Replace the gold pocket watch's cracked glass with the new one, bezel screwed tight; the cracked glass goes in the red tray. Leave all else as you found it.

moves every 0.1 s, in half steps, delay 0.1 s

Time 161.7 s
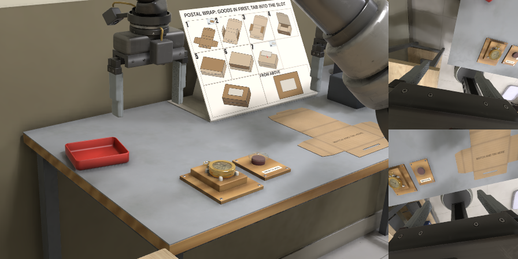C522 R575594555500600500579500562110e630515581 L481587489500600500579500562110e504498432

hold
B504500504
B516500513
B531501525
L492506503 B545501537
R489506506 B553502544
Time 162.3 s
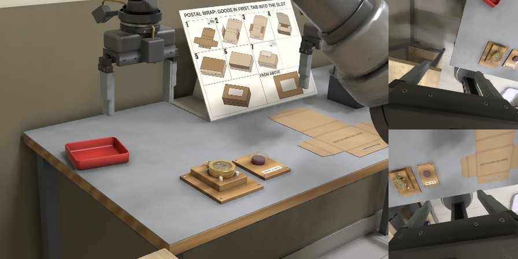C522 R565593557499600500575500566110e621515585 L475586487500600500575500566110e501498432

B558502547
B557502547
B551502542
B540502534
B527501522
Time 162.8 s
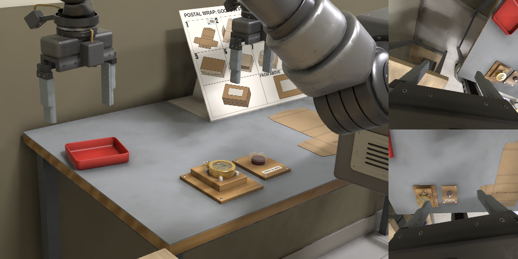C522 R529594566500600500564500577110e581516602 L452587482500600500564500577110e487498431

B512500508
R508496499 L508494501
hold
hold
hold
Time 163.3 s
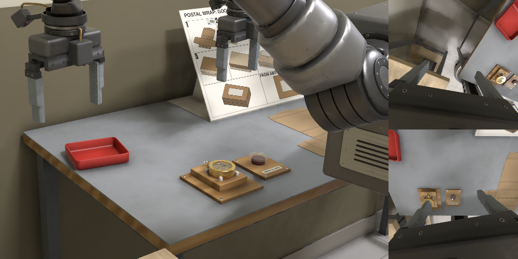C522 R525594567500600500562500579110e571515605 L449586481500600500562500579110e484498431

R496502501
hold
hold
hold
hold
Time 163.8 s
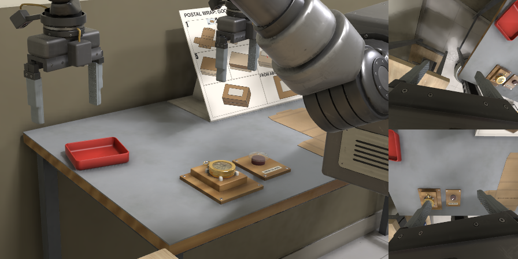C522 R524594567500600500562500579110e571515605 L449587481500600500562500579110e484498431

hold
L489490461505492503460e499516452
L481478420507484505460e507526408
L478476388511480507460e524526384
L483484379513480504460e536524384
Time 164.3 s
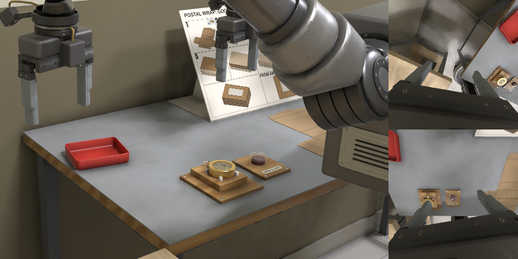C522 R524594567500600500562500579110e571516605 L446584471498600503556499583091e485501422

L489498378516478502474e539540375
R500500502500506500495 L500512383518480500500e544550379
R500502498500534500500e506478487 L511532393520482497500e549556386
R499502492500566500491e512454472 L519548406522486495500e546570395
R498502484500596500500e510456468 L529568431523490491500e540576410
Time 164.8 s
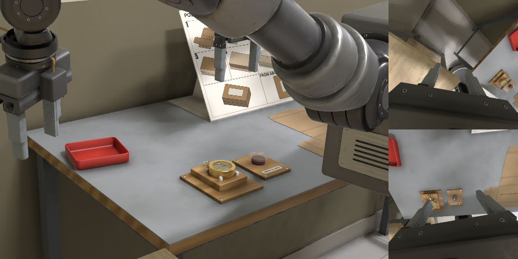C522 R524594567500600500573500568101e571514605 L445587442496598519541484590058e495511391

R497506478500612500495e495486480 L534582457525496488500e530584423
R494510475500620500500e486502486 L539592493527504488500e516590439
R492512473500622500495e483504482 L542594526529512488500e502588459
R493514465500622500500e477510481 L544592558527520488500
R492516457500622500495e471520482 L548584580527528488500
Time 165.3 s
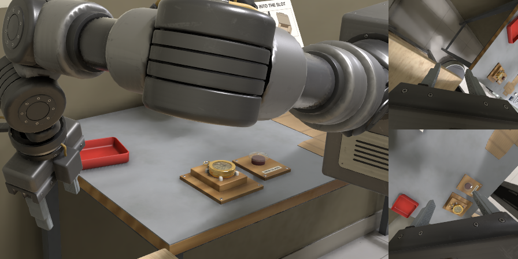C522 R523597559500600500594500465091e569510597 L456611440508590544542457580058e500537372

R491520449500620502500e470512472 L547570603523536491500
R489522447500622502495e469512466 L547558619522542495500
R489524447500622500500e465522468 L548542625516546500500e423676557
R489524447498618500496e465526468 L547528621513548504500e421664584
R491526449500616500500e467526468 L542508615507552509500e420610606
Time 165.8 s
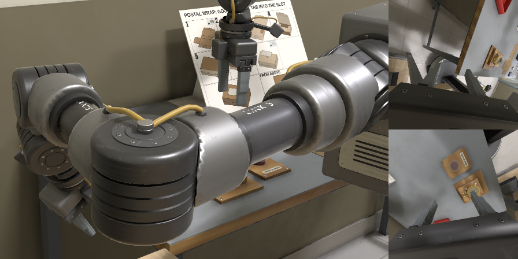C522 R520602547500600500527500404077e562514591 L467624466527581551562444555058e487563379

R493526450500614500495e471516464 L541500605502552514500e424548607
R494526454500610500500e473514463 L534492588499550518500e433494598
R494528454500608502500e473522467 L528486573495548521500e440462591
R494532456500608502500e470534472 L520480556491546523500e447440586
R492536459500614500500e476528469 L510476545488544528500e456420587
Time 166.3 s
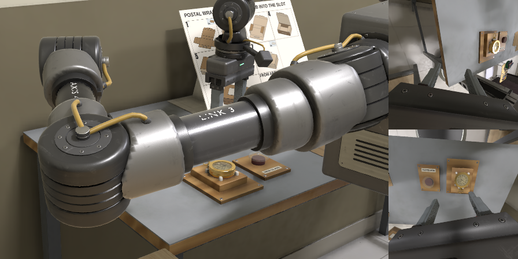C522 R518609535500600500435500424072e555519582 L475623489535586537587455522058e469574404

R491536465500620500500e476528473 L500472530484542530500e465406580
R496538470500622500503e477538479 L490468518482538533500e476396574
R497536476500624502500e482530484 L482462504481534535500e489390564
R498536484500622502495e486528490 L475460493479528535500e500392555
R499532490500622500500e486534498 L470458488480524533500e509396547
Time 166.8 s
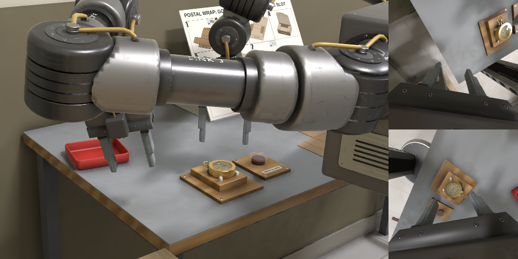C522 R516618527500600500402500519075e548527576 L474616494518597513598482495058e461551423

R501530496500622500500e490526499 L467458482480520529500e515404538
R500526498500622500505e494520501 L473466483485514522500e516426526
R500522498500624500500e493528505 L484480490492506513500
R500516498500610500500e493530509
R500512500500584500500
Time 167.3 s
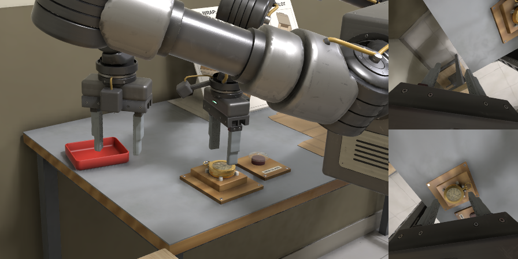C522 R516625526500600500477500597070e545536576 L468608491500600500599500484058e464531431

R500508500500552500500
hold
hold
R502498500500500502500
R500500500
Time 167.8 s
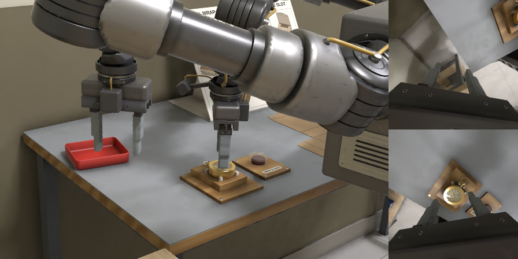C522 R516626526500600500500500600070e545538576 L468608491500600500599500484058e464531431

R500500500500500500500
hold
R500500502
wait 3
R502510502
R505522503
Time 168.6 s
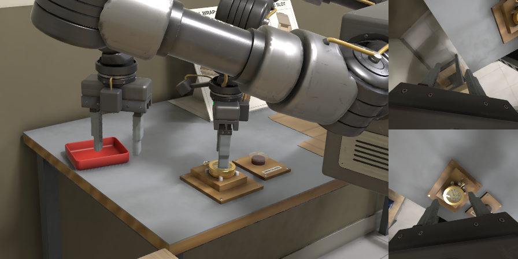C522 R516626526500600500500500600070e545538577 L467608491500600500599500484058e464531431

R505526503
R502520502
R500512500
R500508500
hold
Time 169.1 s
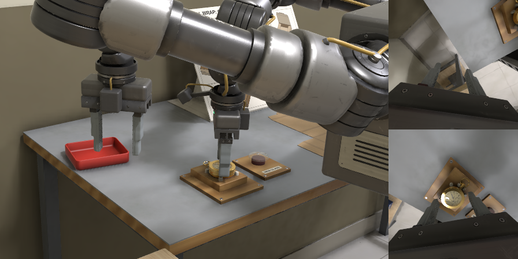C522 R517631527500600500500500600070e544542577 L467608491500600500599500484058e464531431

hold
hold
R500498500500500500474
hold
R500500500
hold
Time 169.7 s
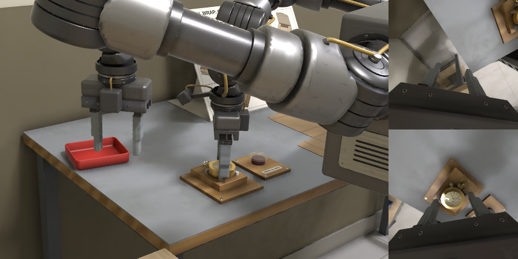C522 R517631527500600500500500600063e544542577 L467608491500600500599500484058e464531431

hold
hold
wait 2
R500500500500450500500
R500500500500400500500e503476492
R500500500500374500500
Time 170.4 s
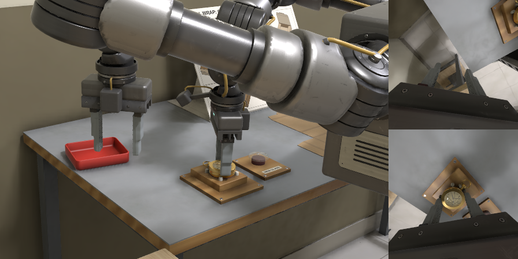C522 R517631527500600500468500595053e544540576 L468608491500600500599500484058e464531431

R500500498500374500500
R500500498500372500500e507468489
R500500498500372500500
R502500500500372500500
R502500500500372500500e506470483
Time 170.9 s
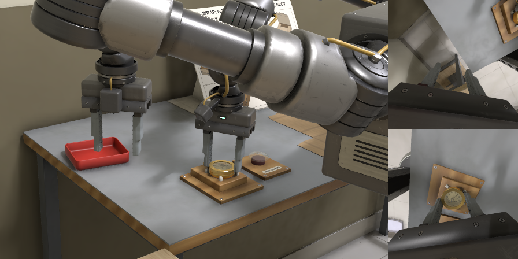C522 R516631527500600500403500524053e545534574 L467608491500600500599500484058e464531431

R502500500500372500500
R502500500500372500500
R502500500500372500500
R502500500500372500500e502486488
R504500499500372500500e501494496
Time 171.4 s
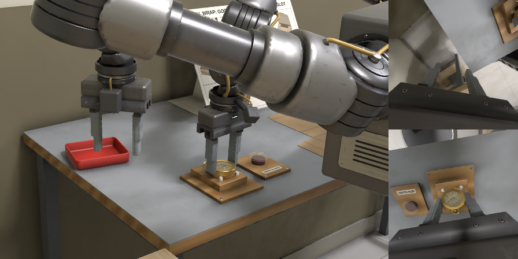C522 R516631527500600500445500417053e547526569 L467608491500600500599500484058e464531431

R504500499500372500500e500500500
R504500501500374500500e500502500
R504500501502372500500e500500500
R504500501502372500500e498506502
R504500501502372498500
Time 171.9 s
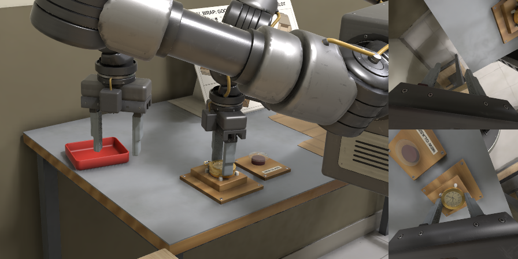C522 R516631526499600500541500409053e547526569 L467608491500600500599500484058e464531431

R504500501500374498500e498504502
R503500504500372498500
R503500504500372500500e499504504
R503500504500380500514
R502500502500422500510
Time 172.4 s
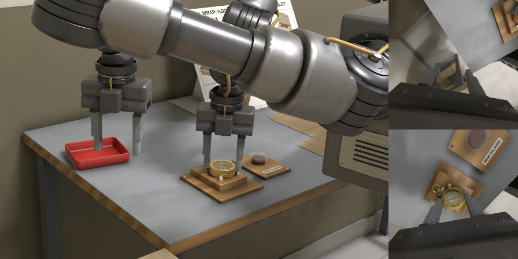C522 R516631526500600500600500496053e547526569 L467608491500600500599500484058e464531431

R502500502502468500500
R500500500
R500500500500508500500
R500500500500550500500
R500500500500596500500
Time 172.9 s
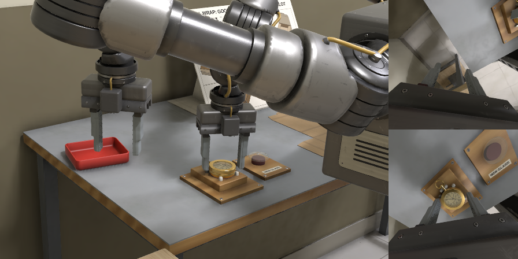C522 R517631527500600500599500515063e547525568 L467608491500600500599500484058e464531431

R500500500500622500500
R500500500500628500500
R500500502500628500500
R500500500500626500500
R500500500500626500500
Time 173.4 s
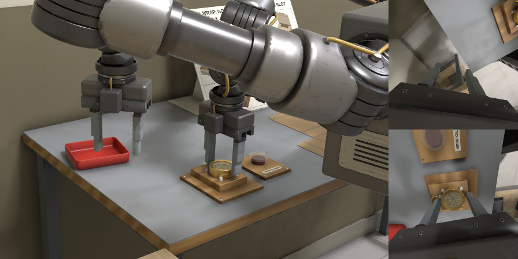C522 R517631527500600500562500421063e546532573 L467608491500600500599500484058e464531431

R500500500500628500500
R500500500500626500500
R500500500500628500500e497522508
R502500500502628500500e500502500
R502500500502628500500
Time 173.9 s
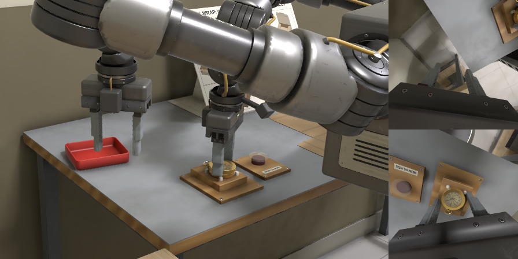C522 R516631527500600499456499410063e544540577 L467608491500600500599500484058e464531431

R502500500500626500500e500498498
R500500500500628500500e500498500
R500500502500628500500e500498498
R500500498500628500500e500500498
R500500500500628500500e500502502
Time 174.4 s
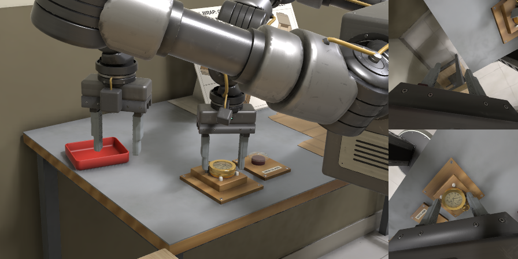C522 R517631527500600500401500511063e544540576 L467608491500600500599500484058e464531431

R500500500500628500500e500498498
R500500500500626500500
R500500500500626500500e500498498
R502500500500628500500e500500500
R502498502500618500481
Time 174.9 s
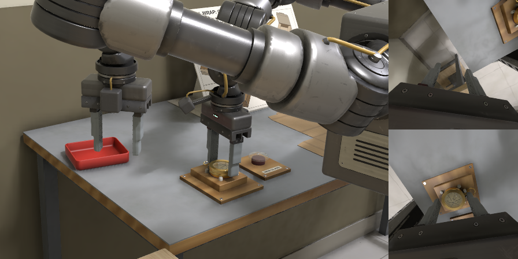C522 R516631527500600500455500590063e544541576 L467608491500600500599500484058e464531431

R502498500500578500500
R500500500500534500500
hold
hold
hold
R500500500500448500500e504482499
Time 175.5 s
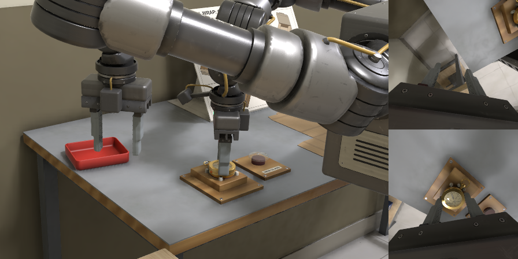C522 R517631527500600500501500600052e544542577 L467608491500600500599500484058e464531431

R500500500498400500500
R500500500500374500500
R500500500500372500500e504472487
R500500500500372500500
R500500500500372500500
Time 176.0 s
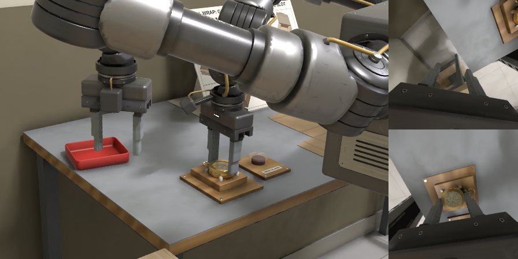C522 R517631527500600500431500572052e545537575 L468608491500600500599500484058e464531431

R502500500500374500500e506468485
R502500500500372500500
R502500500500372500500
R502500498500374500500e505472477
R502500500502372500500
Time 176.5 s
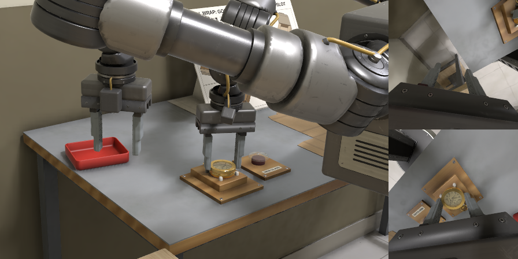C522 R516631527500600500405500469052e546529572 L467608491500600500599500484058e464531431

R502500500502372500500e502488488
R504500499500372500500e500502500
R504502499500372498500e498504502
R504502499500372498500e498504500
R504500501500372500500e500502500
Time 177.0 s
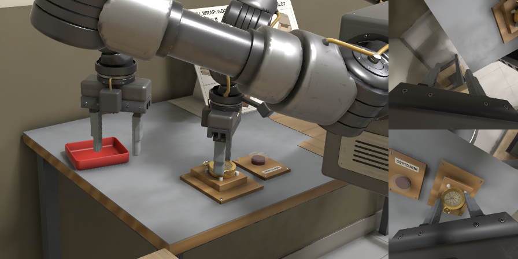C522 R516631527500600500486500401052e547526569 L467608491500600500599500484058e464531431

R504500501500372500500e500500500
R504502501500374500500e500498498
R504502501500372500500e498504502
R502502502500372500500e500502500
R502502502502372500500e498506502
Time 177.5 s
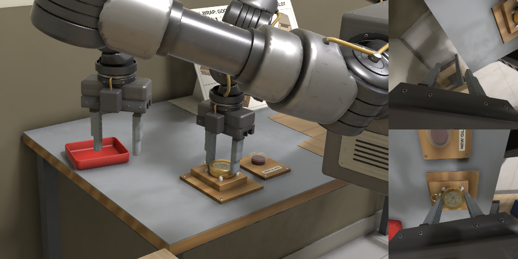C522 R516631526500600500583500444052e547526569 L467608491500600500599500484058e464531431

R502502502502382500514
R502502502500422500511
R500502502500468500500
hold
R500498500500508500500
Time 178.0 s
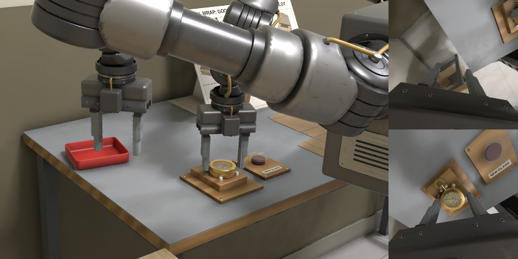C522 R517631527500600500598500520063e547525568 L468608491500600500599500484058e464531431

R500498500500550500500
R500500500500596500500
R500500502500622500500
R500500502500628500500
R500500500500628500500
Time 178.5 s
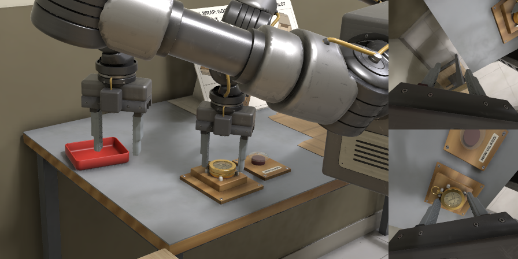C522 R517631527500600500594500466063e546529571 L467608491500600500599500484058e464531431

R500500500500626500500
R502500500500628500500
R500500500500626500500
R500500500500628500500
R500500500500628500500e497522506
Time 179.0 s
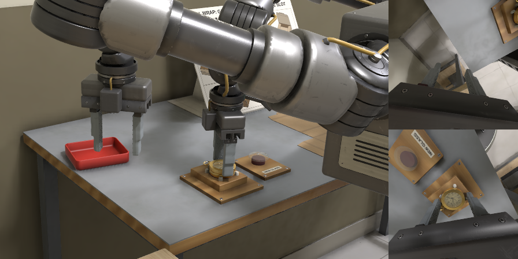C522 R517631527500600500511500401063e545537576 L467608491500600500599500484058e464531431

R502500500500628500500e500500498
R502500500500626500500
R502500500500628500500e499498496
R500500500500626500500e500500498
R500500500500626500500e499498496
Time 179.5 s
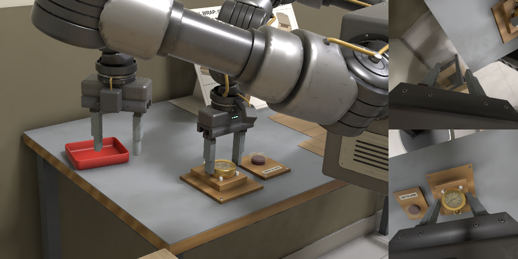C522 R517631527500600499415499447063e544540577 L468608491500600500599500484058e464531431

R500500500500628500500e500498498
R500500500500628498500
R500498500500628500500e500498498
R500500500500628500500
R500500502500626500500e502492500
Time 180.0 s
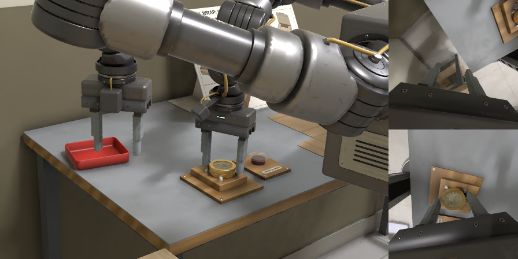C522 R517631527500600500415500553063e544540577 L467608491500600500599500484058e464531431

R502500500500628500500
R502500500500618500481e498510502
R502500498500576500500
R500500500500532500500
hold
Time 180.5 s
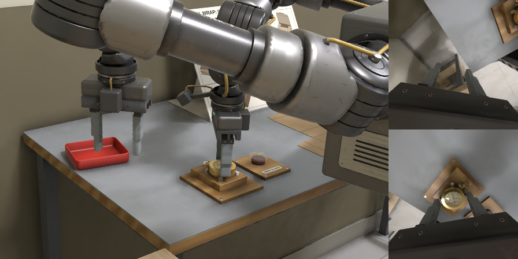C522 R517631527500600500498500600059e544542577 L467608491500600500599500484058e464531431

hold
hold
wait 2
R500500502500450500500
R500500500500400500500e503478492
R500500500500376500500
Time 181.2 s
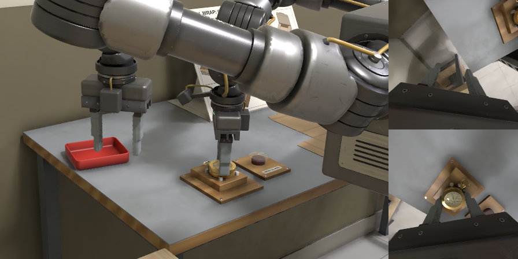C522 R517631527500600500478500598053e544540576 L467608491500600500599500484058e464531431

R500500500500374500500e504470485
R500500500500372500500
R500500500500372500500
R502500500500372500500e506468483
R502500500500374500500
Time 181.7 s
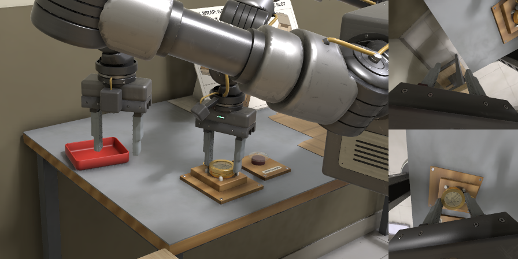C522 R516631527500600500406500535053e545534574 L467608491500600500599500484058e464531431

R502500500500374500500
R502500500500372500500
R502500500502372500500
R502500500502372500500e504482485
R502500500500374500500
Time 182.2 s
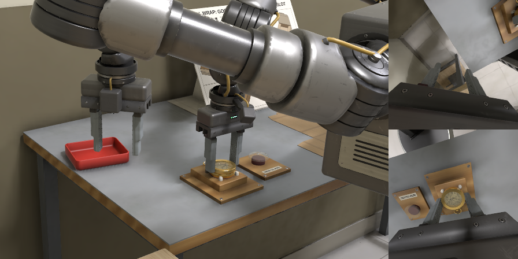C522 R516631527500600500428500431053e547527570 L467608491500600500599500484058e464531431

R504500499500372498500e500500500
R504500499500372500500e498506502
R504500499500372500500e498506502
R504500501500372500500e500500500
R502500502502372500500e500500498
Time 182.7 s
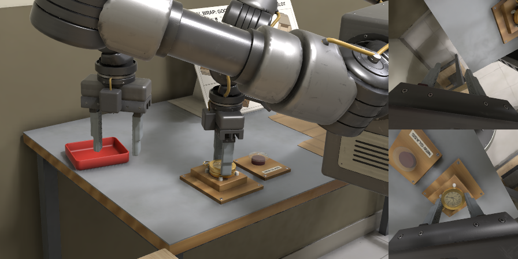C522 R516631527499600500541500409053e547526569 L467608491500600500599500484058e464531431

R502500502502374498500e500500498
R502500502500374498500e500500500
R502500502500372500500e499504504
R502500502500380500514
R502500502500422500510e500498498
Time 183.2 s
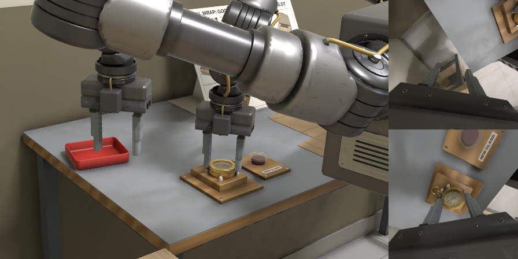C522 R516631527500600500599500486053e547526569 L467608491500600500599500484058e464531431

R502500502500468500500
hold
R500500500500508500500
R500500500500550500500
R500500500500596500500
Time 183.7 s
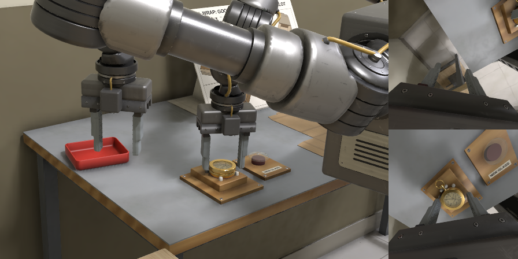C522 R517631527500600500598500519063e547526569 L467608491500600500599500484058e464531431

R500500500500622500500
R500500500500626500500
R500500500500628500500
R500500500500628500500
R500500500500628500500
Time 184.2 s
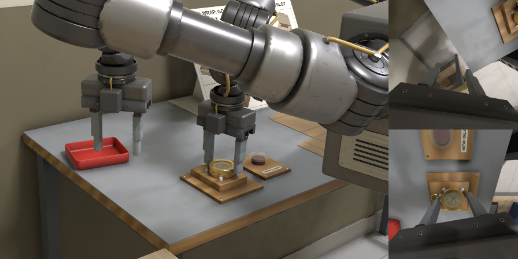C522 R517631527500600500571500429063e546533573 L467608491500600500599500484058e464531431

R500500500500630500500e495526509
R500500500500628500500
R500500500500628500500
R502500500500628500500e500504502
R500500500500628500500
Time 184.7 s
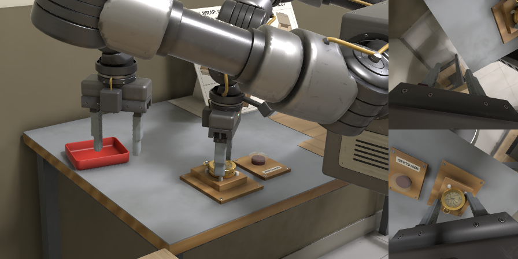C522 R517631527500600500467500406063e544540577 L467608491500600500599500484058e464531431

R500498500500626500500e499496494
R500500500500628500500e500498500
R500500502500626500500e500498498
R502500500500626500500e500500498
R500498500500626500500e499498496
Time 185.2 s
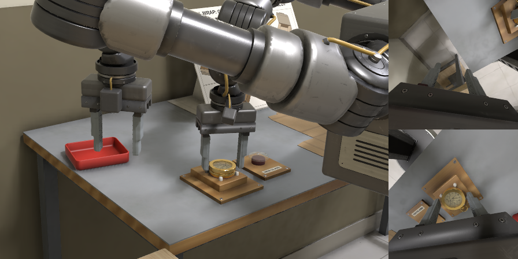C522 R517631527500600500401500489063e544540577 L467608491500600500599500484058e464531431

R500500500500628500500e499498496
R500500500500626500500e501502504
R502500500498626500500e500498498
R502500500498628500500
R500500500500620500481e499512506
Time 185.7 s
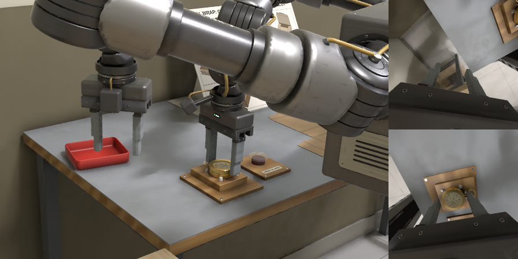C522 R517631527500600500445500584063e544540576 L467608491500600500599500484058e464531431

R500500500500578500500
R500500500500532500500
hold
hold
hold
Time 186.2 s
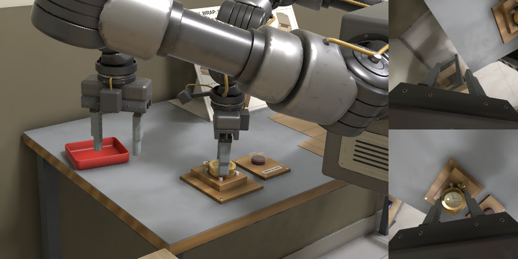C522 R517631527500600500500500600053e544541577 L467608491500600500599500484058e464531431

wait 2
R500500500500450500500
R500500500500400500500
R500500500500374500500e505470489
R502500500500374500500
R502500500500374500500
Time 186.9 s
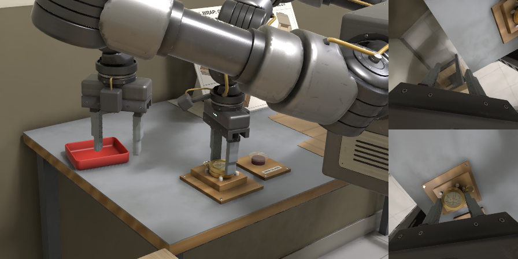C522 R517631527500600500448500585053e545538576 L468608491500600500599500484058e464531431

R502500500500372500500e503472481
R502500500500370500500
R502500500502372500500
R502500500502372500500e505470479
R502500500500374500500
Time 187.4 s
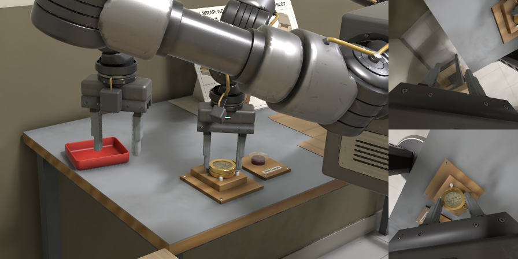C522 R516631527500600500400500490053e546531573 L467608491500600500599500484058e464531431

R502500500500374500500
R502500500500372500500e503488490
R502500500500372500500
R502500500500372500500e500500498
R502500500500374500500
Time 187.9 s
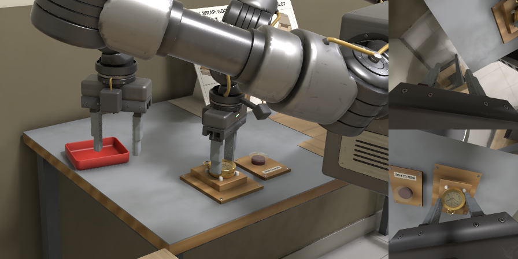C522 R516631527500600500476500403053e547525569 L467608491500600500599500484058e464531431

R502500500500374500500e498504502
R502500500500372500500e499506504
R502500500500372500500e499506504
R502500500500372500500e500500500
R502500500500372500500e500500500
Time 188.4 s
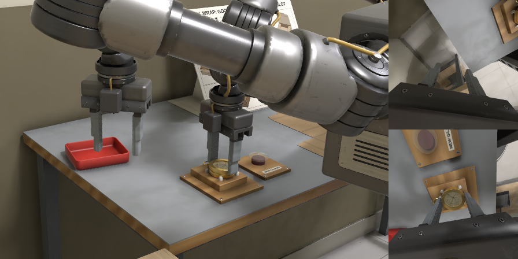C522 R516631527500600500576500435053e547526569 L467608491500600500599500484058e464531431

R502500500500372500500e500500500
R502500502500372500500e500500500
R502500502500372500500e498506502
R500500502500372500500
R500500500500374500500
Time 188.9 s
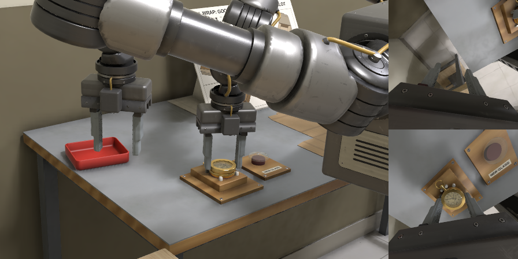C522 R517631527500600500595500530053e547526569 L467608491500600500599500484058e464531431

R500500500500382500500
R500498500500422500500
R500496500500468500500
R500492500
R500490500
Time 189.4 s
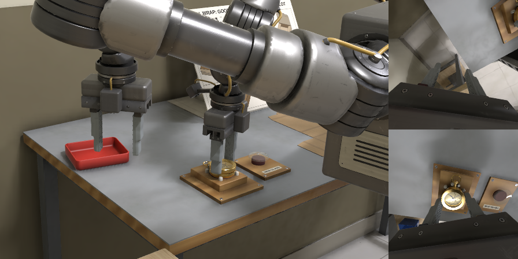C522 R517631527500600500546500589053e548522566 L467608491500600500599500484058e464531431

R500490500
R500494500
hold
hold
R502488502 L509502507
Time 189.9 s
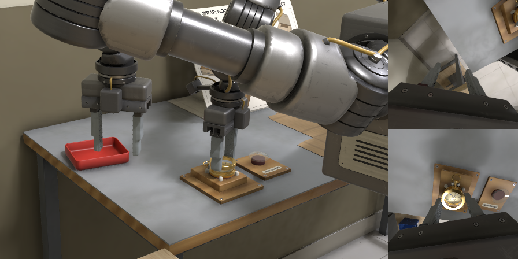C522 R517629527500600500546500589053e549521566 L467608491500600500599500484058e464531431

R507478505500502500500 L520502515e502484518
R519474522500506500500 L536504527e506468531
R536478543500510500500 L550506538e513454547
R555482565500512500500 L567510549e515448565
R565490578500514500500 L579510558e513458579
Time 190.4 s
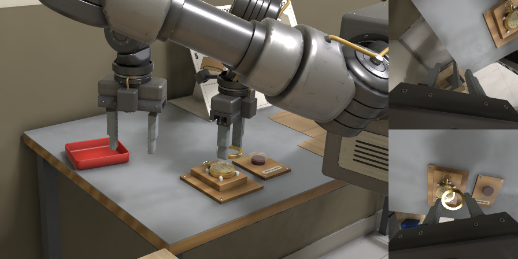C522 R523624534499600500551500586053e554515574 L477610498500600500599500484058e466523441

R572496585500514498500 L585512563e511476591
R575500587500512498500 L587516563e510490598
R575502587500512498500 L588518565e515496605
R575504587502512500500 L588520565e519500608
R575504587502514500500 L587522563e523504608
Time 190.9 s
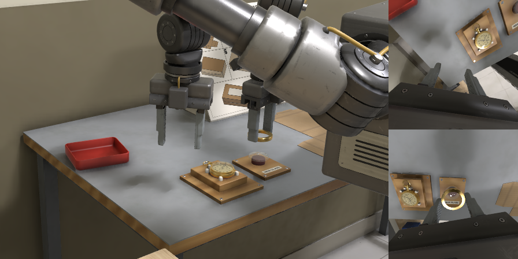C522 R539624554500600499560501580053e563512592 L497613512500600500599500484058e469519461

R574504585500514500500 L583526559e527512605
R572504585500514498500 L574530552e523528596
R572504585500512498500e579520590 L561532544
R572504585500512498500e590532596 L540536529
R570504581502512500500e596540594 L520538515
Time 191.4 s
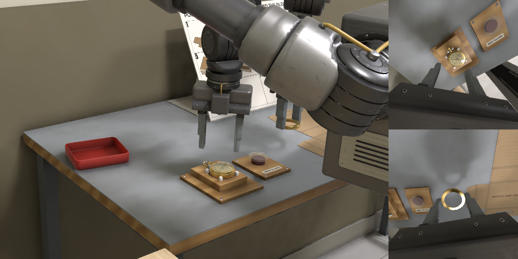C522 R558625575500600499568501573053e581513612 L515620525500600500599500484058e475523486

R565504574502512500500e596538578 L509534505
R557502565502512500500e589530560 L502524500
R546500552502514500500e577526548 L500512498
R536500541502512500500e564528538
R526500531500510498500
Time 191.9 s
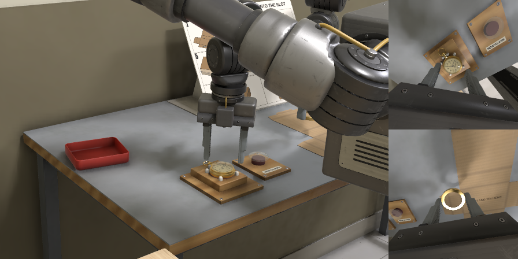C522 R573625592499600500576501565053e604522631 L517627527500600500599500484058e475529492

R517500520500506498500 L500500500
R508500511
hold
hold
hold
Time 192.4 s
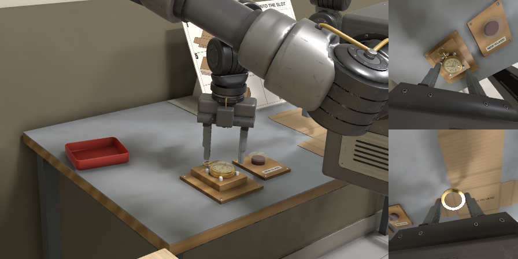C522 R576625596500600500578500562053e611525635 L517627527500600500599500484058e475529492

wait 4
L498508500
L496516499
L496518499
L498514500
L500510500
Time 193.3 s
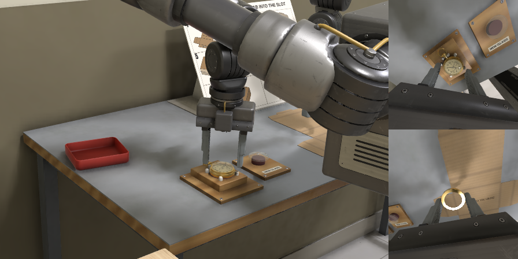C522 R576626596500600500578500562053e611525635 L516629527500600500599500484058e475531492

hold
hold
L500500500
L500500500500500500482
hold
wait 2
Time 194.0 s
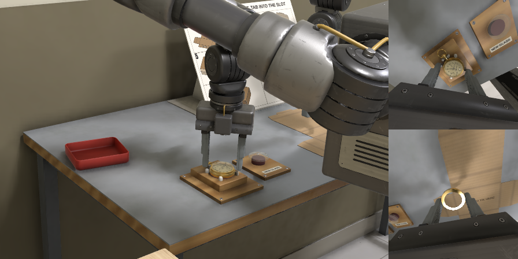C522 R576626596500600500578500562053e611525635 L516631527500600500599500484051e475532493

hold
hold
L500500500500500500497
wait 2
L500490500
L496478501
L477470509
L454468518
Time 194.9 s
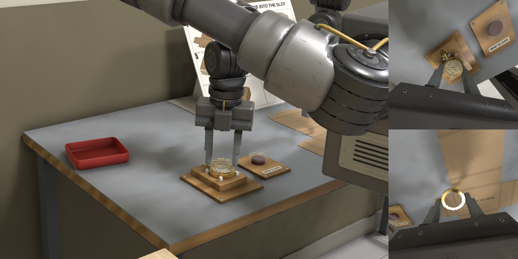C522 R576626596500600500578500562053e611525635 L515627527500600500599500484043e474530491

L427472528
R500500500500502500500 L408478535
L396484539e490496475
L395490541e494498487
L395494541e498502498
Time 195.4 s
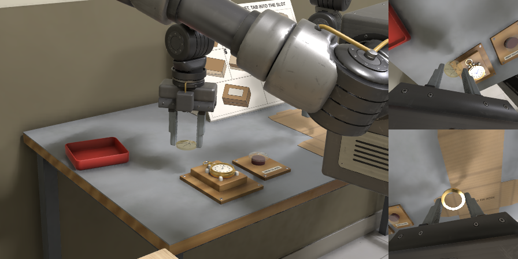C522 R576626596500600500579500561053e611525635 L495622535500600500599499484043e472528484

L395498541e501508508
L395502543e504512518
L397506543e508514529
L397508543
R500500500 L401512540
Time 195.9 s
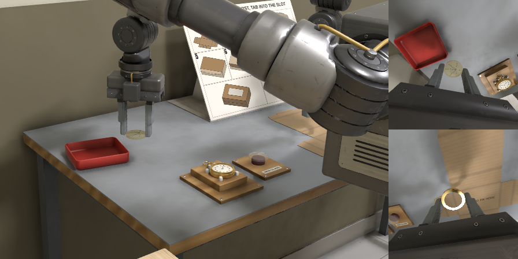C522 R576625596500600500579500561053e611525635 L468622546501600500599499484043e472530487

L410516537
L420520531
L439526525
L456528518
L477528511e505540523
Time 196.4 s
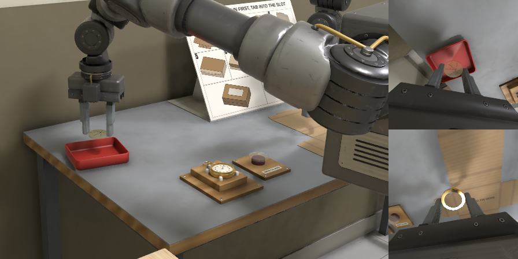C522 R576626596500600500579500561053e611525635 L448627553501600500599499484043e476538499

L492524503e499528510
L500514500
L500504500
hold
hold
L505500493
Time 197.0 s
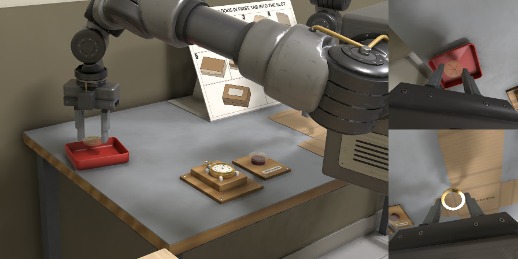C522 R576625596500600500579500561053e611525635 L446631554500600500599500484043e477544502

L510502486
L509506489
L505514495
L502522500
L500528500
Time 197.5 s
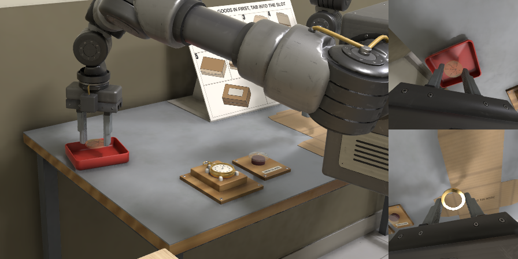C522 R576625596500600500579500561053e611525635 L448632553500600500599500484043e475544499

L500528500
L500524498
L500516498
L500510500500500500510
L500504500
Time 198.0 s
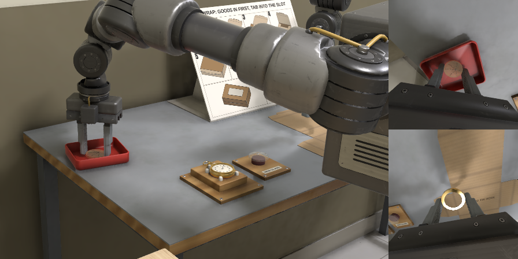C522 R576625596500600500579500561053e611525635 L448639553500600500599500484043e475548500

hold
hold
hold
hold
L500490500
L502476500
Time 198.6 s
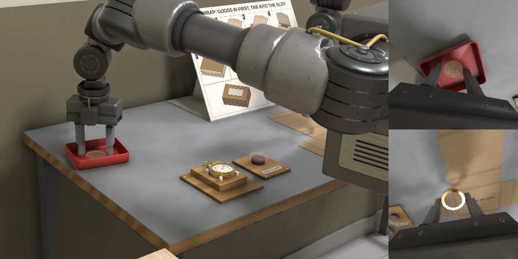C522 R576626596500600500579500561053e611525635 L448639553500600500599500484053e475548500

L508458499
L520446499
L548444499
L580452497500500500505
L600464496e499456478
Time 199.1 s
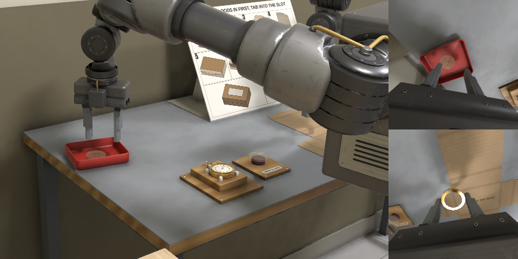C522 R576626596500600500579500561053e611525635 L457627552500600500599500484053e474539495

L606474495e502466486
L613484496
L613488496
L611490497
L611494497e521480521
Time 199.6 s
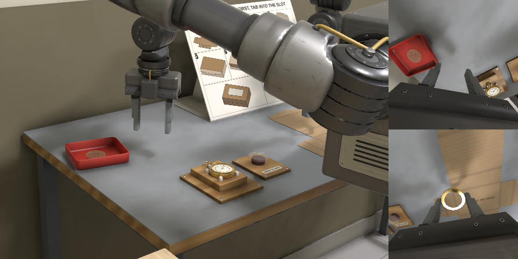C522 R576626596500600500579500561053e611525635 L482622552499600501599501484058e474534493

L615496496e530472530
L615498496e531478534
L613502496e530492538
L613506496
L613508496
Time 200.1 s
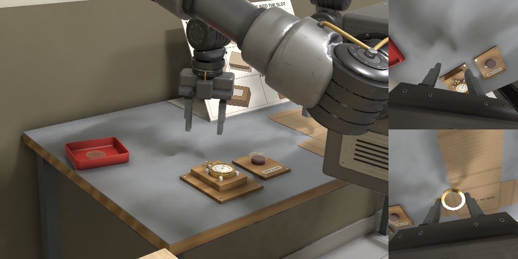C522 R576625596500600500579500561053e611525635 L510622551499600500599501484058e481529500

L607510497
L597514499
L583518499
L560524498
L538530497
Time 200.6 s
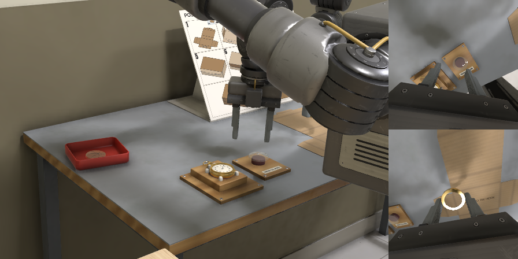C522 R576626596500600500579500561053e611525635 L534625550500600500599500484058e491532513

L518528498e512516516
L508522499
L500512500
hold
hold
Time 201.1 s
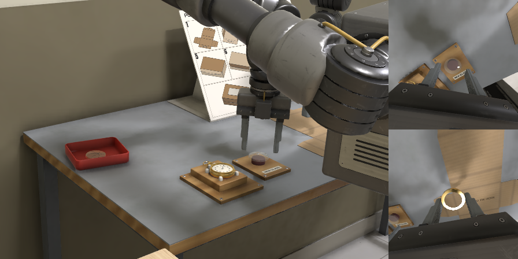C522 R576626596500600500579500561053e611525635 L538631550500600500599500484058e493536517

hold
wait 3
L500508500
L500516502
L500520502
L500516500
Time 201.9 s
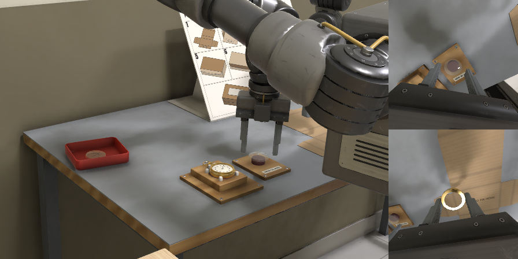C522 R576625596500600500579500561053e611525635 L538633550500600500599500484058e493537517

L500510498
hold
L500502500
L500502500500500500482
hold
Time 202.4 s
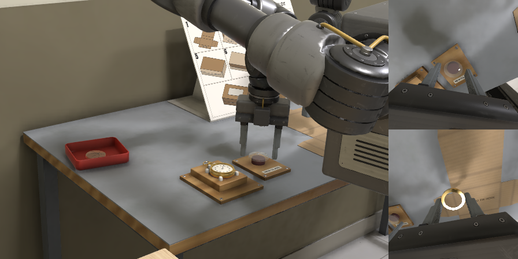C522 R576625596500600500579500561053e611525635 L538635550500600500599500484058e493539518

hold
hold
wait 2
L500486500
L500474498
L488460486
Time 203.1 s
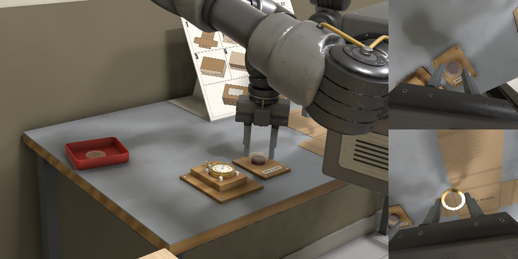C522 R576626596500600500579500561053e611525635 L538633550500600500599500484042e493537517

L474454469
L450462444
L431478425e439476422
L426492419e436486416
L434500428e447492423
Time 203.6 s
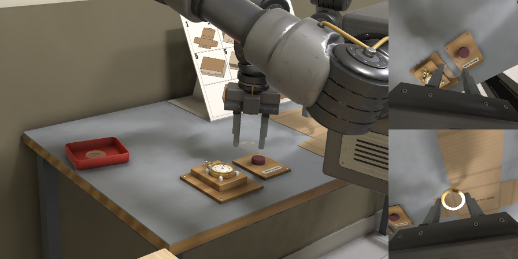C522 R576626596500600500579500561053e611525635 L529625540500600500599500484042e484531506

L450510442e455506438
L462514457
L478520475
L493520491
L500514500
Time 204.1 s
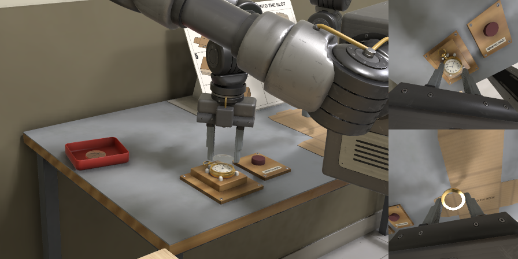C522 R576625596500600500579500561053e611525635 L516627527500600500599500484042e474532492

hold
hold
hold
L500500498
hold
hold
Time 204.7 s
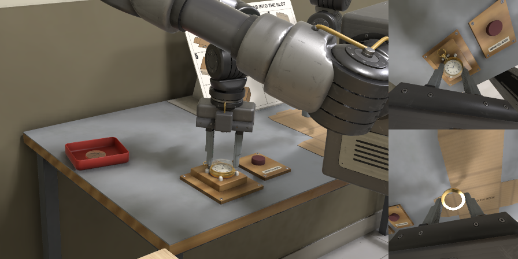C522 R576625596500600500579500561053e611525635 L516629527500600500599500484042e474534492

hold
L500502500
L500504500
L500504500
L500504500
L500504500
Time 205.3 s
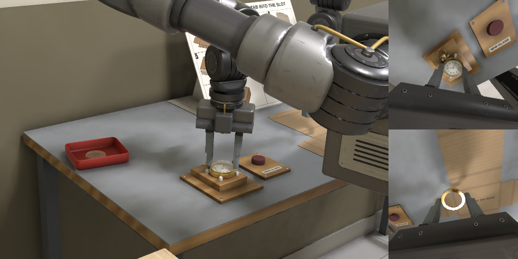C522 R576626596500600500579500561053e611525635 L516630527500600500599500484042e473534492

L500504500
L500504500
L500504500
hold
hold
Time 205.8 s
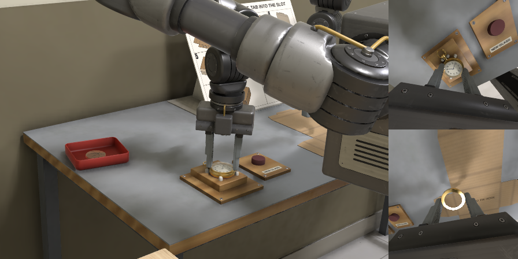C522 R576625596500600500579500561053e611525635 L516631527500600500599500484042e473535493

L500502500500500500515
hold
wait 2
R500498498
hold
R497500494500498500500 L500492500
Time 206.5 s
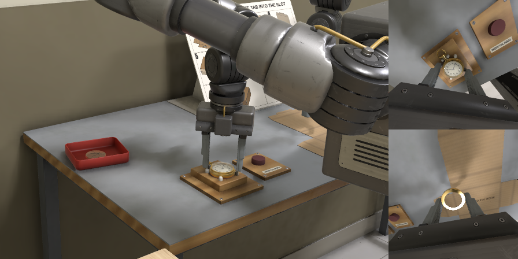C522 R576625596500600500579500561053e611525635 L516631527500600500599500484057e473536493

R490500487500494500500 L500482500
R478500475500490500500 L495468497
R464498459500490500500 L488452489
R449498440500488500500 L473440478
R437496426500488500500e400484447 L450436461
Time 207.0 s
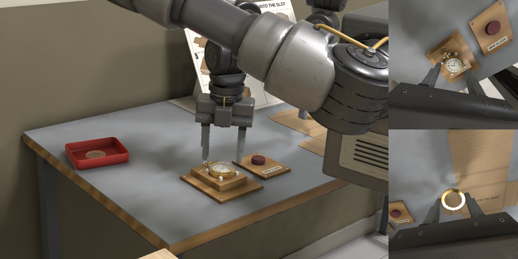C522 R572625591500600500576500566053e604524632 L516625526500600500599500484057e473531490

R428496417500488502500e394484436 L428446447
R425494411500488502500e397488429 L417458439
R425494411500488500500e407494428 L414470435e482472385
R425494413498488500500e415496425 L412476433e494472386
R428494415498488500500e423496422 L412480435e495484392
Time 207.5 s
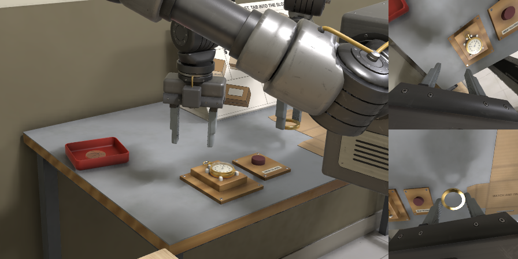C522 R554624571500600500568499573053e578521616 L498613513500600500599500484057e468522464

R430494415500488502500 L412484435e494502400
R425496413500488502500 L415488439e496510412
R425496411500488500500 L424492444e504500427
R425496413498488500500 L437492452e510490444
R430498417498488502500 L450494462e508494458
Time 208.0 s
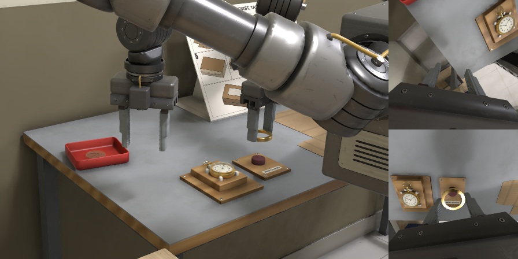C522 R535623549501600500560499580053e560521595 L477609498501600500599499484057e467521440

R435502422498488502500 L464494473
R440506430500488502500 L475496481
R450514442500488500500 L484498490
R464524459500488500500 L493500495
R479528477500490502500
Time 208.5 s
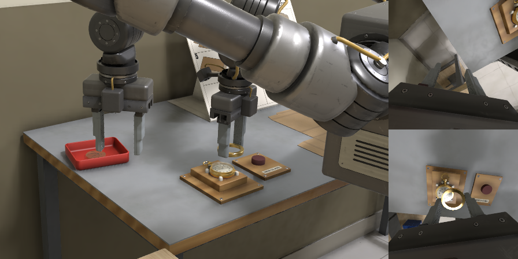C522 R518625529501600500550500586053e548526573 L468608491500600500599500484057e468521432

R493526491500492502500
R500516500
R500508502498498500500
hold
hold
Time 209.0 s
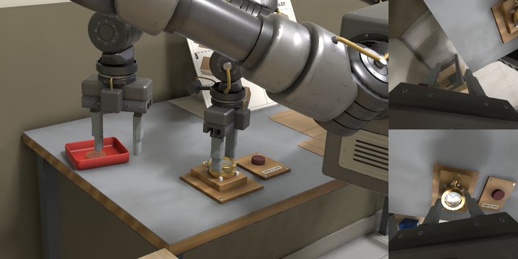C522 R517630527500600499546500589053e547528572 L468608491500600500599500484057e468521432

hold
R502498500
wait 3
R500502500
hold
R500504498
hold
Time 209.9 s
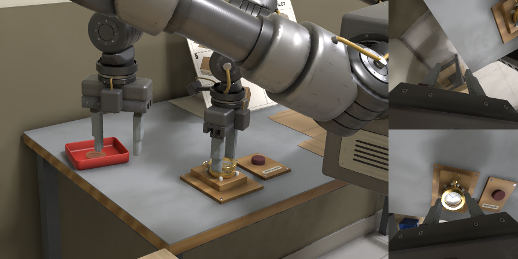C522 R517630527500600499546501589053e547528572 L468608491500600500599500484057e468521432

R500502500
R500502502
R500504502
R500504500
hold
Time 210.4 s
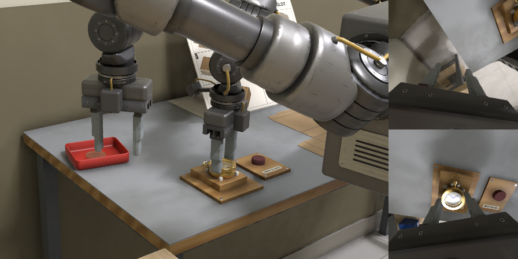C522 R517631527500600499546501589053e546529572 L468608491500600500599500484057e468521432

R500502500502508500500
R502502500502550500500
R502500500500594500500
R502500502498620500500
R502502502500628500500
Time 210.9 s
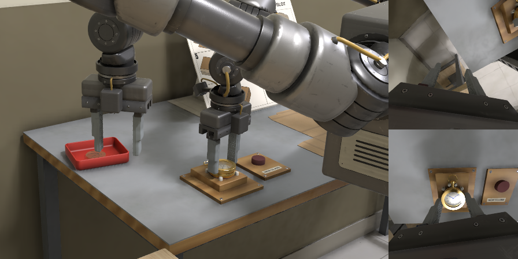C522 R517631527500600500579500562053e546533574 L468608491500600500599500484057e468521432

R502500502500628500500
R502500502500628500500
R504500501500626500500
R504502501500626500500e499510504
R504502501500628498500e500502500
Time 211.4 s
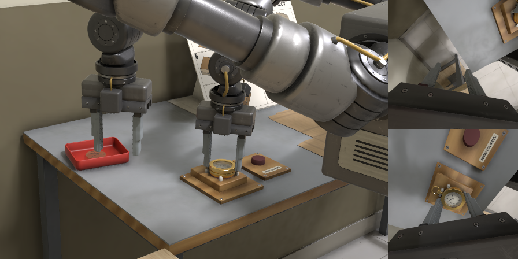C522 R516631527500600500594500466053e545539577 L468608491500600500599500484057e468521432

R504502499500626498500e500500500
R504502499500626500500e500500498
R504502499500628500500
R504500499500628498500e500500498
R504500499500628498500
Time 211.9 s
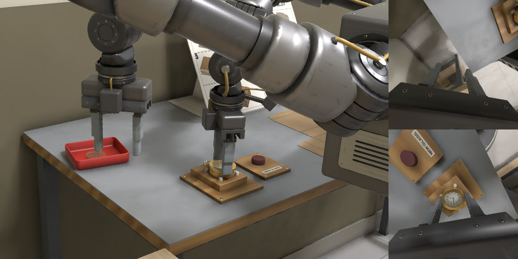C522 R516631527499600500511500401053e545540577 L468608491500600500599500484057e468521432

R504500499500628500500e499494496
R504500497500628500500e500498498
R504500499500628498500e499496496
R504502497500626498500e500500498
R504500497500626498500e498506498
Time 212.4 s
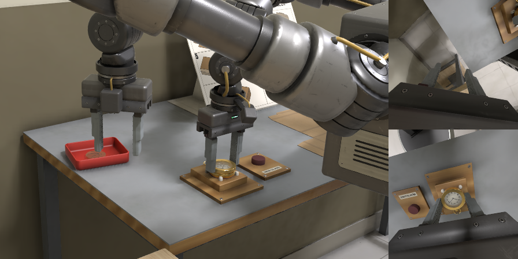C522 R516631527499600500415500447053e544540577 L468608491500600500599500484057e468521432

R504500497500628500500e500498498
R502500498500628500500
R502500500500628500500e499498496
R502500500498628500500e500500500
R502500500498628500500e502494502
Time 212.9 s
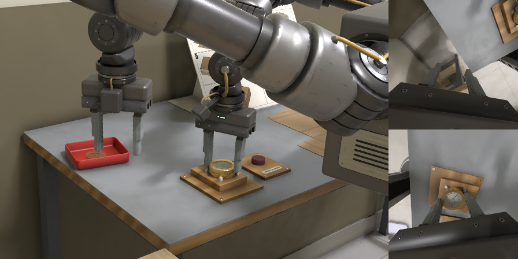C522 R516631527500600500415499553053e544540576 L468608491500600500599500484057e468521432

R502500500498626500500e500500500
R500500500500620498514
R500500500500578498510
R500500500500534500500
hold
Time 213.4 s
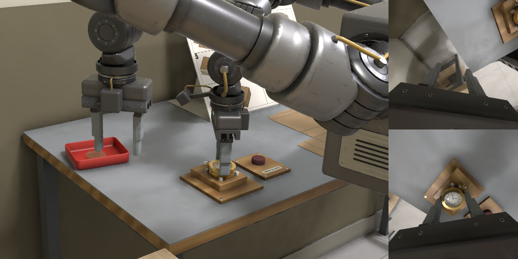C522 R516631527500600500500500600063e544541577 L468608491500600500599500484057e468521432

R502500500
hold
hold
hold
R500498500500450500500
R500498500500400500500e505472491
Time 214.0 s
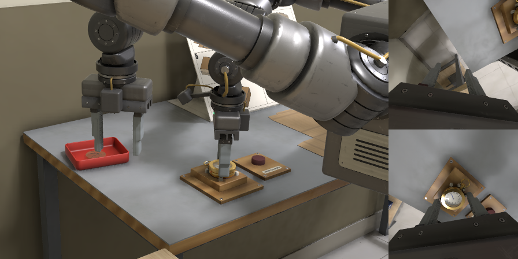C522 R517631527500600500500500600063e544542577 L468608491500600500599500484057e468521432

R502498500500374500500
R502500500500372500500
R500500500500372500500e504470485
R500500500500374500500
R500498500500372500500
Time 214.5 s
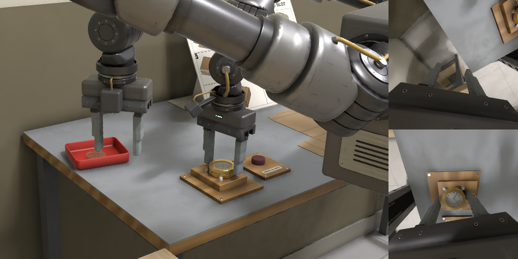C522 R517631527500600500416500555063e545535574 L468608491500600500599500484057e468521432

R502500500500372500500e508468483
R500500500500372500500
R500500500500372500500
R500498500500372500500
R500498502500372500500e503490495
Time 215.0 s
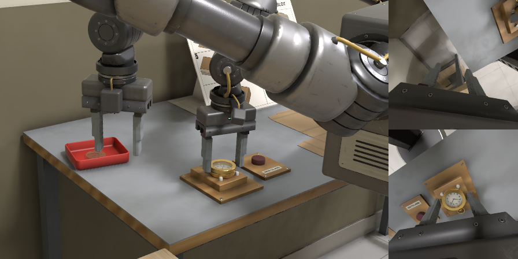C522 R517631526500600500414500449063e547527570 L468608491500600500599500484057e468521432

R500500500500372500500e500498500
R500500500500372500500e500500502
R500500500500374500500e501500504
R500500500500374500500
R500500500500372500500e501500504
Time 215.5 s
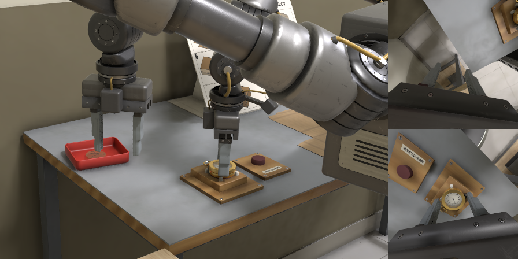C522 R517631527500600500509500400063e547526569 L468608491500600500599500484057e468521432

R502500500500374500500
R502500500500374500500e499504506
R500500502500372500500
R500500500500372500500e499506506
R500500500500382500486
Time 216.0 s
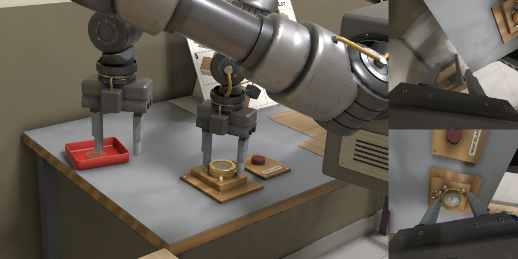C522 R517631527500600500597500475063e547525568 L468608491500600500599500484057e468521432

R500500500500422500500
R500498502500466500500
hold
R502500500500508498500
R502500500500550498496
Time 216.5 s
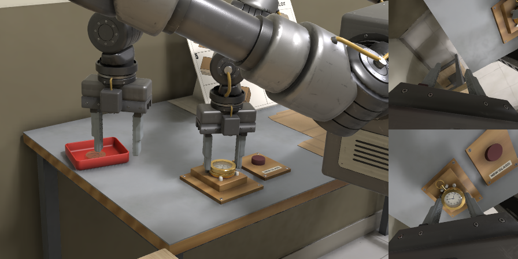C522 R516631527500600500598500521053e547525568 L468608491500600500599500484057e468521432

R502500500500596500500
R502500500500622500500
R502500500500628500500
R502500500500628500500
R502500500500630500500
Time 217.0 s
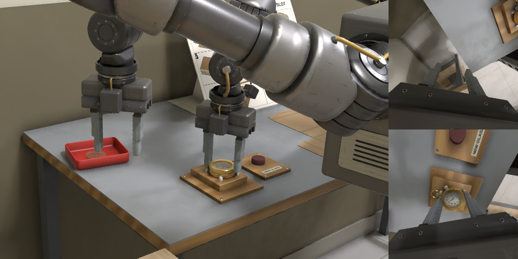C522 R516631527500600500585500447053e546530572 L468608491500600500599500484057e468521432

R502500500500630500500
R502500500500628500500
R502500500500628500500e495526511
R502500500500630500500
R502500500500630500500e498510502
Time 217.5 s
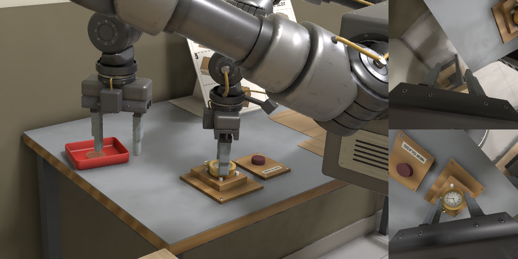C522 R516631527500600500490500401053e545538576 L468608491500600500599500484057e468521432

R502500500500628500500e500502502
R502500500500626500500e500500498
R502500500500626500500e500500500
R502500500500628500500e501502504
R502500500500626500500e500498498
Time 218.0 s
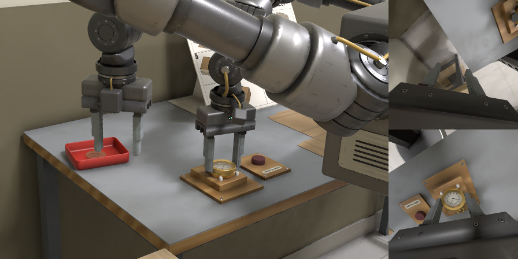C522 R516631527500600500406500467053e544540576 L468608491500600500599500484057e468521432

R502500500498628498500e500502502
R502500500498626500500e500498498
R502500500500628500500e500502502
R502500500500628500500e500498498
R502500500500628498500e500500500
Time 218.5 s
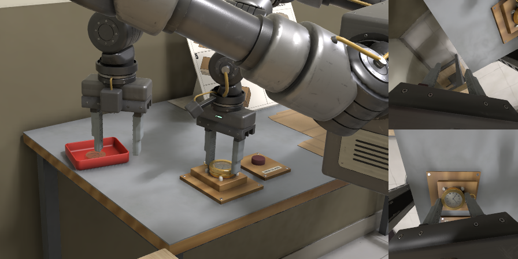C522 R516631527500600500437500578053e544540576 L468608491500600500599500484057e468521432

R502500500500618500514
R502498500500578500510
hold
hold
hold
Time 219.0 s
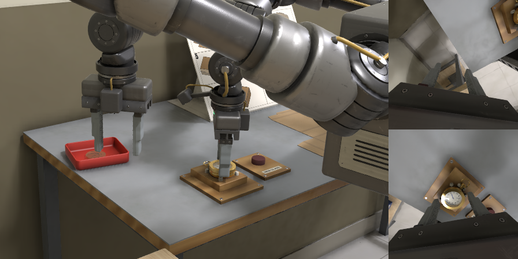C522 R517631527500600500500500600063e544541577 L468608491500600500599500484057e468521432

hold
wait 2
R500500500500452500500
R500500500500402500500e503478492
R502500500500376500500
R502500500500372500500e507466489
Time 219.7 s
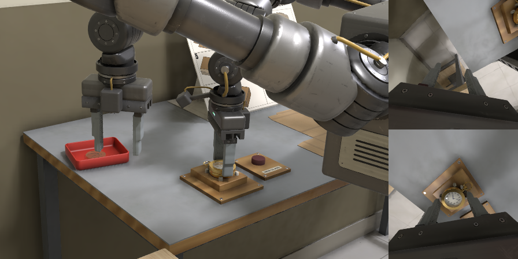C522 R517631527500600500468500595063e544539576 L468608491500600500599500484057e468521432

R502500500500372500500
R500498500500374500500
R500498500500372500500e506470485
R500500502500372500500
R500500500500372500500
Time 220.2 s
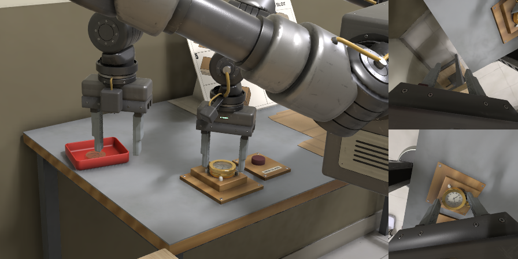C522 R517631527500600500401500513063e546532573 L468608491500600500599500484057e468521432

R500500500500374500500e505472479
R500500500500372500500
R500498502500372500500e503488492
R500500500500372500500e500500500
R500500500500372500500e500502502
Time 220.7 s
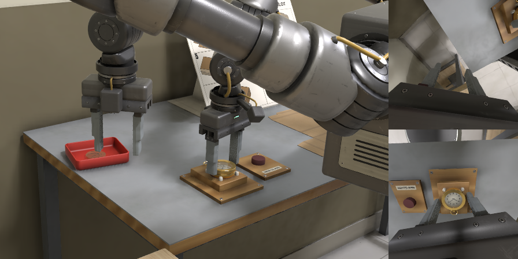C522 R517631527500600500445500417063e547526569 L468608491500600500599500484057e468521432

R500500500500374500500e499504504
R502500500500372500500
R500500500500372500500e500500502
R500500500500372500500
R500498500500372500500e501502504
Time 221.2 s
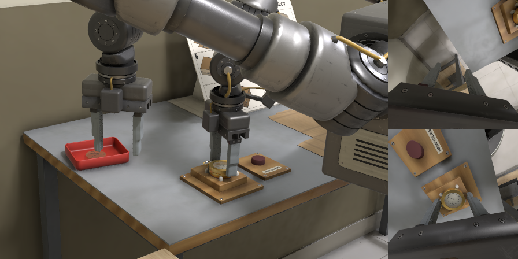C522 R517631527500600500551500414063e547526568 L468608491500600500599500484057e468521432

R500498502500374500500
R502500500500374500500e499506506
R500500500500380500486
R502500500500422500500
R500500502500466500500
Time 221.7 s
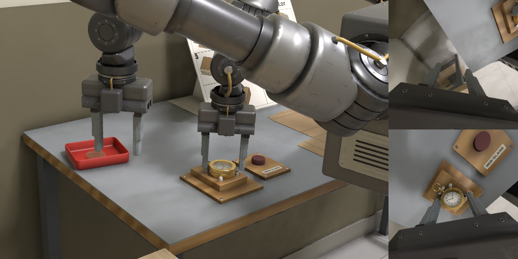C522 R517631526500600500600500505063e547526569 L468608491500600500599500484057e468521432

hold
hold
hold
R502500500500510498500
R502500500500550498500
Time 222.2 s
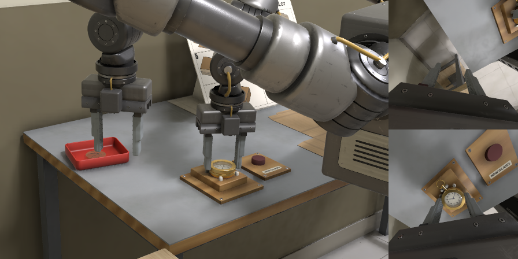C522 R516631527499600500598501520052e547525568 L468608491500600500599500484057e468521432

R502500500500596500500
R502500500500622500500
R502500500500628500500
R502500500500628500500
R502500500500628500500
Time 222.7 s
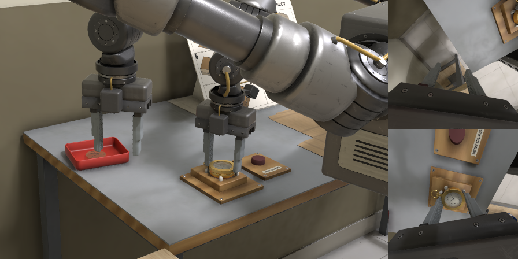C522 R516631527500600500585500447052e546530572 L468608491500600500599500484057e468521432

R502500500500626500500
R502500500500628500500
R502500500500628500500e496526513
R502500500500628500500
R502500500500628500500e499510504
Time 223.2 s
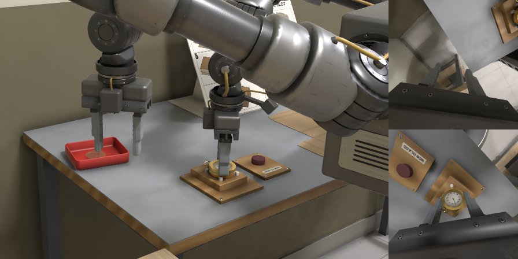C522 R517631527500600500489500401052e545538576 L468608491500600500599500484057e468521432

R502500500500628500500e500502502
R502500500500626500500e500500498
R502500500500626500500e500500500
R502500502500628500500e500502500
R502500502500628500500e499498496
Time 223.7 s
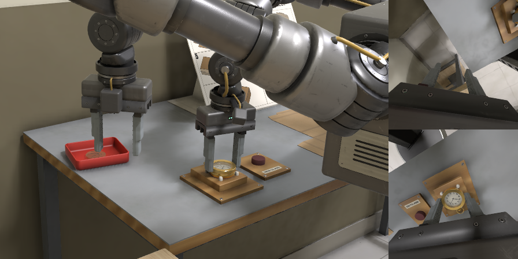C522 R516631527500600500406500467052e544540576 L468608491500600500599500484057e468521432

R502500502500628498500e500502502
R502500502500628498500e500498498
R502500502500628500500e500502500
R502500502500626500500e500498498
R502500502500628500500e500498500
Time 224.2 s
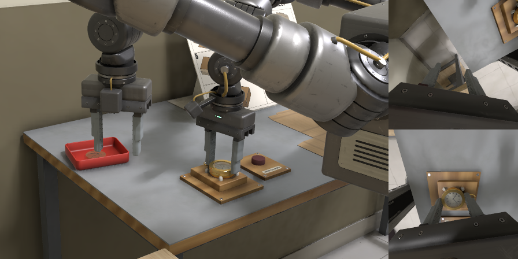C522 R516631527500600500429500570052e544540577 L468608491500600500599500484057e468521432

R502500500500620498515
R504500499500578498511
R504500499500530500500
hold
R500500500500500500500
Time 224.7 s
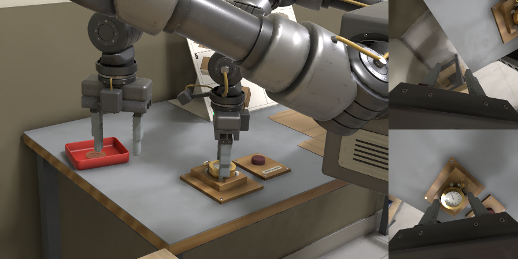C522 R517631527500600500500500600063e544542577 L468608491500600500599500484057e468521432

hold
hold
hold
R500498500500450500500
R500498500500400500500e505472491
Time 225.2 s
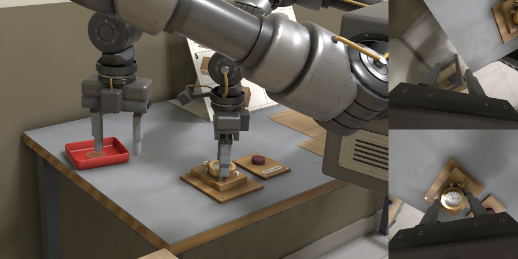C522 R517631527500600500500500600063e544542577 L468608491500600500599500484057e468521432

R500500500500374500500
R502500500500372500500
R500500500500372500500e504470487
R500500500500372500500
R500500502500372500500
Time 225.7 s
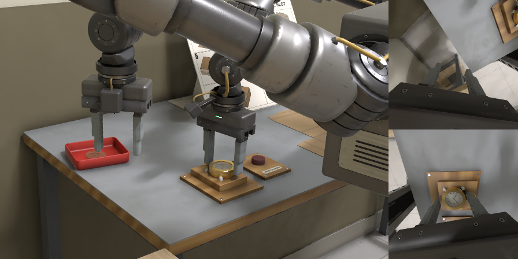C522 R517631527500600500416500555063e545535574 L468608491500600500599500484057e468521432

R502500500500374500500e506472483
R500498500500374500500
R500498500500372500500
R500498500500372500500
R500500500500374500500e503488494
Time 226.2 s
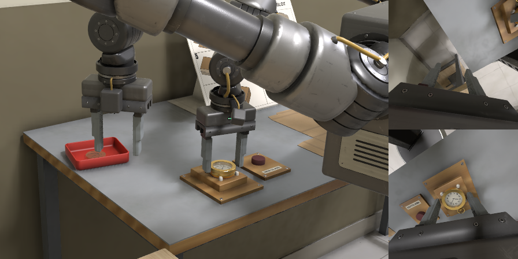C522 R517631527500600500415500448063e546528570 L468608491500600500599500484057e468521432

R500500500498374500500e502496500
R500500500498372500500e502498502
R500500502500374500500e501502504
R502500502500372500500
R500500500500372500500e498502502
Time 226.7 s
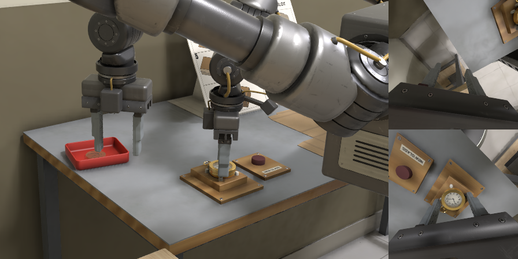C522 R517631527500600500519500402063e547526569 L468608491500600500599500484057e468521432

R500500500500372500500
R500500500500372500500e500500502
R500500500500372500500e502498500
R502500500500372500500e499506506
R500498500500380500485
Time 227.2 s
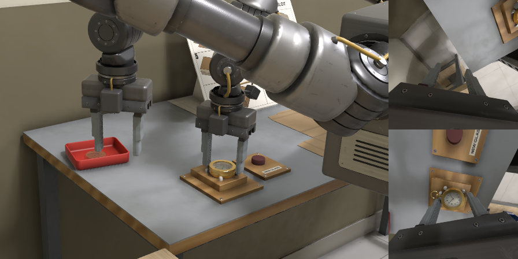C522 R517631527500600500593500464063e547526569 L468608491500600500599500484057e468521432

R500500500500422500500
R500500500
hold
R502500500498508500500
R502500500500550500495
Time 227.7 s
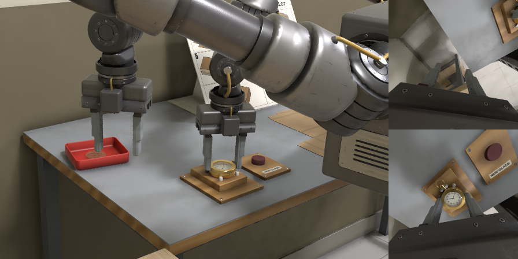C522 R516631527500600500598500520052e547525568 L468608491500600500599500484057e468521432

R502500502500596500500
R502500500500622500500
R502500500500628500500
R502500500500630500500
R502500500500630500500
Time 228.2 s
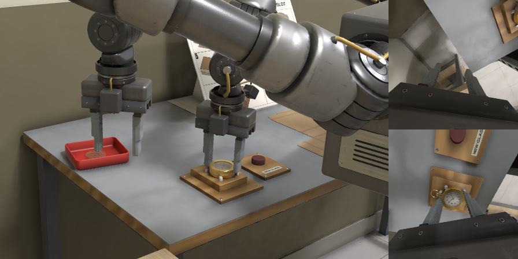C522 R516631527500600500585500447052e546530572 L468608491500600500599500484057e468521432

R504500499500630498500
R504500499498630498500
R504500499500628500500
R504500499500628500500e497522510
R504500499500628500500e498508498
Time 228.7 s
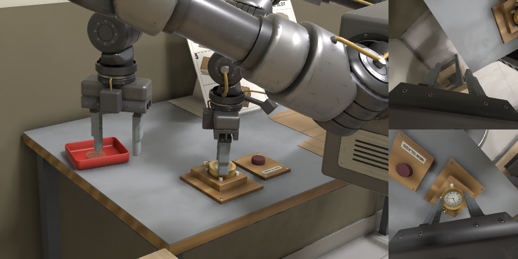C522 R516631527499600500478500402052e544539576 L468608491500600500599500484057e468521432

R504500499500628498500e500502502
R504500499500630498500e500500500
R504500499500628498500e500500500
R504500499500628500500e498506498
R504500497500630500500e500498498
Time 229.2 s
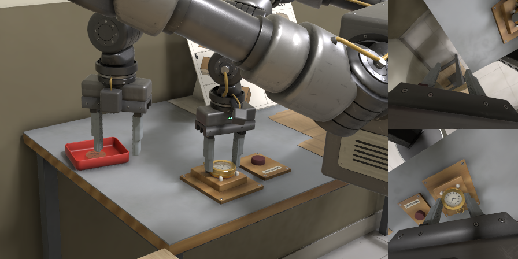C522 R516631527500600500403500476052e544540577 L468608491500600500599500484057e468521432

R502500498500630500500e500500500
R502500498498628498500e502492498
R502500500498630498500
R504500499500630498500e501502504
R504500499500630498500e500502502
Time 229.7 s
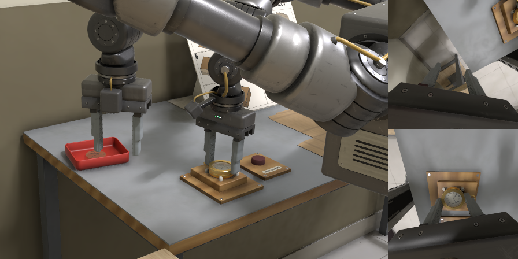C522 R516631527499600500436500577052e544540577 L468608491500600500599500484057e468521432

R504500499500624500500
R502500500500584500500
hold
hold
hold
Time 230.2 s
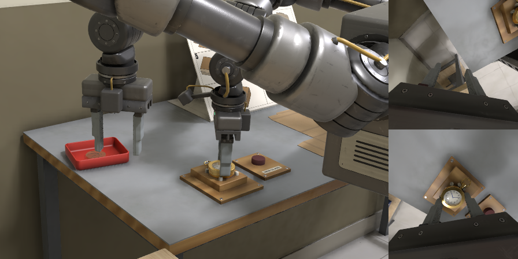C522 R517631527500600500499500600052e544542577 L468608491500600500599500484057e468521432

R496500501500502500522
hold
hold
hold
hold
hold
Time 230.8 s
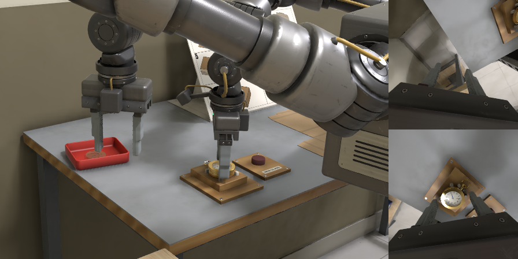C522 R517631527500600500500500600074e544542577 L468608491500600500599500484057e468521432

R502494500
R502486500
R500470502
R500454502500498500500e510460501
R507436509500496500500e523428503
R519422522500492500500e532418516
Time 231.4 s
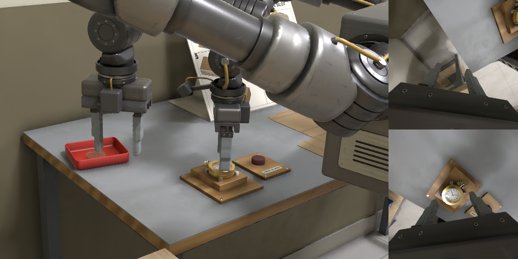C522 R517626527500600500499500600074e545537577 L468608491500600500599500484057e468521432

R534424538500488500500e542430539
R548438552500486500500e544450558
R553458563500486500500e548464568
R551472562500488498500
R544482552500488498500
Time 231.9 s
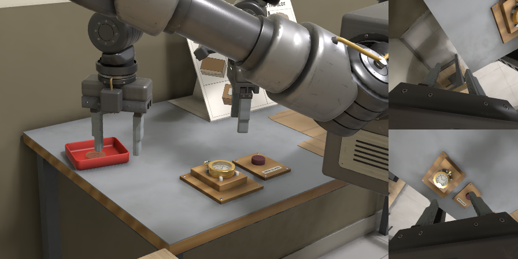C522 R527609538499600500488500599074e558521591 L468608491500600500599500484057e468521432

R536488541500488498500e534482542
R526492531500490500500e530476526
R519496522500492500500e524474513
R512498512e515482504
R507498505
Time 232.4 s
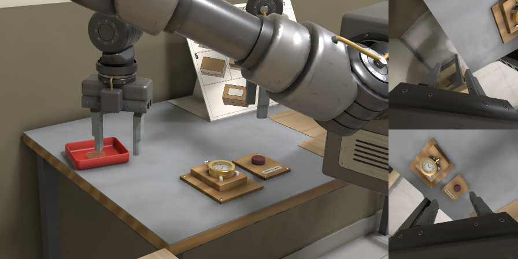C522 R534607547499600500480500598074e564516597 L468608491500600500599500484057e468521432

hold
hold
hold
R500500500
hold
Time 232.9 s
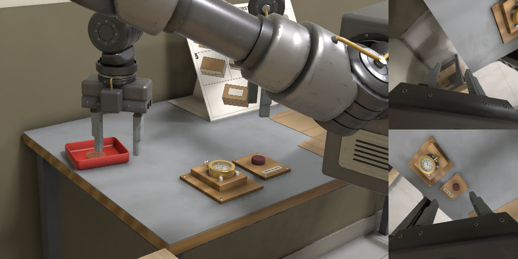C522 R535606547500600500480500598074e565515597 L468608491500600500599500484057e468521432

hold
hold
hold
hold
hold
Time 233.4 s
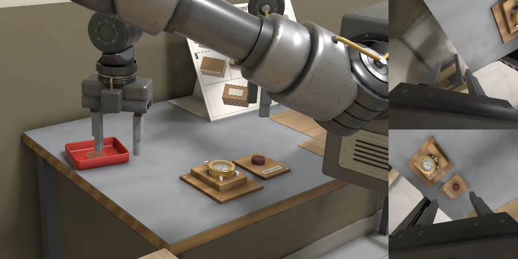C522 R534606547500600500480500598074e565515597 L468608491500600500599500484057e468521432

done
